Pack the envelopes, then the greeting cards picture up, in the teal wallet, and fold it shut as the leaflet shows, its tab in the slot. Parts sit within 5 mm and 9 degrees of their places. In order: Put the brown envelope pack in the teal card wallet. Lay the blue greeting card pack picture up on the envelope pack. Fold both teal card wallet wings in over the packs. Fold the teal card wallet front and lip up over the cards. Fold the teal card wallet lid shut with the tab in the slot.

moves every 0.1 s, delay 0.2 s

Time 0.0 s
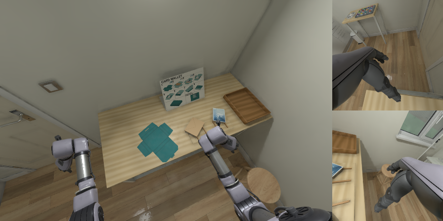C559 R596691308506598521597500474096t515488623i526605624m505606625r484606622l460602603e588654226 L367691281496594534563476574096t515512623i526395624m505394625r484394622l460398603e436643219

hold
Lm500502500
Lm500519499r501511501l500502501
Lm500544485r504542494l505524507
Lm500554462r505563467l511553495
Li500501500m500540457r503549448l512560467
Lm500517470r501521458l507537454
Lm500504488r500503480l501509467
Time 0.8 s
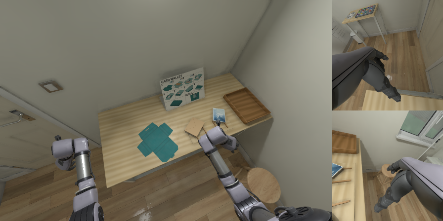C559 R596691308506598521597500474096t515488623i526605624m505606625r484606622l460602603e588654226 L367691281496594534563476574076t515512623i526395624m505448598r489451601l469441605e436643219

Li500499500m500501494r500501493l499498485
Lm500500495r500500495l500499494
Rm500498500
Rm500481499r501490501l500498501
Rm500456485r504458494l505476507
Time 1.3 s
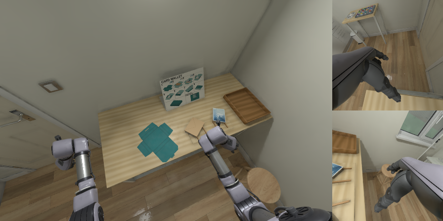C559 R596691308506598521597500474096t515488623i526605624m505606625r484606622l460602603e588654226 L367691281496594534563476574072t515512623i526395624m505457575r489460567l473462561e436643219

Rm500445462r505437467l511447495
Ri500499500m500460457r503450447l512440467
Rm500484470r501479458l507463454
Rm500496488r500498478l501491467
Ri500501500m500499494r500500492l499502485
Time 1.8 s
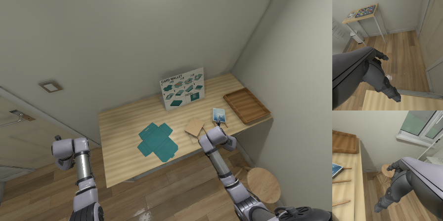C559 R596691308506598521597500474071t515488623i526604625m505545585r489540579l473539585e588654226 L367691281496594534563476574072t515512623i526395625m505457574r489460566l473463560e436643219

Ri500499501m500500495r500500496l500501494
R501500512504495499500t500503501i499492501 L495500495500502505500t500497501i500504501
R503499532511487497500t500507501i499488501 L488501488499504514500t500493501i499507501
R502497547516480495500t500510501i499488500 L483501482499507521500t500490501i499509501
R499495553519475494500t500511500i499490495 L484499482499510524500t500489500i499510500
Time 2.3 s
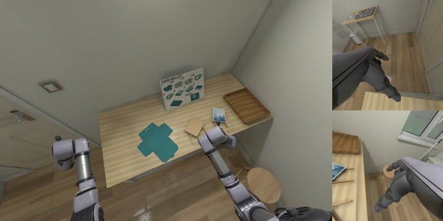C559 R596691312505597525598500479067t515489624i525599626m505544574r489540566l473537560e588654226 L365691279492594534565479573069t515511623i526398625m505457574r489460566l473463560e436643218

R493492554519471493500t500510498i499490491 L487495483498513524500t500490498i499510497
R488489554520468492500t500510493i499491487 L492493485497515525500t500490493i499510493
R479487551519466492500t500510489i499491489 L499491489497518525500t500490489i499509489
R470486546518464491500t500510486i500496493 L505490492496521525500t500490486i499509487
R461486539517461491500t500507494i500500499 L513490495495524524500t500493494i500502498
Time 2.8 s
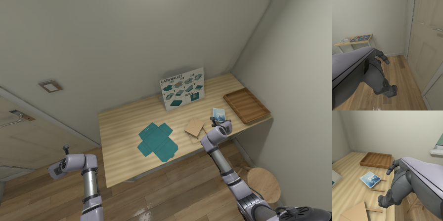C559 R592687339496584554596489524039t515507620i524580614m505544574r489540566l473537560e591653229 L358689271462586534581513557042t515493620i524416621m505457574r489460566l473463560e442650203

R454487531516459492500t500505501i499494498m500500499r500500498l500500498 L521491500495526523500t500494500i499506499m500500499r500500498l500500498
R446489519515458494500t500500498i500498500m500499500r500500499l500500499 L531493505494529520500t500500498i500501497m500500501r500499500l500500499
R438489509515456496500t500500498i500499499 L539495509493531518500t500499497i500502495m500500501
R433489496514455499500t501506496i500496499m500500499r500500499l500500499 L547498512493533515500t500502500i500498500r500500501l500500501
R431487484513454501500t500500498i500501500m500501500r500500501l500500501 L553500515493535512500t500493498i499507498m500500498r500500498l500500499
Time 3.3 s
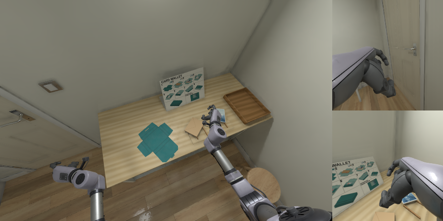C559 R568681356465570562558464573027t515516611i523574609m505543574r489540565l473537559e594652230 L368684271449572546585550515028t515483610i524424611m505457574r489460565l473463559e449655183

R433488471511453502500t500499499i500501500 L556498520494536509500t500500499i500501499m500500499r500501500l500500501
R435488461511452502500t499498500i500503501m500500501 L556494526496536506500t500499500i500500499l500499500
R440492458512454499500 L555492529499535502500t500502500m500500501r500500501l500500501
R440493459514455496500 L556491528499535499500i500499500
R440495464516457493500 L556491523499534497500t500501499
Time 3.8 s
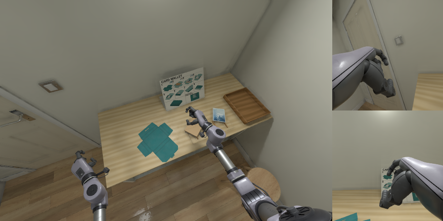C559 R533675342426559531492446584027t515517609i523575610m505544574r489540566l473537560e595652232 L396682283470571564568563462026t515482609i523425610m505457574r489460566l473462559e455654168

R443495470518460491500 L557491518498534496500
R447495475519462491500 L555491510497533497500
R449496477519463490500 L555488504497533498500
R453496479518463490500 L555485497496531502500
R459496481517464490500 L552483489496529506500
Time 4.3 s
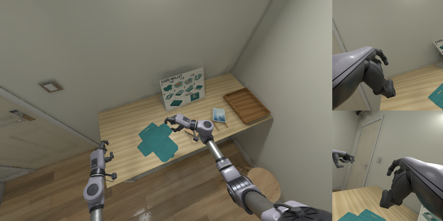C559 R504673324425566496438432539027t515517609i523575610m505544574r489540566l473537560e584653244 L426679292510574566537559428027t515483608i524425610m505457574r489460566l473463560e453654167

R465494482515465490500 L547485481496526511500
R471494484514467490500 L542487475496523513500
R478493487512470491500 L535488471496519515500
R482491488510471492500 L528487469497515518500
R489492491506478493500 L519489476499510515500
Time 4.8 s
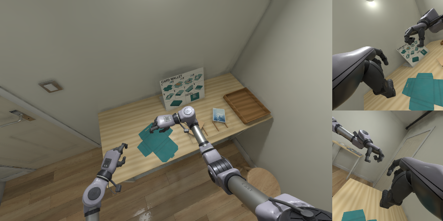C559 R487671313446581478422442477027t515517609i523575610m505544574r489540566l473537560e564649261 L451672284523582552493554416027t515483608i524425610m505457574r489460566l473463560e453653163

R495495496503489496500 L509494488
L503498498500502502500
L500499500
hold
L500499500500500499500
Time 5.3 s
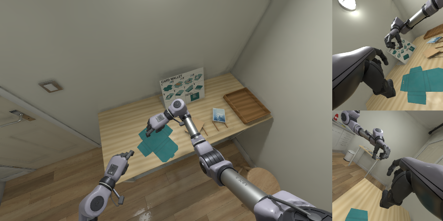C559 R484669310458587473427450454027t515517609i523575610m505544574r489540566l473537560e555644269 L457669276514587548474550417027t515483608i524425610m505457574r489460566l473463560e453651156

hold
Li499505502
Li499507500
Li499510496
Li499510496
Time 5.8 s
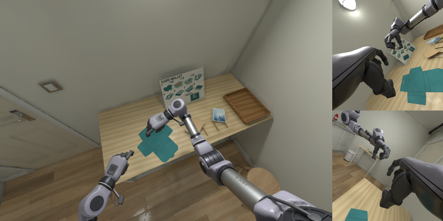C559 R483669310458587473427450454027t515517609i523575610m505544574r489540566l473537560e555644269 L457669276515587548474550417026t515483608i523427611m505457574r489460566l473463560e453651156

Li499509495
Li499509495
Li499508495
Li499508494
Li499507494
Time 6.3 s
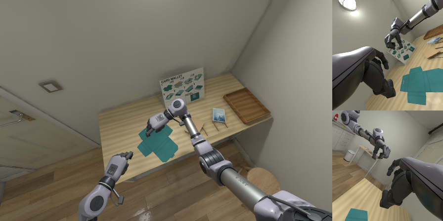C559 R483669310458587473427450454027t515517609i523575610m505544574r489540566l473537560e555644269 L457669276515587548474550417018t515483608i522443603m505457574r489460566l473463560e453651156

Li499507494
Li500506493
Li500506493
Li500505493
Ri499495502 Li500505493
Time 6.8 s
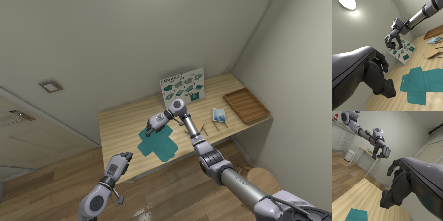C559 R483669310458587473427450454027t515517609i523575610m505544574r489540566l473537560e555644269 L457669276515587548474550417013t515483608i521453594m505457574r489460566l473463560e453651156

Ri499493500 Li500504493
Ri499490497 Li500504493
Ri499490496 Li500503492
Ri499491496 Li500503492
Ri499491495 Li500503493
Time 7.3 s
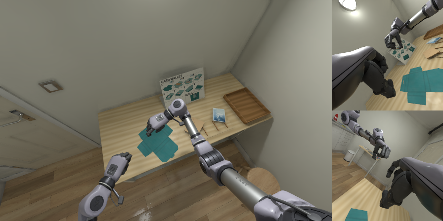C559 R484669310458587473427450454022t515517609i523566609m505544574r489540566l473537560e555644269 L457669276515587548474550417009t515483608i521461582m505457574r489460566l473463560e453651156

Ri499492495 Li500502495
Ri499492494
Ri499493494
Ri499493494
Ri500494493
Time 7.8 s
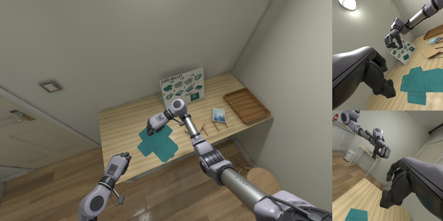C559 R484669310458587473427450454015t515517609i522552601m505544574r489540566l473537560e555644269 L457669276515587548474550417008t515483608i521464573m505457574r489460566l473463560e453651156

Ri500494493
Ri500494493
R500501500i500495493 L500502500
R500505500i500496493e499505501 L500506500e500505500
R500512500i500496493e499512501 L500512500e500512500
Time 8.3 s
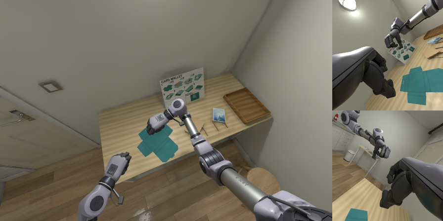C559 R483669310458587473427450454010t515517609i521542590m505544574r489540566l473537560e555644269 L457669276515587548474550417008t515483608i521464572m505457574r489460566l473463560e453651156

R500518500i500497493e499519501 L500518500e499519500
R500523500i500497493e499522500 L500522500e500522500
R500527500i500497493e500522500 L500526500e503522500
R500528500i500498493e500522500 L500528500e504522500
R500524499e500521500 L500524500e502521500
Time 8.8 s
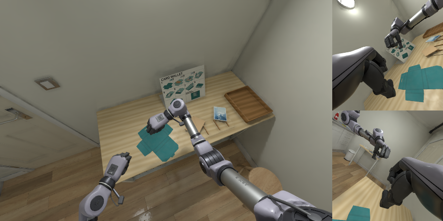C559 R483670311458587473427450454007t515517609i521536578m505544574r489540566l473537560e555642269 L457670276515587548474550417008t515483608i521464572m505457574r489460566l473463560e453650156

R500520500e500521500 L500520500e500521500
R500520500e500521501 L500521500e499522500
R500520500e500521501 L500520500e499522500
R500521500e500521501 L500521500e500522500
R500520500e500521501 L500520500e499521500
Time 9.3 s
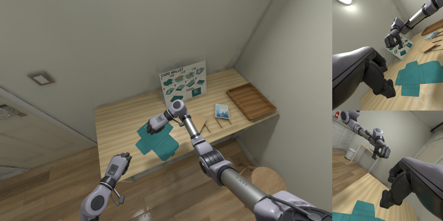C559 R483671310458587473427450454007t515517609i521535572m505544574r489540566l473537560e555642269 L457671276515587548474550417008t515483608i521464572m505457574r489460566l473463560e454650156

R500521500e500522501 L500522500e500522499
R500520500e500521501 L500521500e499521500
R500521500e500521500 L500521500e500521500
R500522500e500521500 L500522500e500521500
R500522500e500521500 L500521500e500521499
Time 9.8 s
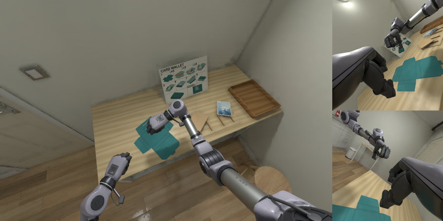C559 R483671310458587473427450454007t515517609i521535572m505544574r489540566l473537560e555642269 L457671276515587548474550417008t515483608i521464572m505457574r489460566l473463560e454650156

R500521500e500521501 L500521500e500521499
R500520500e500521501 L500520500e499521499
R500518500e500521501 L500518500e498521500
R500515500e500521501 L500515500e496521500
R500509500e500514501 L500509500e497514500
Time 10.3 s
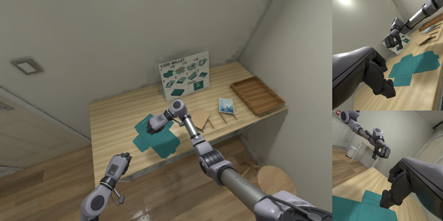C559 R483671310458587473427450454007t515517609i521535572m505544574r489540566l473537560e555644269 L457671276515587548474550417008t515483608i521464572m505457574r489460566l473463560e454651156

hold
R500500500
hold
hold
L500500500
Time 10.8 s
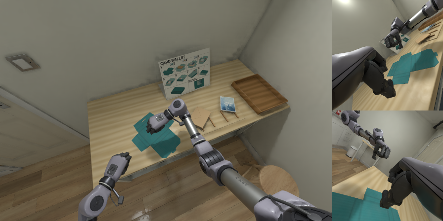C559 R483669310458587473427450454007t515517609i521535572m505544574r489540566l473537560e555643269 L457669276515587548474550417008t515483608i521464572m505457574r489460566l473463560e453651156

B500498500
B501493501
B503485502
B504475502
B505466503
B507458504
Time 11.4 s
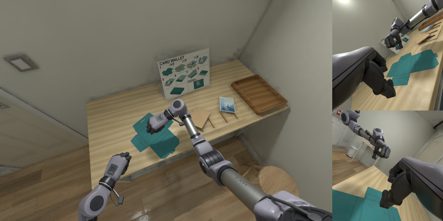C559 R483669310458587473427450454007t515517609i521535572m505544574r489540566l473537560e554644268 L457669276515587548474550417008t515483608i521464572m505457574r489460566l473463560e452651156

B509451505
B510445505
B510439506
B511435507
B512429507
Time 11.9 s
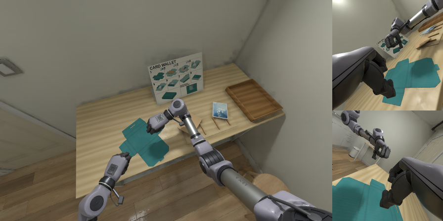C559 R483669310458587473427450454007t515517609i521535572m505544574r489540566l473537560e552644267 L457669276515587548474550417008t515483608i521464572m505457574r489460566l473463560e450651155

B512427507
B512425507
B513426508
B513427507
B512429507
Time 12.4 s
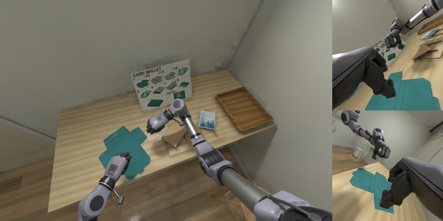C559 R484669310458587473427450454007t515517609i521535572m505544574r489540566l473537560e552644267 L457669276515587548474550417008t515483608i521464572m505457574r489460566l473463560e450651155

B511432506
B511437506
B510441506
B509449505
B507455505
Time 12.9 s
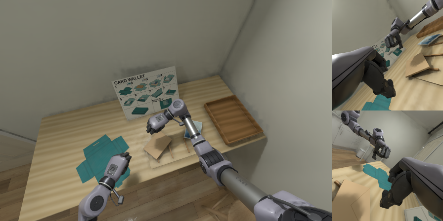C559 R484669310458587473427450454007t515517609i521535572m505544574r489540566l473537560e552644267 L457669276515587548474550417008t515483608i521464572m505457574r489460566l473463560e450651155

B506463504
B505472503
B504481502
B502489501
hold
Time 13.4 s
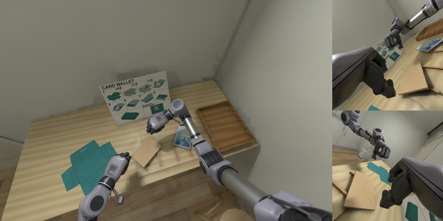C559 R484669310458587473427450454007t515517609i521535572m505544574r489540566l473537560e554644268 L457669276515587548474550417008t515483608i521464572m505457574r489460566l473463560e452651156

hold
hold
hold
hold
R498513498501499495500 L502511503493500501500
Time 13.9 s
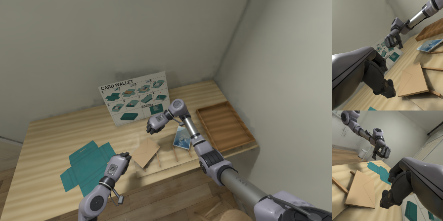C559 R483669310458587473427450454007t515517609i521535572m505544574r489540566l473537560e555644269 L457669276515587548474550417008t515483608i521464572m505457574r489460566l473463560e453651156

R495526496501499490500 L502522505485500502500
R493533496501499487500 L502528508482500502500
R494532496501499487500 L502528507481500502500
R494533495502499487500 L503529506481501503500
R494534495502499487500 L503529507481501503500
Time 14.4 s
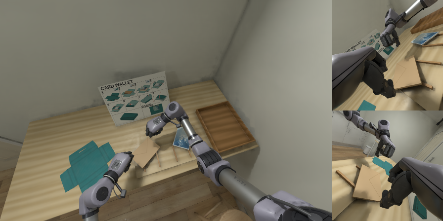C559 R482679309470592474421461452007t515517609i521535572m505544574r489540566l473537560e552643269 L458678277513594530473533409008t515483608i521464572m505457574r489460566l473463560e454653163

R494533495502499488500 L503530507484500503500
R495532496503499489500 L503530506486500503500
R497528496503499493500 L503527503491500502500
R498521498502499496500 L502520502495500501500
R499512499 L501512501
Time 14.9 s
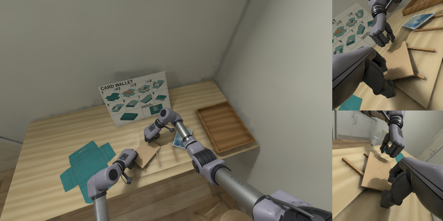C559 R480697306491597477416480449007t515517609i521535572m505544574r489540566l473537560e546641269 L459694280509600502472504404008t515483608i521464572m505457574r489460566l473463560e459656178

hold
hold
L500500499
hold
hold
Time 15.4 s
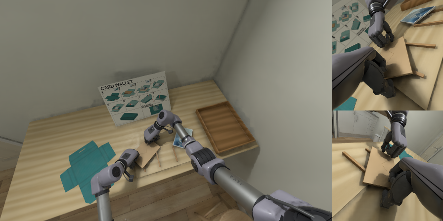C559 R480701306493597478416482449007t515517609i521535572m505544574r489540566l473537560e545640270 L460698280509600499472501404008t515483608i521464572m505457574r489460566l473463560e461656180

R498500497 L502500503
R496499494 L505500506
R495499493 L506500507500501499500
R496499495 L504501505
R497500496 L502501503500500500500
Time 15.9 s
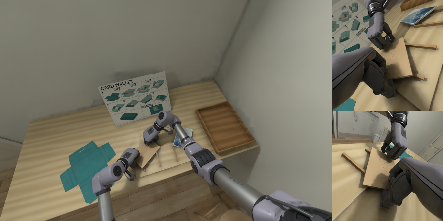C559 R479701305493597478416482449007t515517609i521535572m505544574r489540566l473537560e545641269 L461698281509600499472501404008t515483608i521464572m505457574r489460566l473463560e462656181

R498499497 L501500501
R499496498 L501495500
R499490498 L501490500
R501481498501501500500 L502481501501501500500
R504475497502503500500 L504476501502502500500
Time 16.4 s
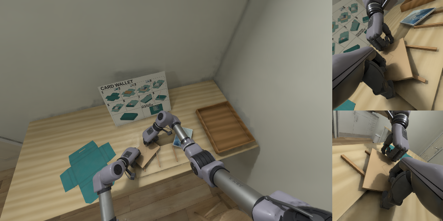C559 R478700304493597478416483448008t514516609i521535572m505544574r489540566l473537560e544641268 L461697282509600499471501404009t515484609i521464572m505457574r489460566l473463560e463656182

R512477495504507501500 L510478500505506501500
R520482492507510502500 L515486500508509502500
R525488490509511502500 L519493499509511502500
R524491490508511502500 L518496499509511502500
R514494494505507502500 L511497501506507501500
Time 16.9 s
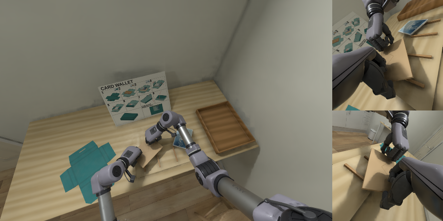C559 R484689302490599488411485456009t514515609i521535572m505544574r489540566l473537560e550648259 L465688282507600506462508408009t515485609i521464572m505457574r489460566l473463560e465656181

R506497497
R499499499
hold
hold
B500501500
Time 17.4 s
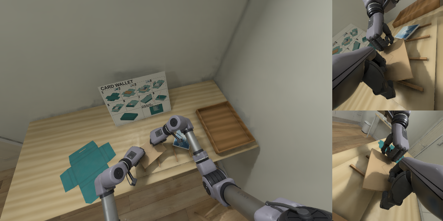C559 R489688301487599495408486463009t514515609i521535572m505544574r489540566l473537560e558652250 L469687282506599512454514412009t515485609i521464572m505457574r489460566l473463560e468656180

B501506500
B503514499
B505524499
B506534499
B508544498
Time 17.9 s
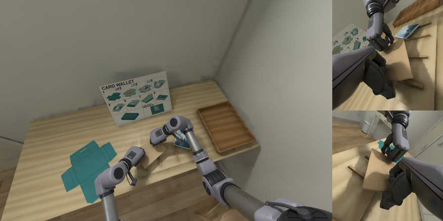C559 R490688301487599495408486462009t514515609i521535572m505544574r489540566l473537560e559652250 L469688282506599512454514412009t515485609i521464572m505457574r489460566l473463560e469656180

B510553498
B511559498
B512565498
B513569497
B514571497
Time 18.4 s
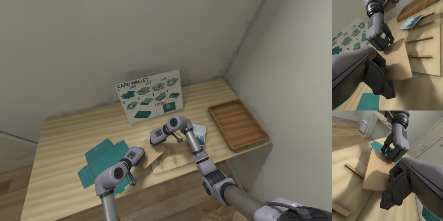C559 R490688301487599495408486462009t514515609i521535572m505544574r489540566l473537560e561652251 L469688282506599512454514412009t515485609i521464572m505457574r489460566l473463560e472656181

B514571497
B514570497
B513567497
B512563497
B511558498
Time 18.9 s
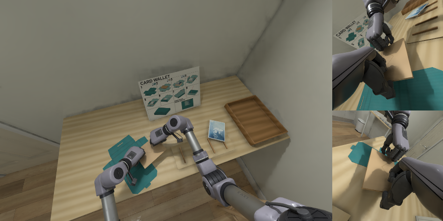C559 R489688301487599495408486462009t514515609i521535572m505544574r489540566l473537560e561652251 L469687282506599512454514412009t515485609i521464572m505457574r489460566l473463560e472656181

B510551498
B508542498
B506535498
B504524499
B503513500
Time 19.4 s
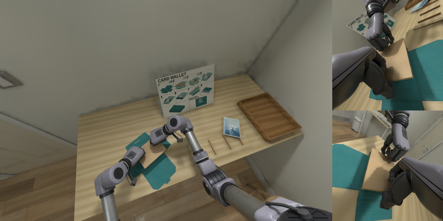C559 R489688301487599495408486462009t514515609i521535572m505544574r489540566l473537560e560652250 L469687282506599512454514412009t515485609i521464572m505457574r489460566l473463560e470656180

hold
hold
hold
L501500500
hold
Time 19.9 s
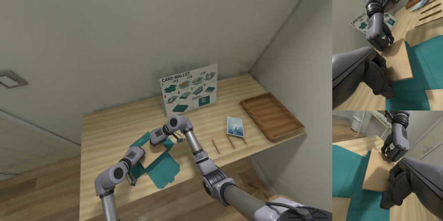C559 R490688301487599495408486462009t514515609i521535572m505544574r489540566l473537560e558652250 L469688282506599512454514412009t515485609i521464572m505457574r489460566l473463560e468656180

hold
R498514498 L501513500
R497527498500500500500 L500527499
R498531496 L500531498
R498526497 L500526499
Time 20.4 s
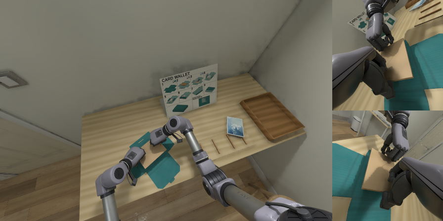C559 R489691301487599495408486462009t514515609i521535572m505544574r489540566l473537560e558652250 L469691282506599512454514412009t515485609i521464572m505457574r489460566l473463560e469656180

R498520499 L500519500
R498514499 L500514500
R499507499 L500507501
L501503501
hold
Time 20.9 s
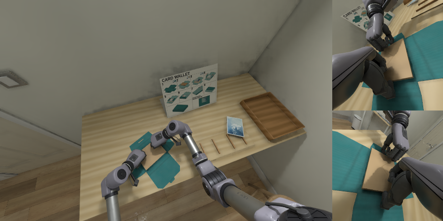C559 R489702300487599495408486462009t514515609i521535572m505544574r489540566l473537560e558652249 L469702282507599512454514412009t515485609i521464572m505457574r489460566l473463560e469656178

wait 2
R501500501 L498499498
R504498504 L495497496
R506486506499500501500 L493485492
R507471507499499502500 L493472489502499499500
R504462503497496507500t501500500 L497462483507499496500
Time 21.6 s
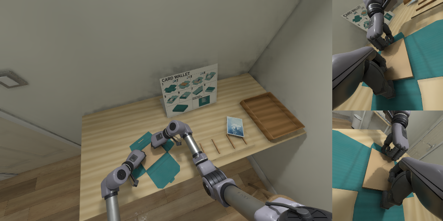C559 R490702301487599495408486462007t515517609i521535572m505544574r489540566l473537560e558652250 L468702281506599512454514412008t515484609i521464572m505457574r489460566l473463560e468656178

R500460498494493511500 L501460476511499494500
R497459495492491515500 L505459471515499492500
R496459494491491516500 L506460472516499492500
R496460494491491516500 L506461472516498492500
R495463494492492514500 L506463474515498492500
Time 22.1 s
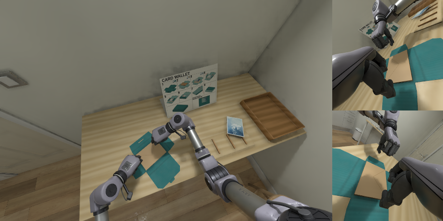C559 R490684301474596486415471457007t516517609i521535572m505544574r489540566l473537560e561651254 L467683272513596526457529414008t515483608i521464572m505457574r489460566l473463560e463654163

R496476496495495510500 L504476483510499494500
hold
R500499501499499501500
hold
hold
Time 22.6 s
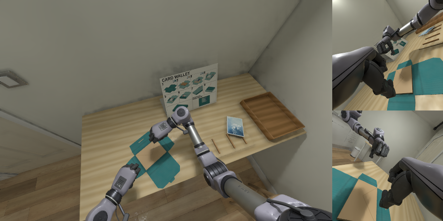C559 R488669298458587473428450452007t516517609i521535572m505544574r489540566l473537560e559650258 L470669263521587545463550422008t515483608i521464572m505457574r489460566l473463560e462648146

B500499500
B500496501
B499491502
L501500500 B498485503
B497478505
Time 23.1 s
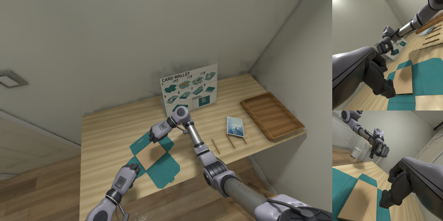C559 R488669298458587472428450452007t516517609i521535572m505544574r489540566l473537560e559649258 L470669263521587545463550422008t515483608i521464572m505457574r489460566l473463560e462648146

B497470506
B496464507
B495458509
B495454510
B495449511
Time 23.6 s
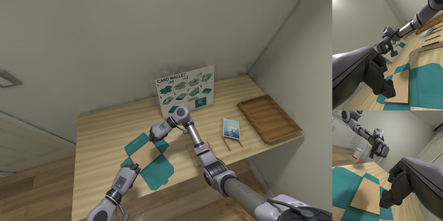C559 R488669298458587472428450452007t516517609i521535572m505544574r489540566l473537560e559649258 L470669263521587545463550422008t515483608i521464572m505457574r489460566l473463560e462648146

B494443512
B493439513
B493435514
B493432515
B493428516
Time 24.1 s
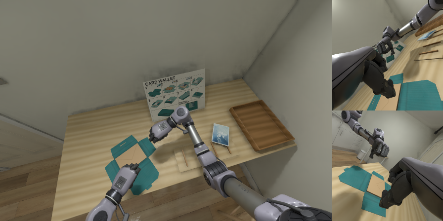C559 R488669298458587472428450452007t516517609i521535572m505544574r489540566l473537560e559649258 L470669263522587545463550422008t515483608i521464572m505457574r489460566l473463560e462648146

B493427515
B492425516
B492424516
B492422517
B492424516
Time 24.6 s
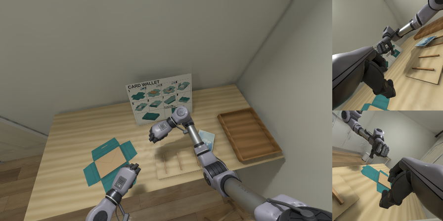C559 R488669298458587472428450452007t516517609i521535572m505544574r489540566l473537560e559649258 L470669263522587545463550422008t515483608i521464572m505457574r489460566l473463560e462648146

B492425516
B492424516
B493427515
B493429515
B493432515
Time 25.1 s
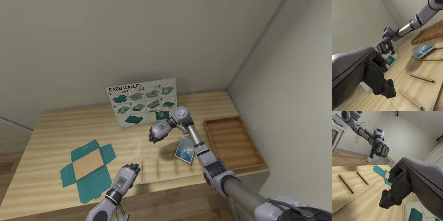C559 R488669298458587472428450452007t516517609i521535572m505544574r489540566l473537560e559649258 L470669263522587545463550422008t515483608i521464572m505457574r489460566l473463560e462648146

B493436514
B494439513
B494444512
B495448511
B495454510
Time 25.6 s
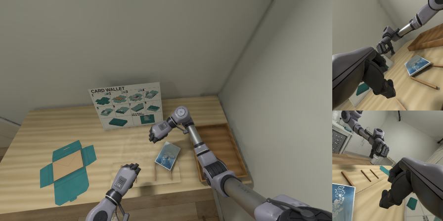C559 R488669298458587472428450452007t516517609i521535572m505544574r489540566l473537560e559649258 L470669263522587545463550422008t515483608i521464572m505457574r489460566l473463560e462648146

B496459509
B496466507
B497472506
B497479504
B498485503
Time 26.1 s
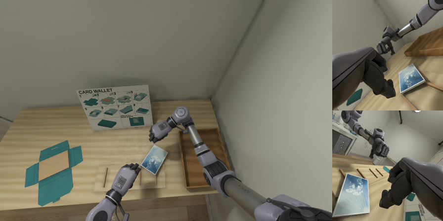C559 R488669298458587472428450452007t516517609i521535572m505544574r489540566l473537560e559649258 L470669263522587545463550422008t515483608i521464572m505457574r489460566l473463560e462648146

B499492502
hold
hold
hold
hold
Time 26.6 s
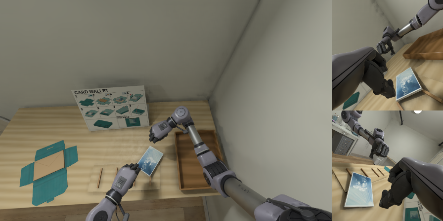C559 R488669298458587472428450452007t516517609i521535572m505544574r489540566l473537560e559649258 L470669263521587545463550422008t515483608i521464572m505457574r489460566l473463560e462648146

hold
hold
R498514498501500495500 L501511503493500502500
R496527496502499491500 L503523506486500505500
R494535495502499489500 L503529508483500506500
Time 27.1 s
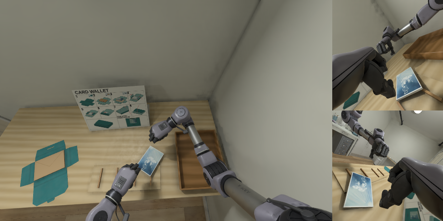C559 R488669298458587472428450452007t516517609i521535572m505544574r489540566l473537560e559649258 L470669263521587545463550422008t515483608i521464572m505457574r489460566l473463560e462648146

R495534496502499489500 L503529508483500506500
R495535495502499488500 L503529507482500506500
R495534495503499488500 L503530508483500506500
R494535495504499489500 L503531508484500505500
R496533495504499491500 L503531506487500504500
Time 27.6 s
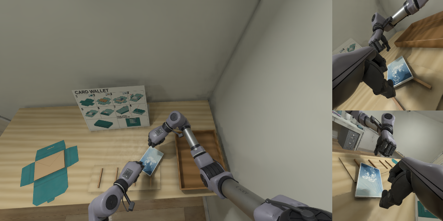C559 R487683296473593474422463450007t516517609i521535572m505544574r489540566l473537560e555649257 L471681265514596523460527412008t515483608i521464572m505457574r489460566l473463560e467653158

R497528496503499494500 L503527504491500503500
R499520498502499496500 L502520502496501502500
R499511499 L501511501
R500504500 L500504500500500501500
hold
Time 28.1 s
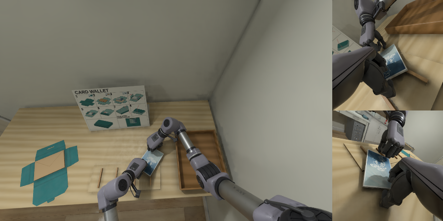C559 R485701294489597479418479447007t516517609i521535572m505544574r489540566l473537560e551649256 L473697267507600500459503409008t515483608i521464572m505457574r489460566l473463560e473655169

hold
R498499497 L502500503
R496499494 L504501506
R495500493 L504501507
R497500494 L503501506
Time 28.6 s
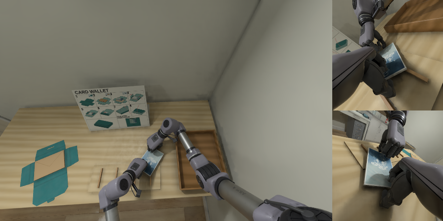C559 R485702294489597480418480446007t516517609i521535572m505544574r489540566l473537560e551649256 L473698268506600500459503409008t515483608i521464572m505457574r489460566l473463560e473655169

R498499497
R499498498 L501499502
R499493499 L501493501
R499486499 L500485502
R501477503501504500500 L499478506501503500500
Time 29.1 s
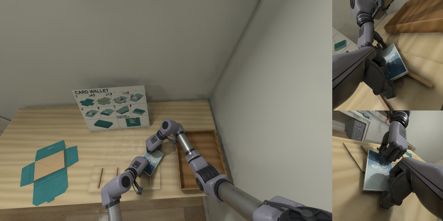C559 R484701292489597480418480446008t515516609i521535572m505544574r489540566l473537560e550650254 L474699270506600500458503409009t515484609i521464572m505457574r489460566l473463560e475655171

R502472507503508500500 L498474512503507500500
R505476511505512500500 L497480518505512499500
R506483513506515500500 L495488522506516499500
R507490514506517499500 L495495524507517499500
R507492513506517499500 L496496524507516499500
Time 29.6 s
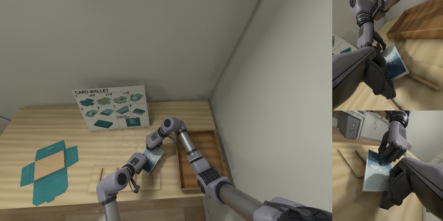C559 R484692294488598484414482452009t515515609i521535572m505544574r489540566l473537560e552651251 L474690273506600503453505412009t515485609i521464572m505457574r489460566l473463560e472656176

R504495508504511500500 L498498516504510499500
L499499506502504499500
L500499501
hold
L501499501500500500500
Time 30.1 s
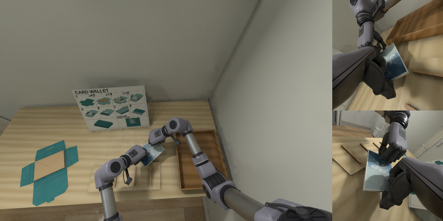C559 R487688301486599496405486472009t515515609i521535572m505544574r489540566l473537560e558653247 L471688282509599510433514427009t515485609i521464572m505457574r489460566l473463560e465656186

hold
B500503499
L501500501 B501509498
B502516497
B503523496
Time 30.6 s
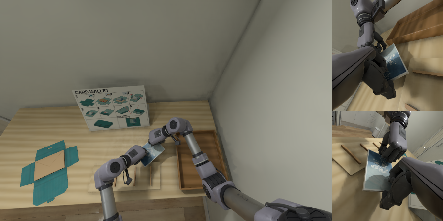C559 R487688301486599496405486472009t515515609i521535572m505544574r489540566l473537560e557653247 L471688282510599510433514427009t515485609i521464572m505457574r489460566l473463560e465656186

B504530494
B504536492
B505542491
B506547490
B507552489
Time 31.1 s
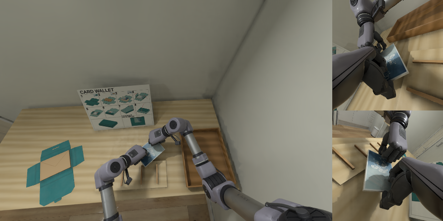C559 R487688301486599496405486472009t515515609i521535572m505544574r489540566l473537560e558653247 L472688282510599510433514427009t515485609i521464572m505457574r489460566l473463560e465656186

B507556488
B508560488
R499500499 B508564487
B509568486
B509573485
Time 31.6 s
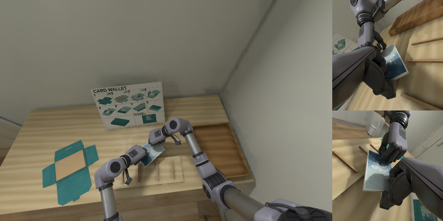C559 R487688301486599496405486472009t515515609i521535572m505544574r489540566l473537560e558653247 L472688282510599510433514427009t515485609i521464572m505457574r489460566l473463560e465656186

B510575484
B510575484
B510575484
B510575484
B510576484
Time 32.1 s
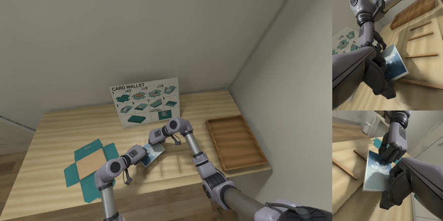C559 R487688301486599496405485472009t515515609i521535572m505544574r489540566l473537560e558653247 L471688282509599510433514427009t515485609i521464572m505457574r489460566l473463560e465656186

B510576484
B509576485
B509575485
B509570485
B509567486
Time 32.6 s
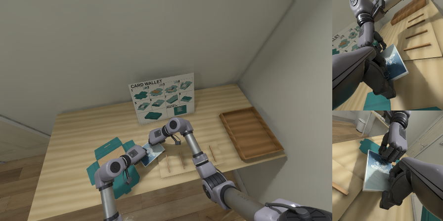C559 R487688301486599496405486472009t515515609i521535572m505544574r489540566l473537560e558653247 L472688282510599510433514427009t515485609i521464572m505457574r489460566l473463560e465656186

B509564486
B508561487
B507556488
B506550490
B505545491
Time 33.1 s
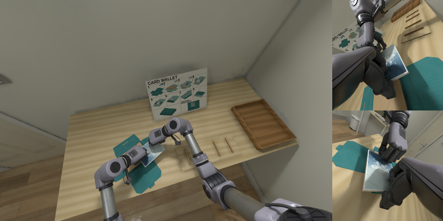C559 R487688301486599496405485472009t515515609i521535572m505544574r489540566l473537560e558653247 L471688282509599510433514427009t515485609i521464572m505457574r489460566l473463560e465656186

B505539492
B504533493
B503527494
B502521496
B502514497
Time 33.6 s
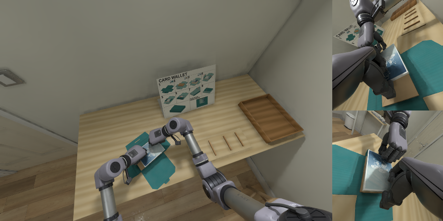C559 R487688301486599496405485472009t515515609i521535572m505544574r489540566l473537560e558653247 L471688282509599510433514427009t515485609i521464572m505457574r489460566l473463560e465656186

B501507498
hold
hold
hold
hold
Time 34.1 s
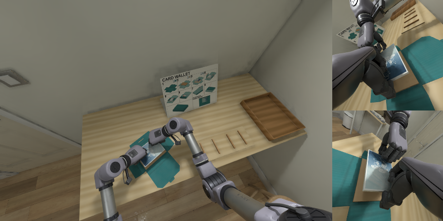C559 R487688301486599496405486472009t515515609i521535572m505544574r489540566l473537560e558653247 L471688282509599510433514427009t515485609i521464572m505457574r489460566l473463560e465656186

hold
hold
R499513500 L500512501
R498525500 L499524501
R498528499 L499528500
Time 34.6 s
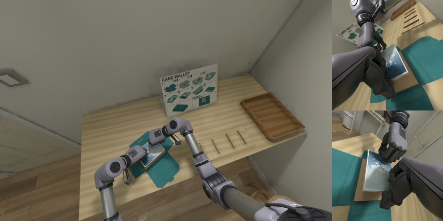C559 R487688301486599496405486472009t515515609i521535572m505544574r489540566l473537560e558653247 L471688282510599510433514427009t515485609i521464572m505457574r489460566l473463560e465656186

R498522499500501500500 L500522500
R499516500 L500516501
R500512499 L501511501
R500507499 L501506501
hold
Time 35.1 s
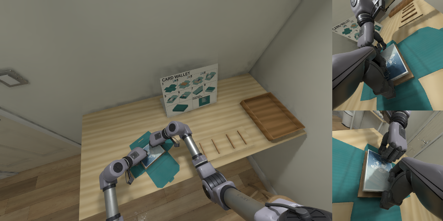C559 R487699301486599496405485472009t515515609i521535572m505544574r489540566l473537560e558653247 L471699283510599510433514427009t515485609i521464572m505457574r489460566l473463560e465656185

hold
hold
R501500502 L498500498
R504497504 L495497496
R509487508500499500500 L491487492
R514477511500497500500 L486477489500498500500
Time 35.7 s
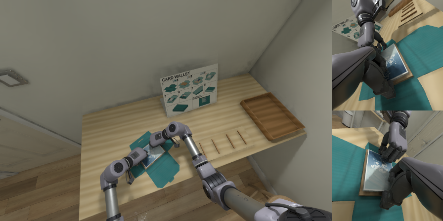C559 R487700301486599496405486472008t515516609i521535572m505544574r489540566l473537560e558653247 L471700282510599510433514427009t515484609i521464572m505457574r489460566l473463560e465656185

R523479517500492501500 L477479482501492499500
R531487522499486501500 L469487476501487499500
R537494524499482501500 L466494471501484499500
R535496523499482502500 L467497474502484499500
R523498516499488501500 L478499483502489499500
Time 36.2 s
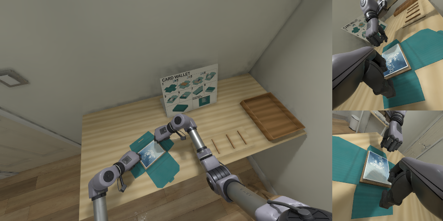C559 R496693308486599494409485462007t516517609i521535572m505544574r489540566l473537560e563651256 L461692275509599512441515421008t515483608i521464572m505457574r489460566l473463560e456655175

hold
L499500499500499500500
hold
hold
R499511499503500496500 L501512501495500503500
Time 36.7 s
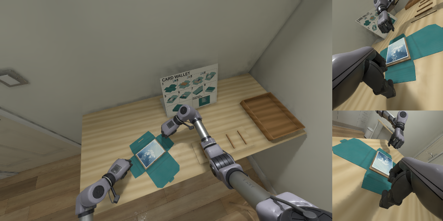C559 R506692315485598491417483447007t516517609i521535572m505544574r489540566l473537560e567646266 L452691268508598516454518413008t515483608i521464572m505457574r489460566l473463560e448652162

R498522498506500492500 L502522502491500505500
R498526497506500489500 L503525503489500506500
R497522498506501490500 L502522502489500506500
R497519498506501491500 L502519503490500505500
R498515498505500492500 L501515502492500504500
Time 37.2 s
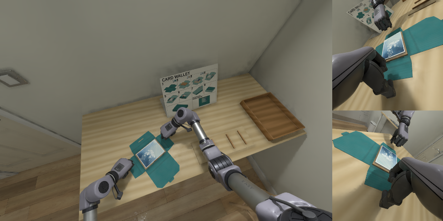C559 R506699314494600496416493446007t516517609i521535572m505544574r489540566l473537560e564647264 L453699268503600506454506412008t515483608i521464572m505457574r489460566l473463560e451654167

R499508499503500495500 L501508501495500503500
hold
R500502499
hold
hold
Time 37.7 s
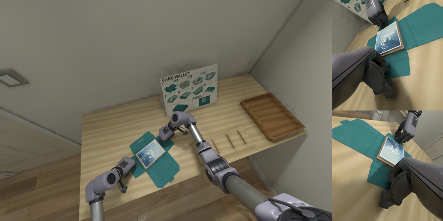C559 R505704314506600504415507447007t516517608i521535572m505544574r489540566l473537560e561648261 L453705268497600494454493412008t516483608i521464572m505457574r489460566l473463560e455655173

R498501497 L502501501
R496501496 L504501503
R496501495 L505501503
R496501496 L505501503
R498499496499500501500 L503499502502500499500
R499497498498500503500 L502497501503500498500
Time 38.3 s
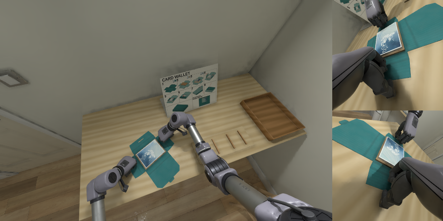C559 R504704313506600504415507447007t516517608i521535572m505544574r489540566l473537560e561649260 L454704269497600493454493412008t515483608i521464572m505457574r489460566l473463560e456655174

R500496498497500504500 L501496500504500498500
R499495500498500504500 L501495500504500498500
R499495500498500504500 L500494500505500498500
R500495500498500504500t500502499 L500494500505500497500
R502497502497500504500 L498497498504499497500
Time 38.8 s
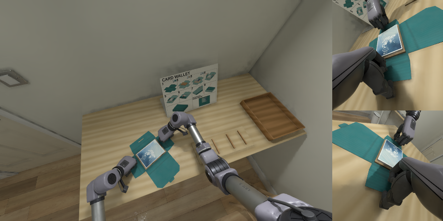C559 R504703312502600501415502447009t515515609i521535572m505544574r489540566l473537560e561649261 L455703270499600497453497412009t515485609i521464572m505457574r489460566l473463560e456655173

R504500504497500504500 L496500496504499498500
R504504504 L496505496
R502507501 L498507498
R499505499500500501500 L501505501501500499500
R498502498 L503501503
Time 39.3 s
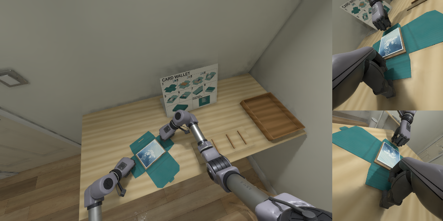C559 R504702313496600497415495447007t515517608i521535572m505544574r489540566l473537560e563648263 L454702269502600504454505411008t515483608i521464572m505457574r489460566l473463560e454654169

R497500496499500502500 L503500503
R497500496 L503500503501500500500
L502500501
R498501498
hold
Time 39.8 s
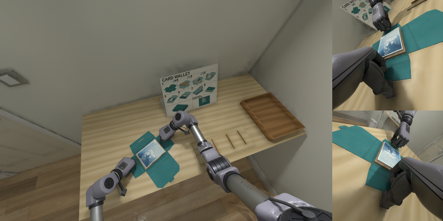C559 R504703312494600497416493447008t515516608i521535572m505544574r489540566l473537560e563648262 L455703270503600505454506411009t515484608i521464572m505457574r489460566l473463560e455654169

hold
R499498498496500506500 L501498500506500496500
R500495499492500512500 L500495499512500493500
R501493499491500515500 L500493498515500491500
R501492500491500515500 L500491499515500492500
R500491500492500514500 L500490500514500493500
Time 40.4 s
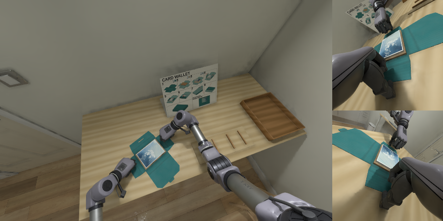C559 R503703312489599493416487447009t515515609i521535572m505544574r489540566l473537560e564647264 L455703270506599511454512412010t514485609i521464572m505457574r489460566l473463560e454654166

R499489500493500512500 L501490500513500493500
R497488498495499508500 L502489502509501495500
R495487496496498505500 L505487503506502497500
R492486493499497501500 L508485506502506499500
R491487491501496499500 L510486507499508501500
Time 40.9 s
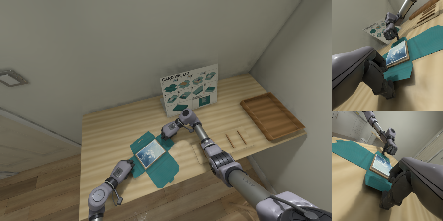C559 R503697312467592479422461450009t515515609i521535572m505544574r489540566l473537560e566645268 L455697270519592534456539419009t514485609i521464572m505457574r489460566l473463560e454652160

R493491493 L507491506498506501500
hold
L501500500
hold
Ri500499504
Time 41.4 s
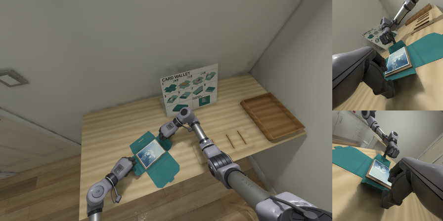C559 R501692309468592478425461447007t515517608i521535572m505544574r489540566l473537560e565646266 L458692272521592532449539423008t515484608i521464572m505457574r489460566l473463560e453653164

Ri500500505
Ri500502508
Ri500503508
Ri500503508
Ri500504508
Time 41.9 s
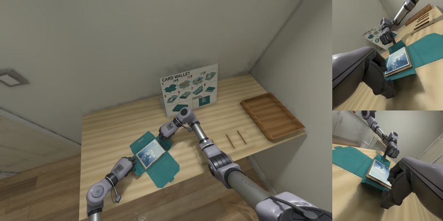C559 R501692309468592478425461447008t515517608i521536579m505544574r489540566l473537560e564646266 L459692272522592532449539423008t515483608i521464572m505457574r489460566l473463560e453653164

Ri500505508
Ri500505507
Ri500506507
Ri500506507
Ri500507507
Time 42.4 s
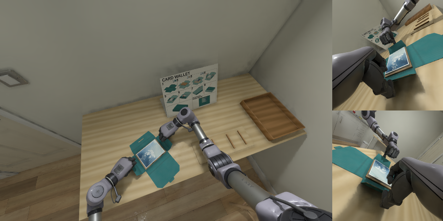C559 R501692309468592478425461447011t515517608i521542592m505544574r489540566l473537560e564646266 L459692272522592532449539423008t515483608i521464572m505457574r489460566l473463560e453653164

Ri500507506
Ri500508506
R499500499501500499500i500508506 L501500500500501500500
R496500496503498495500i501508505 L505499503496503503500
R494499493506497491500i501509505 L508498505491505507500
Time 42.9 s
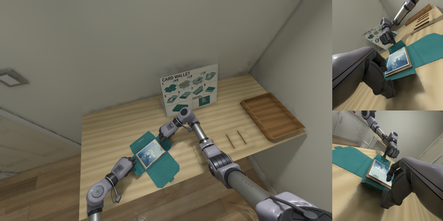C559 R501692309468592478425461447017t515517608i522554603m505544574r489540566l473537560e564646266 L459692272522592532449539423008t515483608i521464572m505457574r489460566l473463560e453653164

R492498492508496488500i501509505 L509498508488506509500
R493498492509497488500i501510504 L508499507488506509500
R493500493509497488500i501510504 L508500506488506510500
R494502493509497488500i501510503 L508501505488505510500
R494502494509497488500i501511503 L507502505488505510500
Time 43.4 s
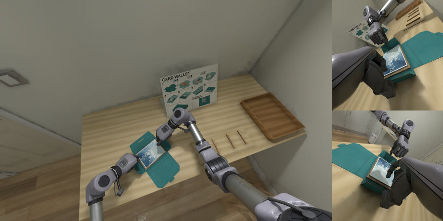C559 R498691306485598489422481440024t515517608i523568611m505544574r489540566l473537560e561648262 L462692274512598515439519423008t515483608i521464572m505457574r489460566l473463560e455655172

R495502495508498489500i501511502 L506502504490504509500
R498502498501499498500i501511501 L503502502498502501500
R502503501494499508500i501511501 L499502499507500493500
R504504503489500514500i501511500 L496504496513498488500
R504504503488501514500i501512499 L496504496514497487500
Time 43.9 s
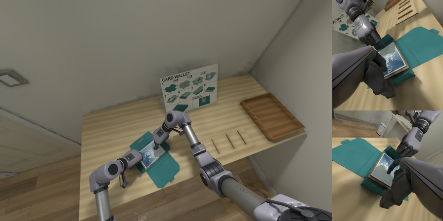C559 R497693304498600498424497436033t515517608i524586615m505544574r489540566l473537560e555649258 L464692276502600502433503426008t515483608i521464572m505457574r489460566l473463560e461656183

R503504503488501514500i501512499 L496505497514496487500
R502504502489501514500i501512498 L497505499514495488500
R499502500491501512500i501512497 L499503501512494491500
R498500498493501510500i501512497 L501501502510494493500
R495498496496501506500i501511496 L503497504506494496500
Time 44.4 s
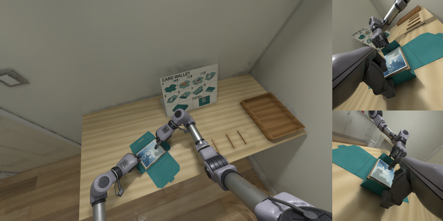C559 R497694305474594478427466440042t515517608i526605614m505544574r489540566l473537560e560647264 L463694275522594526441534427008t515483608i521464572m505457574r489460566l473463560e456655172

R494496495i501510496 L505496506503494498500
R492495493i501508497 L506495507501494499500
R493496494 L506495507500495499500
R495498495i500504499 L504496505500496500500
R498499499500501500500i500504499 L501499502
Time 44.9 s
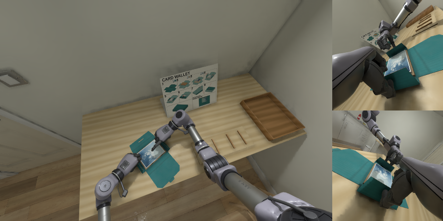C559 R494692302467591473430458443050t515517608i528622608m505544574r489540566l473537560e560647264 L465692278523591535451542424008t515484608i521464572m505457574r489460566l473463560e460655169

R499500506500506500500i500504499 L495501502498500498500
R498502513500511499500i500504499 L489502503496500496500
R497502517501514498500i500504499 L486502505495499495500
R497502517501515498500i500504498 L486502504495499495500
R497503515501515498500i500504498 L486503503494499495500
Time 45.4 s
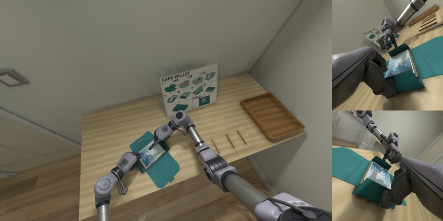C559 R493692305466591477424459451054t515517608i529628606m505544574r489540566l473537560e560647263 L463692280526591533454541421008t515483608i521464572m505457574r489460566l473463560e459655171

R497503515501515498500i500504498 L486503504494499494500
R496502515501515499500i500503498 L486503505494499494500
R496503515501515499500i500503498 L488503506495499493500
R496505512499514498500i500503498 L490505506494498491500
R494506510498514498500 L491506507494497489500
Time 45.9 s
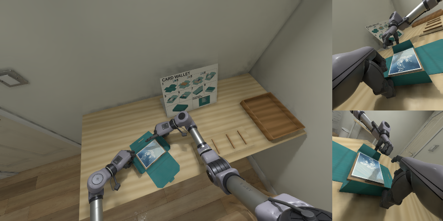C559 R491694314464592488412462472057t515517608i529634603m505544574r489540566l473537560e563649261 L457694282535591524460538417008t515483608i521464572m505457574r489460566l473463560e451655176

R493507509498515498500i500502499 L492507509494497489500
R493507509498515498500i500502499 L492507508494497489500
R495507508498513499500i500502498 L493507508494497490500
R496507506498511499500i500503498 L494507507495498491500
R497508503499507499500 L498508505497499494500
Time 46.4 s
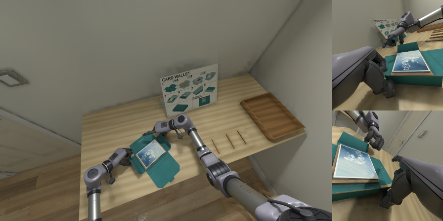C559 R488697319465593493406465497059t515517608i530638601m505544574r489540566l473537560e562650258 L453697285551584517471536411008t515483608i521464572m505457574r489460566l473463560e447654183

R497507500i500502499 L501508502
R499505499i500502498
L500502500500500501500
hold
L500500500
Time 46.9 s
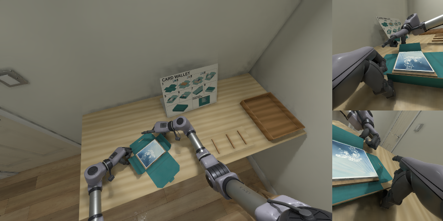C559 R487700320465594495406466505061t515517608i530642598m505544574r489540566l473537560e562650256 L452700287557581515474535410008t515483608i521464572m505457574r489460566l473463560e446654188

hold
hold
R499500499 L502500501
R498500498 L503500502
R497500497 L504500503
R496500497 L504499503
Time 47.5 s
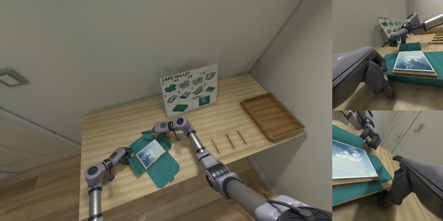C559 R487700320465594495406466505061t515517608i530643597m505544574r489540566l473537560e562650256 L452700287556581515474534410008t515483608i521464572m505457574r489460566l473463560e446654188

hold
R498500498
R497499497 L502499502
R497497496 L503498503
R496496496 L504496503
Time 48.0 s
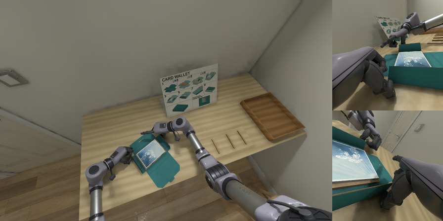C559 R486700319466594495406466504063t513515608i530643597m505544574r489540566l473537560e561651255 L453699287556582515474534410009t515484608i521464572m505457574r489460566l473463560e446654188

R497496497 L503496503
R497497497 L503496503
R497497497 L504496503
R496497496 L504496503
R496497496 L504497503
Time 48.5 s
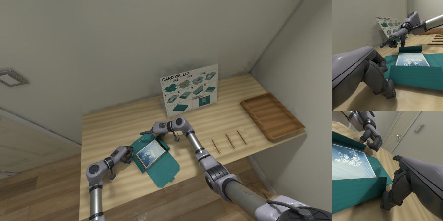C559 R485698318466594495406466504063t513515609i530643597m505544574r489540566l473537560e561651255 L454698288556582514474534410009t515484608i521464572m505457574r489460566l473463560e447654189

hold
hold
R502502501 L498502498
R505503504 L495503495
R507504506 L493504493
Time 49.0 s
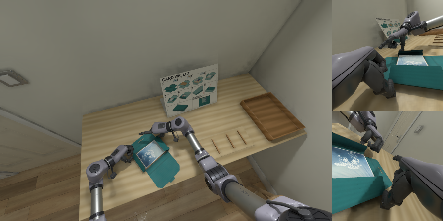C559 R484696317466594495406466504062t514516608i530643597m505544574r489540566l473537560e560651254 L455696289556582515474534410008t516483608i521464572m505457574r489460566l473463560e447654189

R507505506 L493504494
R505507504 L495506496
R502508502 L498508498
L500506499
R500502500
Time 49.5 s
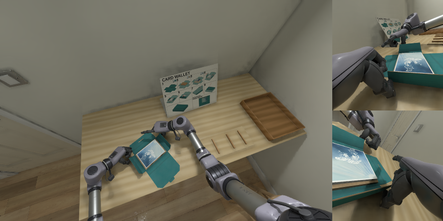C559 R486699320465594495406466505061t515517608i530643597m505544574r489540566l473537560e562651256 L452698287556581515474534410008t515483608i521464572m505457574r489460566l473463560e446654187

hold
hold
R498500498 L502500502
R496500496 L505500504
R494498495 L506498505
R495496496 L505496504
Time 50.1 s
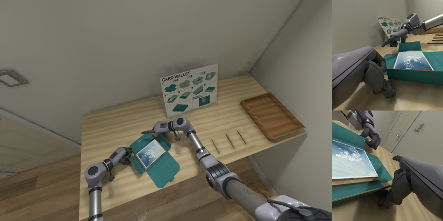C559 R486700320465594495406466505061t515517608i530643597m505544574r489540566l473537560e562650256 L453700287556581515474534410008t515483608i521464572m505457574r489460566l473463560e446654188

R495495496 L505495505
R495495495 L506495505
R494496494 L506496506
R494497494 L507498506
R493499494 L507499506
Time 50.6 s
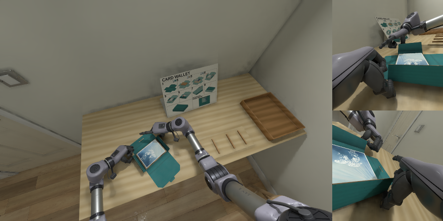C559 R484698318466594495406466504063t514515608i530643597m505544574r489540566l473537560e560651254 L455697289556582515474534410008t516484608i521464572m505457574r489460566l473463560e447654189

R494500494 L507500505
R496500496 L505500503
hold
hold
hold
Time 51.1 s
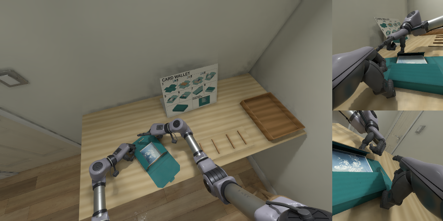C559 R481697315466594495406466504062t514516608i530643597m505544574r489540566l473537560e559652252 L458697291556581515474534410008t515483608i521464572m505457574r489460566l473463560e449654191

hold
R506500505 L494500495500499500500
R512498510500499500500 L489498490500499501500
R513490508501493500500 L491490489502501505500
R511483500503486500500 L497483492504502510500
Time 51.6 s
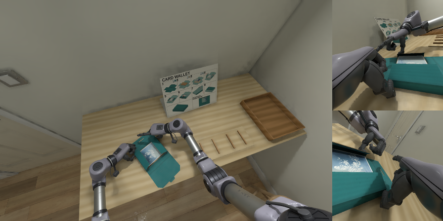C559 R482697316465594495406466504061t515516608i530643597m505544574r489540566l473537560e559652252 L457697291556581515475534410008t515483608i521464572m505457574r489460566l473463560e449654190

R514483489503479500500 L504483492505502515500
R519489478502475500500 L509489489506501516500
R524494470501473501500 L512494487507501516500
R525498468501472501500 L513498487508501516500
R525500467501472500500 L513499487508501516500
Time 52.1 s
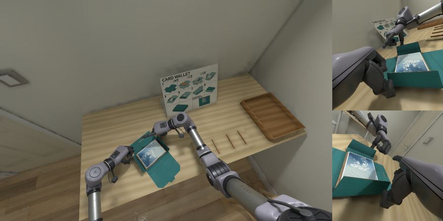C559 R489691313467594490409466478061t515517608i530643597m505544574r489540566l473537560e563650258 L456691286540590520466534412008t515483608i521464572m505457574r489460566l473463560e449655181

R524499470501474500500 L512499488507500515500
R517500480500482500500 L508499492504500510500
R507500492 L503500497502500504500
hold
hold
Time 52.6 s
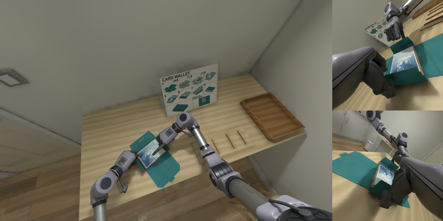C559 R501690298473594479427466441061t515517608i530643597m505544574r489540566l473537560e566650257 L461690280516594530457534416008t515483608i521464572m505457574r489460566l473463560e458655171

R496501495499500501500 L504501504501500499500
R492502492 L509501507
R490502490499500501500 L511501509502500499500
R490503491499500501500 L511502509
R491504491500500500500 L510504508500500500500
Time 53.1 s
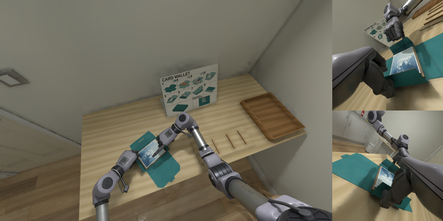C559 R500690297472593478428464441061t515517608i530643597m505544574r489540566l473537560e565651256 L463690282516593532457535417008t515483608i521464572m505457574r489460566l473463560e460655171

R491505492501500499500 L509505508498500501500
R491506492502500497500 L508506507496500502500
R492507493503500495500 L507507507495500502500
R493507494504500495500 L507507507494500503500
R494507495505500495500 L506507506494500503500
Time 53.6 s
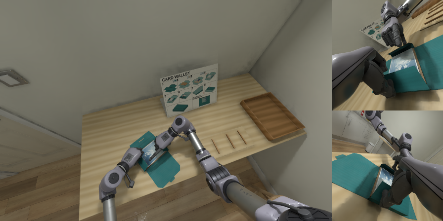C559 R495692292474594478427466440061t515517608i530643597m505544574r489540566l473537560e561652253 L467692286515594530457534417008t515483608i521464572m505457574r489460566l473463560e466656176

R497507497504500496500 L504507503495500503500
R500506500 L500507500
R501504501
R500502500500500499500
hold
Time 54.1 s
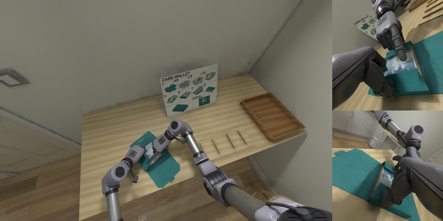C559 R493696290481597484425475438060t515518608i530643597m505544574r489540566l473537560e559652250 L469696288511597522455525414007t515483608i521464572m505457574r489460566l473463560e468656181

hold
hold
R500502500506503501500
R500503500513505501500
R500504498516506501500
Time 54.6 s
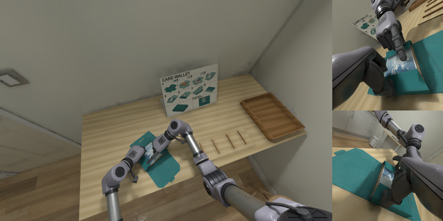C559 R493696291482597485425476438060t515518608i530643597m505544574r489540566l473537560e559652250 L469696288511597522455524414007t516483608i521464572m505457574r489460566l473463560e468656181

R499503499516506501500 L500501499
R499503499516505501500 L500501499500500500500
R499503499516505501500
R499505499513504499500
R499507500509502496500
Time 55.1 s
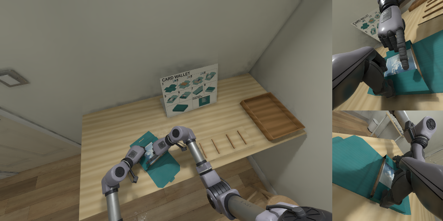C559 R493698292480597512419491441060t515518608i530643597m505544574r489540566l473537560e562655237 L469696288511597522455524414007t515483608i521464572m505457574r489460566l473463560e468656181

hold
R500505500501500499500
hold
hold
hold
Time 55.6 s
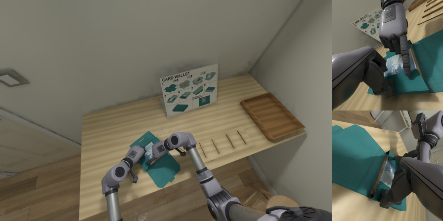C559 R493699292484595527417502444060t515518608i530643597m505544574r489540566l473537560e561656230 L469696288511597521455524414007t515483608i521464572m505457574r489460566l473463560e468656181

L495492503500505500500
L490485507499511501500
L486488513499518502500
L487497517498524503500
L487502518498528503500
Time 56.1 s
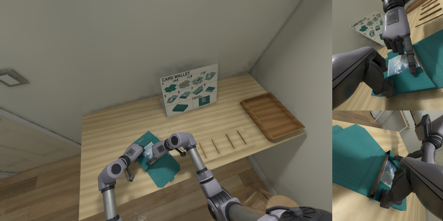C559 R493699292484595527417502444060t515518608i530643597m505544574r489540566l473537560e561656230 L467693289512597519447523419007t515483608i521464572m505457574r489460566l473463560e464656184

L487503518498529503500
L486503518498529503500
Ri500499502 L486503518498528503500
L486503518498528503500
L487504517498528504500
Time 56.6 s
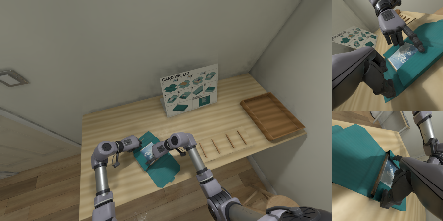C559 R493699292484595527417502444060t515518608i530643597m505544574r489540566l473537560e561656230 L460694298514599510413517454007t515483608i521464572m505457574r489460566l473463560e451652207

L488506517498527505500
L490509515498525506500
L493512510498519508500
L497515504499512509500
L500518499500505510500
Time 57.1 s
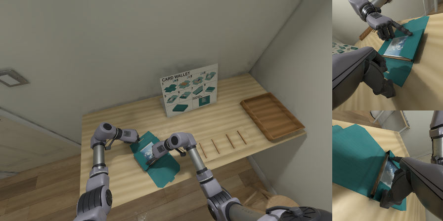C559 R493699292484595527417502444060t515517608i530643598m505544574r489540566l473537560e561656230 L453698306509600501400509499007t515483608i521464572m505457574r489460566l473463560e442637233

L502517498501502509500
L503511497501501506500
L503504496
L503501495
L504501495
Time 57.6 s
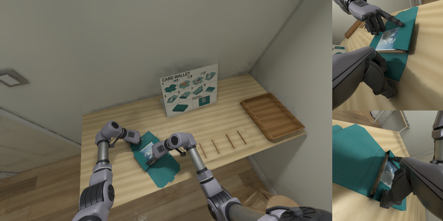C559 R493699292484595527417502444060t515517608i530643598m505544574r489540566l473537560e561656230 L453704306495600501400495506008t515483608i521464572m505457574r489460566l473463560e444634237

L503501496
hold
hold
hold
L501498499499499494500
L500494499498499487500
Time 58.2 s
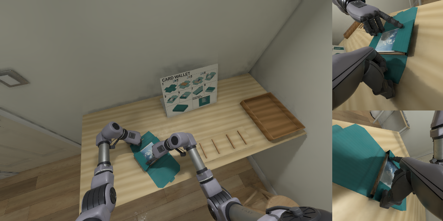C559 R493699292484595527417502444060t515517608i530643598m505544574r489540566l473537560e561656230 L454704305494600501400494507008t514484608i521464572m505457574r489460566l473463560e446636234

L499491500498498483500
L500489501499496482500
L500488501500493482500
L501488500500490484500
L502487499500488485500
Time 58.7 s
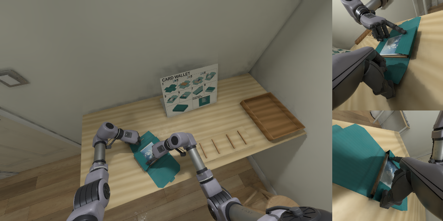C559 R493699292484595527417502444061t515517608i530643598m505544574r489540566l473537560e561656230 L454701305515599499401515504009t515484609i521464572m505457574r489460566l473463560e440631238

L504486498501486487500
L506486496501484490500
L509486493501482493500
L513487489500481496500
L516489486500481498500
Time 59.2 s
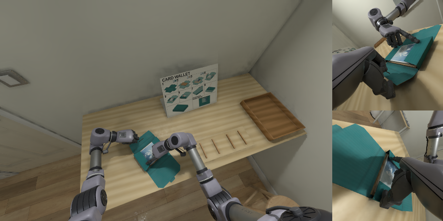C559 R493699292484595527417502444061t515517608i530643598m505544574r489540566l473537560e561656230 L456693305537593507409537484009t514484609i521464572m505457574r489460566l473463560e439637230

L519494484500481499500
L518496483500480499500
L515499483500480499500
L512499485500481500500
L509501486498481502500
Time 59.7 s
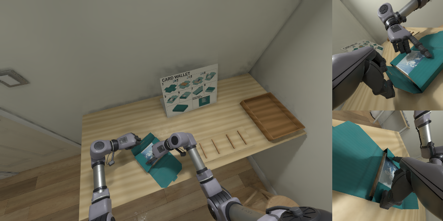C559 R493699292484595527417502444061t515516608i530643598m505544574r489540566l473537560e561656230 L462688300534592519420540455008t514483608i521464572m505457574r489460566l473463560e448651208

L506503487497483503500
L503502491498489502500
hold
hold
hold
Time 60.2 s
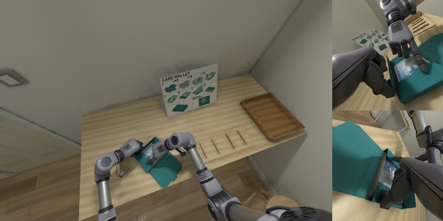C559 R493699292484595527417502444062t514516608i530643598m505544574r489540566l473537560e561656230 L466689294525593525435536433007t515482608i521464572m505457574r489460566l473463560e457655192

hold
L500503496499492501500
L501505493498485502500
R500504499 L502507490498482502500
L501508492498482502500
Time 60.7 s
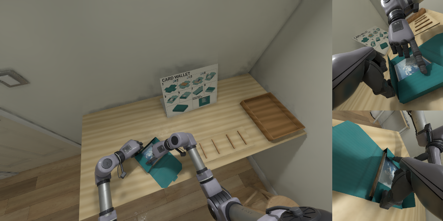C559 R493699292484595527417502444061t515516608i530643598m505544574r489540566l473537560e561656230 L466689293522594526440535428007t515482608i521464572m505457574r489460566l473463560e457656190

L499510493497482502500
L497511495496483502500
L495511497495483502500
L495509501495485502500
L495507502497491502500
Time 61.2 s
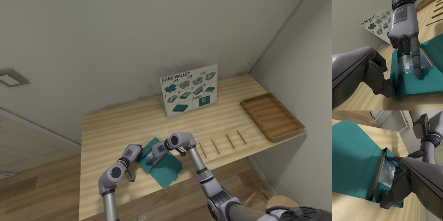C559 R493699292484595527417502444061t515517608i530643598m505544574r489540566l473537560e561656230 L465693290511596526463528411006t515481608i521464572m505457574r489460566l473463560e465656180

L496505503499496501500
hold
hold
L499501500
hold
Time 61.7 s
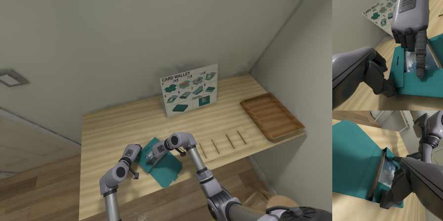C559 R493699292484595527417502444061t515517608i530643598m505544574r489540566l473537560e561656230 L463695291507597523474524406006t516482608i521464572m505457574r489460566l473463560e467656180

hold
hold
L500504500
R500502499 L500506500
R502493497
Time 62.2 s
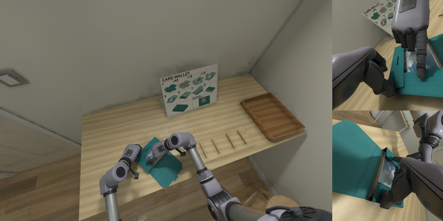C559 R493699292484595527417502444061t515517608i530643598m505544574r489540566l473537560e561656230 L463695291507597523474524406006t516482608i521464572m505457574r489460566l473463560e467656180

R505484494i501503496
R512481483496504501500
R518488471492508501500i500502497
R522496462490511501500i500499501
R523501458489512501500i500498502
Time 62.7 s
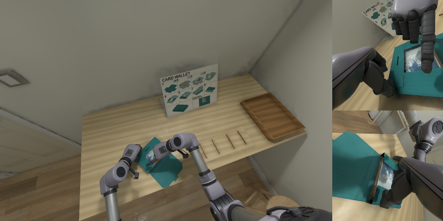C559 R496693287484596524415500447062t515517608i531645595m505544574r489540566l473537560e564656227 L463696291507597523474524406006t516482607i521464572m505457574r489460566l473463560e468656180

R523503458488513501500
R524504457488513501500
R524504457488513501500
R524505458488512500500
R519509467491510498500
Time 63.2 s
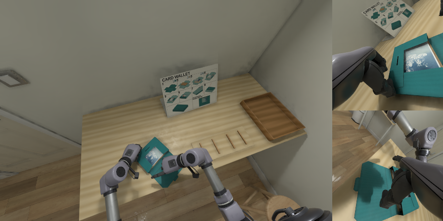C559 R508694266487599508406490468061t515517608i530643597m505544574r489540566l473537560e578654209 L463696291507597523474524406006t516481607i521464572m505457574r489460566l473463560e467656181

R513514477495507495500
R506516488498504493500
R501516496500501492500
R499516500501500491500
R499515500501500492500
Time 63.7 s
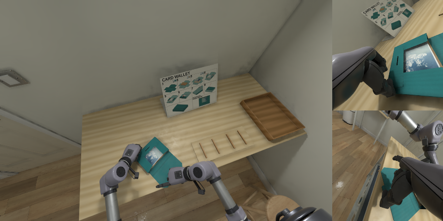C559 R516699253494600499402494483061t515517608i530643597m505544574r489540566l473537560e586649196 L463696291507597523474524406006t515481607i521464572m505457574r489460566l473463560e467656181

R500509500501500495500
hold
hold
hold
R499501501
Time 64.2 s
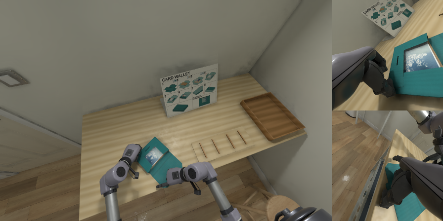C559 R516704253503600501402503482060t516518608i530643597m505544574r489540566l473537560e581649195 L463696291507597523474524406006t516481607i521464572m505457574r489460566l473463560e468656181

R498501502
R497501503
R497501503
R498501502
R499500501
R500499500500500503500
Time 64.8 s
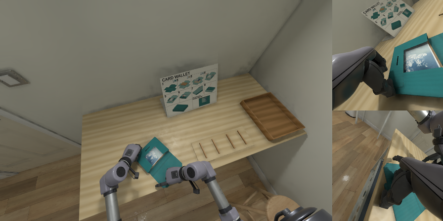C559 R515704254503600501402504482061t516517608i530643597m505544574r489540566l473537560e579650196 L463696291506597523474524406006t515481607i521464572m505457574r489460566l473463560e467656181

R500497500499500505500
R501495500499500506500
R500494501499500506500
R501495500499500506500
R501495500499500505500
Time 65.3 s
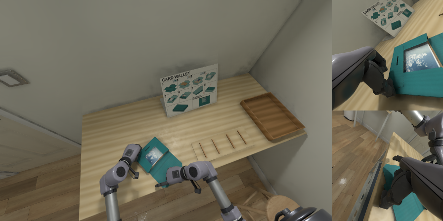C559 R515703254497600500402497483062t516516609i530643597m505544574r489540566l473537560e582650196 L463696291507597523474524406006t515481607i521464572m505457574r489460566l473463560e467656181

R503498497500500501500
R504502496501500498500
R503506496501500497500
R502508498500500497500
R500506500
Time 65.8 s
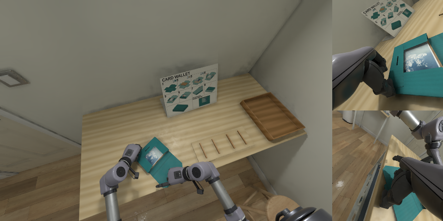C559 R516702253494600499402494483061t515517608i530643597m505544574r489540566l473537560e585649196 L463696291507597523474524406006t515481607i521464572m505457574r489460566l473463560e467656181

R498502502
R497501503
R497501503
hold
R499500501
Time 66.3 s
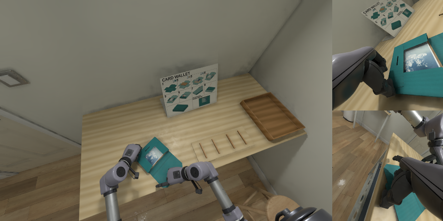C559 R515704254496600499402496483061t516517608i530643597m505544574r489540566l473537560e583650196 L463696291506597523474524406006t515481607i521464572m505457574r489460566l473463560e467656181

R500499500500499503500
R500497500499499507500
R501496500499500509500
R501495501499500508500
R500497500499500505500
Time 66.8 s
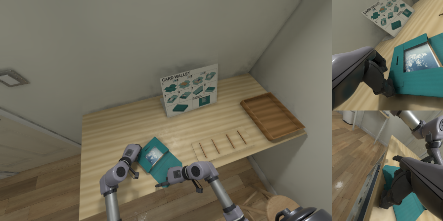C559 R514703254490600498402490482062t516516609i530643597m505544574r489540566l473537560e584650197 L463696291507597523474524406006t515481607i521464572m505457574r489460566l473463560e467656181

hold
hold
hold
Ri499496505
hold
Ri499493507
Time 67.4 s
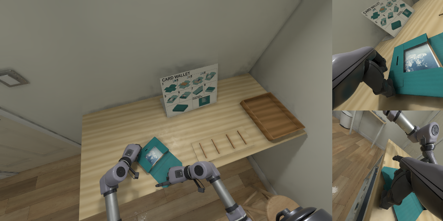C559 R514702254484599497403484483062t516516609i530643597m505544574r489540566l473537560e587649197 L463696291507597523474524406006t515481607i521464572m505457574r489460566l473463560e467656181

Ri499492508
Ri499492507
Ri499493506
Ri499491507
hold
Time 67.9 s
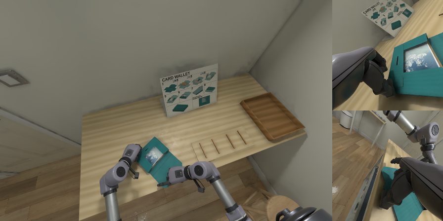C559 R514702254484599497403484482057t516516609i529631609m505544574r489540566l473537560e587649197 L463696291507597523474524406006t515481607i521464572m505457574r489460566l473463560e467656181

Ri499492506
Ri499490506
Ri499488506
Ri499488506
Ri499490505
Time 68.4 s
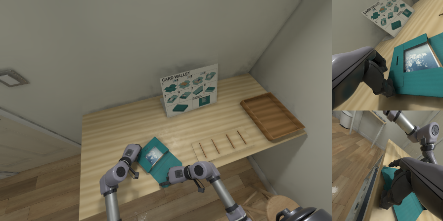C559 R514702254484599497403484482050t516516609i527618619m505544574r489540566l473537560e587649197 L463696291507597523474524406006t515481607i521464572m505457574r489460566l473463560e467656181

Ri499489504
Ri499493502
Ri499494502
Ri499492502
Ri499490502
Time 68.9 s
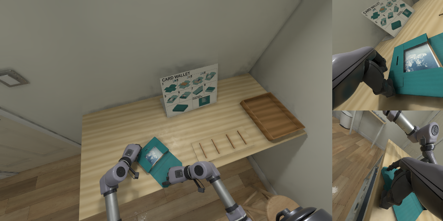C559 R514702254484599497403484483043t516516609i526604625m505544574r489540566l473537560e587649197 L463696291507597523474524406006t515481607i521464572m505457574r489460566l473463560e467656181

R499500501500500498500i499493501
R498500502501500497500i499495501
R498500502i500498500
hold
R499501501500500499500
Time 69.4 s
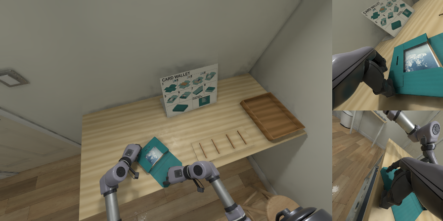C559 R514702254486599497403485482039t516516609i525598626m505544574r489540566l473537560e586649198 L463696291506597523474524406006t515481607i521464572m505457574r489460566l473463560e467656181

hold
L500504499
hold
hold
R499500502
R498500503
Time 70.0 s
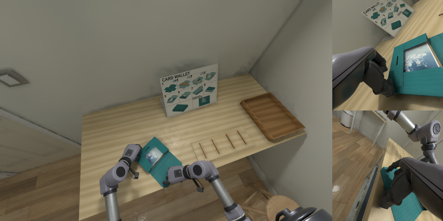C559 R514702254487599497403486482039t516516609i525598626m505544574r489540566l473537560e586650198 L463696291507597523474524406005t515481607i521464572m505457574r489460566l473463560e467656181

R497500504500500500500
R497500503500500501500i500501500
R496500503500500502500i500499501
R496500503500500502500
R495500504499500504500i500502500
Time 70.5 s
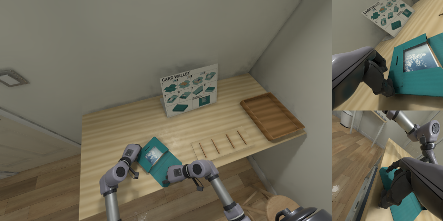C559 R513701255486599497403486482039t518516609i525598626m505544574r489540566l473537560e585650199 L463696291507597523474524406005t515481607i521464572m505457574r489460566l473463560e467656181

R496499504499500507500i500503499
R497500504499500510500i500503499
R498502504499500510500
R499502503499500507500
R499501501
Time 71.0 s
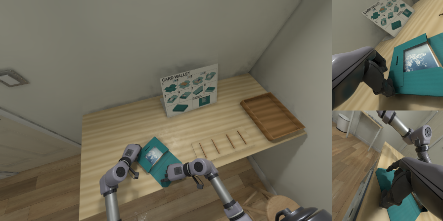C559 R511701257475597496405475483040t516517608i525600625m505544574r489540566l473537560e586650200 L463696291507597523474524406005t515481607i521464572m505457574r489460566l473463560e467656180

hold
R500500499
R501494499499500502500
R501489499499500504500
R501490499
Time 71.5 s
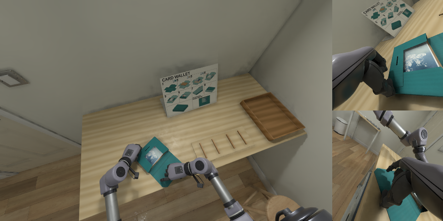C559 R511701258471596495406471483039t516517608i525601625m505544574r489540566l473537560e587651201 L463696291507597523474524406005t515481607i521464572m505457574r489460566l473463560e467656180

hold
hold
hold
hold
hold
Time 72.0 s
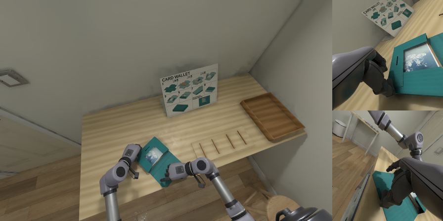C559 R511698257468595494407467483039t515517608i525601625m505544574r489540566l473537560e588650201 L463696291507597523474524406005t515481607i521464572m505457574r489460566l473463560e467656180

hold
hold
Ri500498500
Ri499489502
Ri499487502
Ri499487501
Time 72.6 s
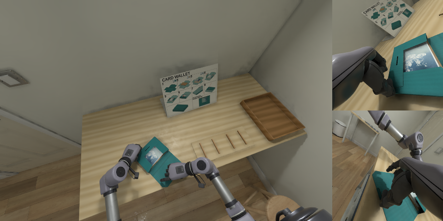C559 R511698258468595494407467483039t515517608i525600625m505544574r489540566l473537560e588650201 L463696291507597523474524406005t515481607i521464572m505457574r489460566l473463560e467656180

Ri499487500
Ri499487500
Ri499487499
Ri499487498
Ri499487498
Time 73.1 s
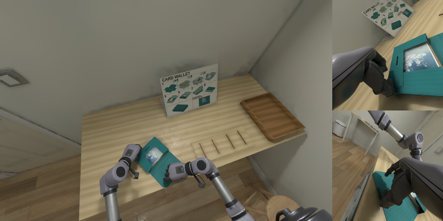C559 R511698258468595494407467483029t515517608i523579627m505544574r489540566l473537560e588650201 L463696291507597523474524406005t515481607i521464572m505457574r489460566l473463560e467656180

Ri499487497
Ri499488496
Ri499488495
R502500500i499488495
R507499503500504499500i499489494
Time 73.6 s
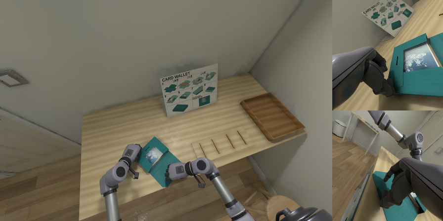C559 R511698258468595494407467483018t515517608i521558623m505544574r489540566l473537560e588650201 L463696291507597523474524406005t515481607i521464572m505457574r489460566l473463560e467656180

R512499506500507497500i499489494
R516500508500509496500i499490493
R516500509500510496500i500492494
R516500509501510496500i500495495
R515500508501509496500i500497496
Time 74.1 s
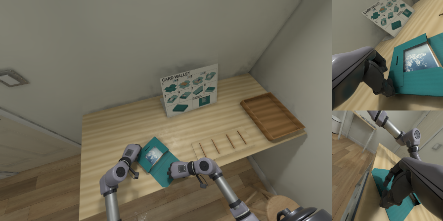C559 R514697259470595496405470489010t515517608i520541615m505544574r489540566l473537560e593649201 L463696291507597523474524406005t515481607i521464572m505457574r489460566l473463560e467656180

R510500505500506497500i500498497
Ri500498497
Ri500499497
Ri500499497
Ri500499497
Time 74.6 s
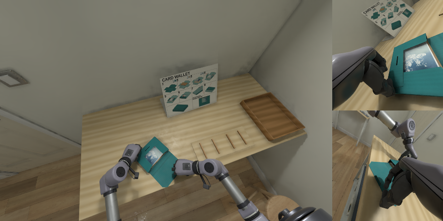C559 R520698264475597500403475503006t515517608i520533607m505544574r489540566l473537560e600647202 L463696291507597523474524406005t515481607i521464572m505457574r489460566l473463560e467656180

Ri500499497
Ri500499497
Ri500499496
Ri500499496
Ri500499496
R501501499i500499496
Ri500500496
Ri500500497
Ri500500496
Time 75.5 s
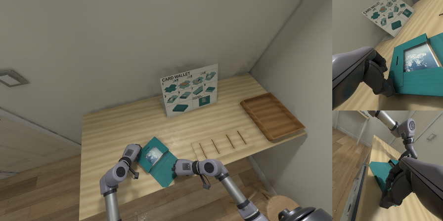C559 R520698263475597500403475503004t515517608i520530596m505544574r489540566l473537560e600647201 L463696291507597523474524406005t515481607i521464572m505457574r489460566l473463560e467656180

Ri500500496
Ri500500496
R500502500500500496500i500500496
R499505501500500489500i500500496
R498508502500500485500i500500496
R499510501499500485500i500501496
R500511501499500487500i500501497
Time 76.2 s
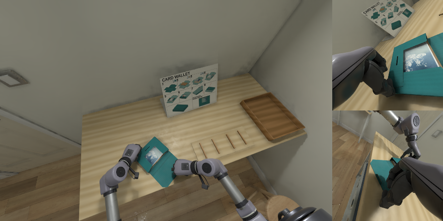C559 R521699264482598501402482503004t515517608i520530587m505544574r489540566l473537560e598647202 L463696291506597523474524406005t515481607i521464572m505457574r489460566l473463560e467656180

R499511501499500490500i500501497
R498509501500500493500i500501497
R497504502i500501497
R497501503500499499500i500501496
R496501503
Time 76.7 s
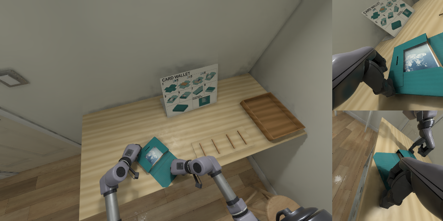C559 R520704264503600500400503503005t516517608i520531581m505544574r489540566l473537560e590650203 L463696291506597523474524406005t515481607i521464572m505457574r489460566l473463560e467656180

R497500502500500501500i500501496
R498497501500500503500i500501497
R499495501500500505500i500502497
R500494501500500505500i500502497
R501495499500500505500
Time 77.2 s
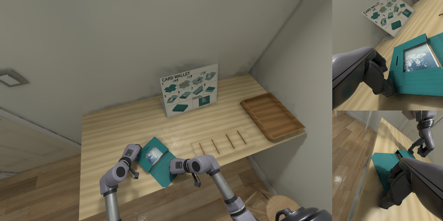C559 R519704265502600500400502502007t516516609i520533575m505544574r489540566l473537560e588651204 L463696291507597523474524406005t515481607i521464572m505457574r489460566l473463560e467656181

R503498497501500505500
R504501496501500505500
R504505497500500504500
R501505500500500503500
R498502502500500503500
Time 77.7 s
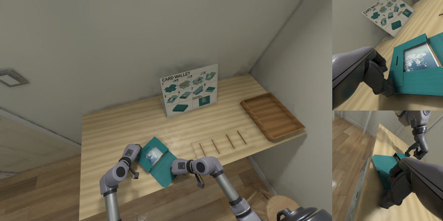C559 R520702264493600500400493502007t515517608i521535572m505544574r489540566l473537560e593650203 L463696291507597523474524406005t515481607i521464572m505457574r489460566l473463560e467656180

R496500503
hold
hold
hold
R501497499500500506500
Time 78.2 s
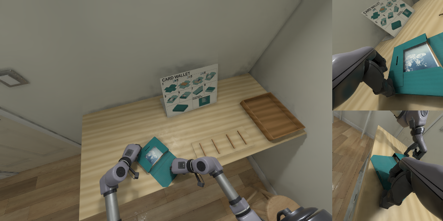C559 R519703265490599500401490502007t516517608i521535572m505544574r489540566l473537560e593650204 L463696291507597523474524406005t515481607i521464572m505457574r489460566l473463560e467656180

R501493499500500511500
R502489500501500513500
R501486501501500513500
R500484501501500513500
R499483502500500513500
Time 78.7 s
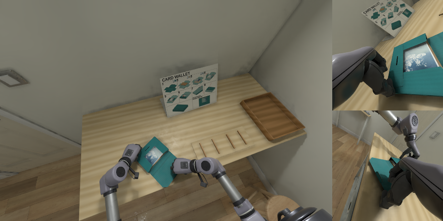C559 R519700265475597501403475502007t516516609i521535572m505544574r489540566l473537560e596648203 L463696291507597523474524406005t515481607i521464572m505457574r489460566l473463560e467656180

R498480503500500513500
R496478505500500512500
R491476508501500509500
R486475512501500507500
R480476517500498505500
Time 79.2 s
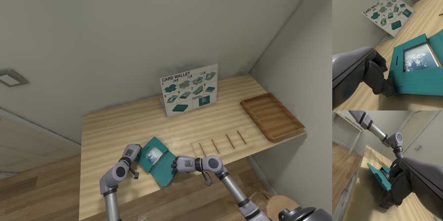C559 R517689267455589501411455502008t516516609i521535572m505544574r489540566l473537560e601647203 L463696291507597523474524407005t515481607i521464572m505457574r489460566l473463560e467656181

R474479522500496503500
R469483528500493501500
R466486531500490501500
R468491530500485500500
R472496526500482500500
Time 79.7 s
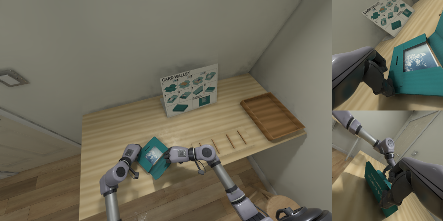C559 R505678277450587498413450496007t516517608i521535572m505544574r489540566l473537560e591652213 L463696291506597523474524406005t515480607i521464572m505457574r489460566l473463560e467656180

R476501523500481499500
R479504521500481499500
R482507518500481499500
R484511517501480499500
R484514516501483498500
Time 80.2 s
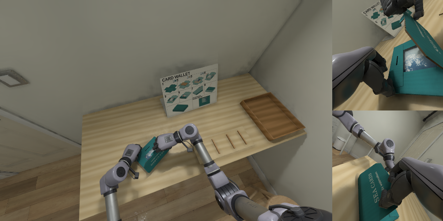C559 R492677288453587484418450472007t517517608i521535572m505544574r489540566l473537560e570655237 L463696291506597523474524406005t515481607i521464572m505457574r489460566l473463560e468656180

R485519516502487496500
R488520512502496495500
R491518508503505495500
R494515506503510495500 L501503498
R496512504503510496500 L501501499
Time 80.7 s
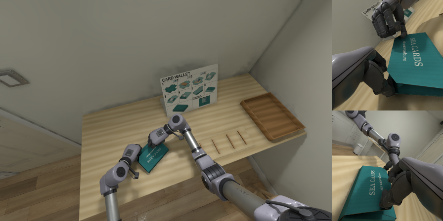C559 R484686296462589476424455452007t516517608i521535572m505544574r489540566l473537560e557650255 L463696291506597523474524406005t515481607i521464572m505457574r489460566l473463560e468656180

R497507503502507497500
hold
R500501500
hold
hold
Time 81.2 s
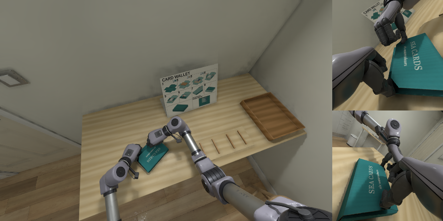C559 R482690298465592483417461460007t516517608i521535572m505544574r489540566l473537560e557651252 L463696291507597523474524407006t515481607i521464572m505457574r489460566l473463560e467656180

hold
hold
L500501499
L499501500
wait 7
L499501500
hold
hold
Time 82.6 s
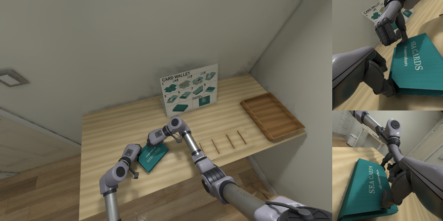C559 R483690298465592483417461460006t515517608i521535572m505544574r489540566l473537560e557651252 L463696291507597523474524407006t516481608i521464572m505457574r489460566l473463560e467656181

hold
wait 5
R500503500
R500505500
R499506500
R499506500
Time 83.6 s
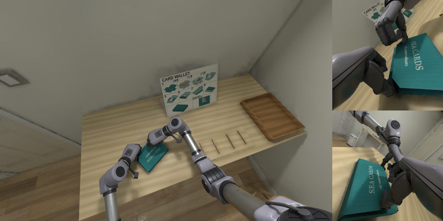C559 R483691298465592483417461460006t515517608i521535572m505544574r489540566l473537560e557651252 L462695291507597523474524407006t516481608i521464572m505457574r489460566l473463560e467656181

R499507500
R500506500
R500504499
hold
hold
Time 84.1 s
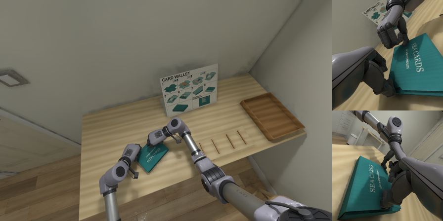C559 R482693298465592483417461460006t516518608i521535572m505544574r489540566l473537560e556651252 L462695291507597523474524407006t516481608i521464572m505457574r489460566l473463560e467656181

R500503499
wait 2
L499495495501501500500
L500491489501502500500
L502492480503504499500
L506496474504505498500
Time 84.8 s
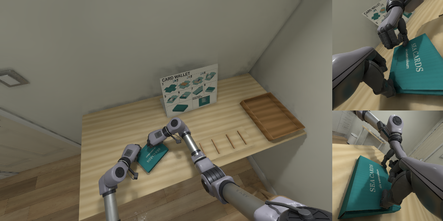C559 R482693298465592484417462460006t516518608i521535572m505544574r489540566l473537560e556651252 L462694290507597523473524407007t516482608i521464572m505457574r489460566l473463560e467656180

L508501470504505498500
L508505473504505499500
L505510483
L502514494
L502510501
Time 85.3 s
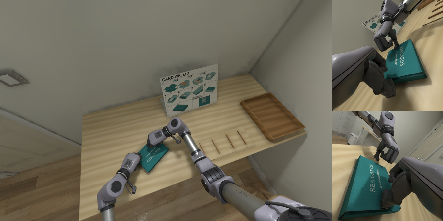C559 R482693298465592483417462460006t515518608i521535572m505544574r489540566l473537560e556651252 L466694278510595529466531411007t516483608i521464572m505457574r489460566l473463560e467655167

L502504503
L503500503
L503500503
L503500503
L503500503
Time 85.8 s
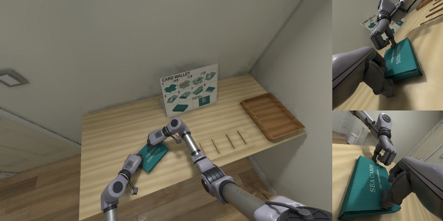C559 R482693298465592484417462460006t516518608i521535572m505544574r489540566l473537560e556651252 L467697278511595529466531411007t516483608i521464572m505457574r489460566l473463560e469655167

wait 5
L500500501
L501500501
hold
hold
hold
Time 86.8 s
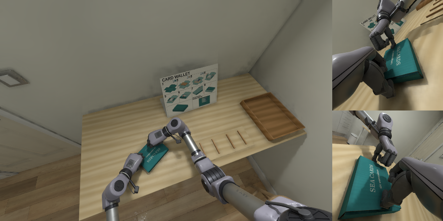C559 R482693298465592484417462460006t515517608i521535572m505544574r489540566l473537560e557651252 L468697280511595529466531411008t515484608i521464572m505457574r489460566l473463560e470655168

R502495500 L497498496
R505487502499499502500 L493494492501500499500
R514479508498497504500 L490484487503500499500
R525475514497495505500 L490475485505500498500
R534473518496494506500 L490467484507500497500
R537474518496494507500 L491466484507500496500
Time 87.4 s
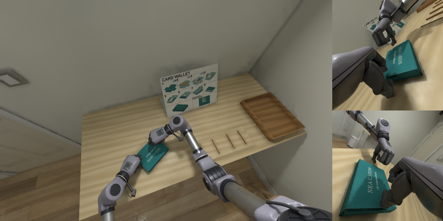C559 R486687300463591481419458459007t515517608i521535572m505544574r489540566l473537560e558651254 L465693276512594532466534412008t515483608i521464572m505457574r489460566l473463560e467654165

R537475518496493508500 L490464483508500497500
R535476518496493508500 L491466484508500497500
R523485512 L494478490
R509495505
R501500500499499500500
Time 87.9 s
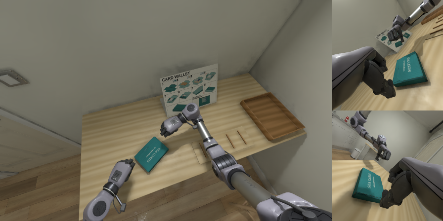C559 R504674309454584471430446453007t515517608i521535572m505544574r489540566l473537560e569647265 L461675268516589543468546417008t515483608i521464572m505457574r489460566l473463560e456650151

hold
L500500500
hold
hold
hold
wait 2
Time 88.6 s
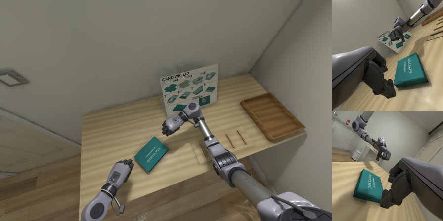C559 R504674310455584469431445453007t515517608i521535572m505544574r489540566l473537560e570646267 L460674268517588544468547417008t515483608i521464572m505457574r489460566l473463560e455649150

R503497499500501500500t500507499i501517527 L499497496501500499500t500493500i501484527
R505494499500502500500t500504500i502531535 L498493493502500499500t500496500i502469535
R507492499499502501500t500499500i502534528 L497492491t500501500i502467529
R507492499499502501500t500492502i502525512 L497492491502500500500t500507502i502475512
R507492499500502501500t500491505i501519509 L497491491502500499500t500509505i501481509
R507492499500502501500t500489511i501515512 L498492491502500499500t500511511i501485512
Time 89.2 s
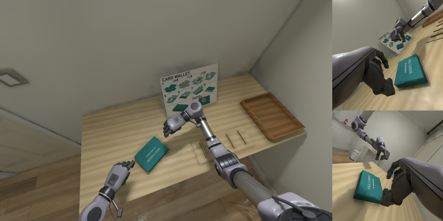C559 R506671310453583470430444455020t515520608i523566607m505544574r489540566l473537560e572646266 L460672265517587545469548418021t515481609i523434608m505457574r489460566l473463560e452647147

R507492500499502501500t500489513i501514514 L498492491502500499500t500511513i501485514
R507492500499502501500t500489510i501511510 L498492492502500499500t500511510i501488510
R507492499499502500500t500490505i501510505 L497492491502500499500t500511504i501490504
R507492499500502500500t500491502i501510502 L497491491502500499500t500510501i501491501
R508492499500502501500t500491500i501510500 L497491491502500500500t500510500i501491500
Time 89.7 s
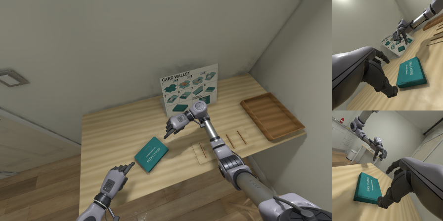C559 R510667309451582471429443458050t515502624i525591625m505544574r489540566l473537560e576647265 L458667261519585548470552420051t515498624i525408625m505457574r489460566l473463560e448643141

R507492499500502501500t500492499i501508499 L498493492502500500500t500509499i501492499
Rt500493498 L499495494
Rt500496499
R500500501 Li500497499
hold
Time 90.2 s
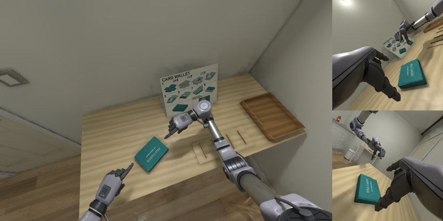C559 R513664309450582473428443460069t515489623i526603625m505544574r489540566l473537560e580647263 L457664257519584551470554422069t515511623i525399626m505457574r489460566l473463560e443639136

hold
hold
hold
hold
hold
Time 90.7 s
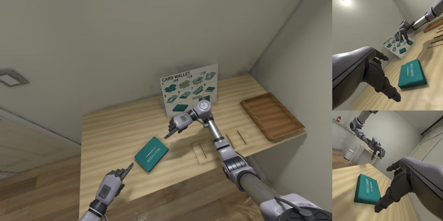C559 R513664309450582473428443460070t515488623i526603625m505544574r489540566l473537560e580647263 L457664257519584551470554422070t515512623i526397625m505457574r489460566l473463560e443639136

hold
hold
hold
hold
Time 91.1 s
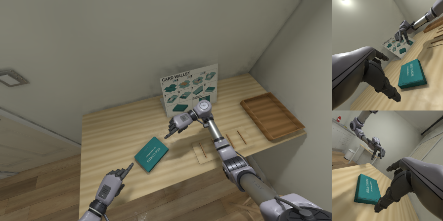C559 R513664309450582473428443460070t515488623i526603625m505544574r489540566l473537560e580647263 L457664257519584551470554422070t515512623i526397625m505457574r489460566l473463560e443639136

hold
hold
hold
hold
hold
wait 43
done
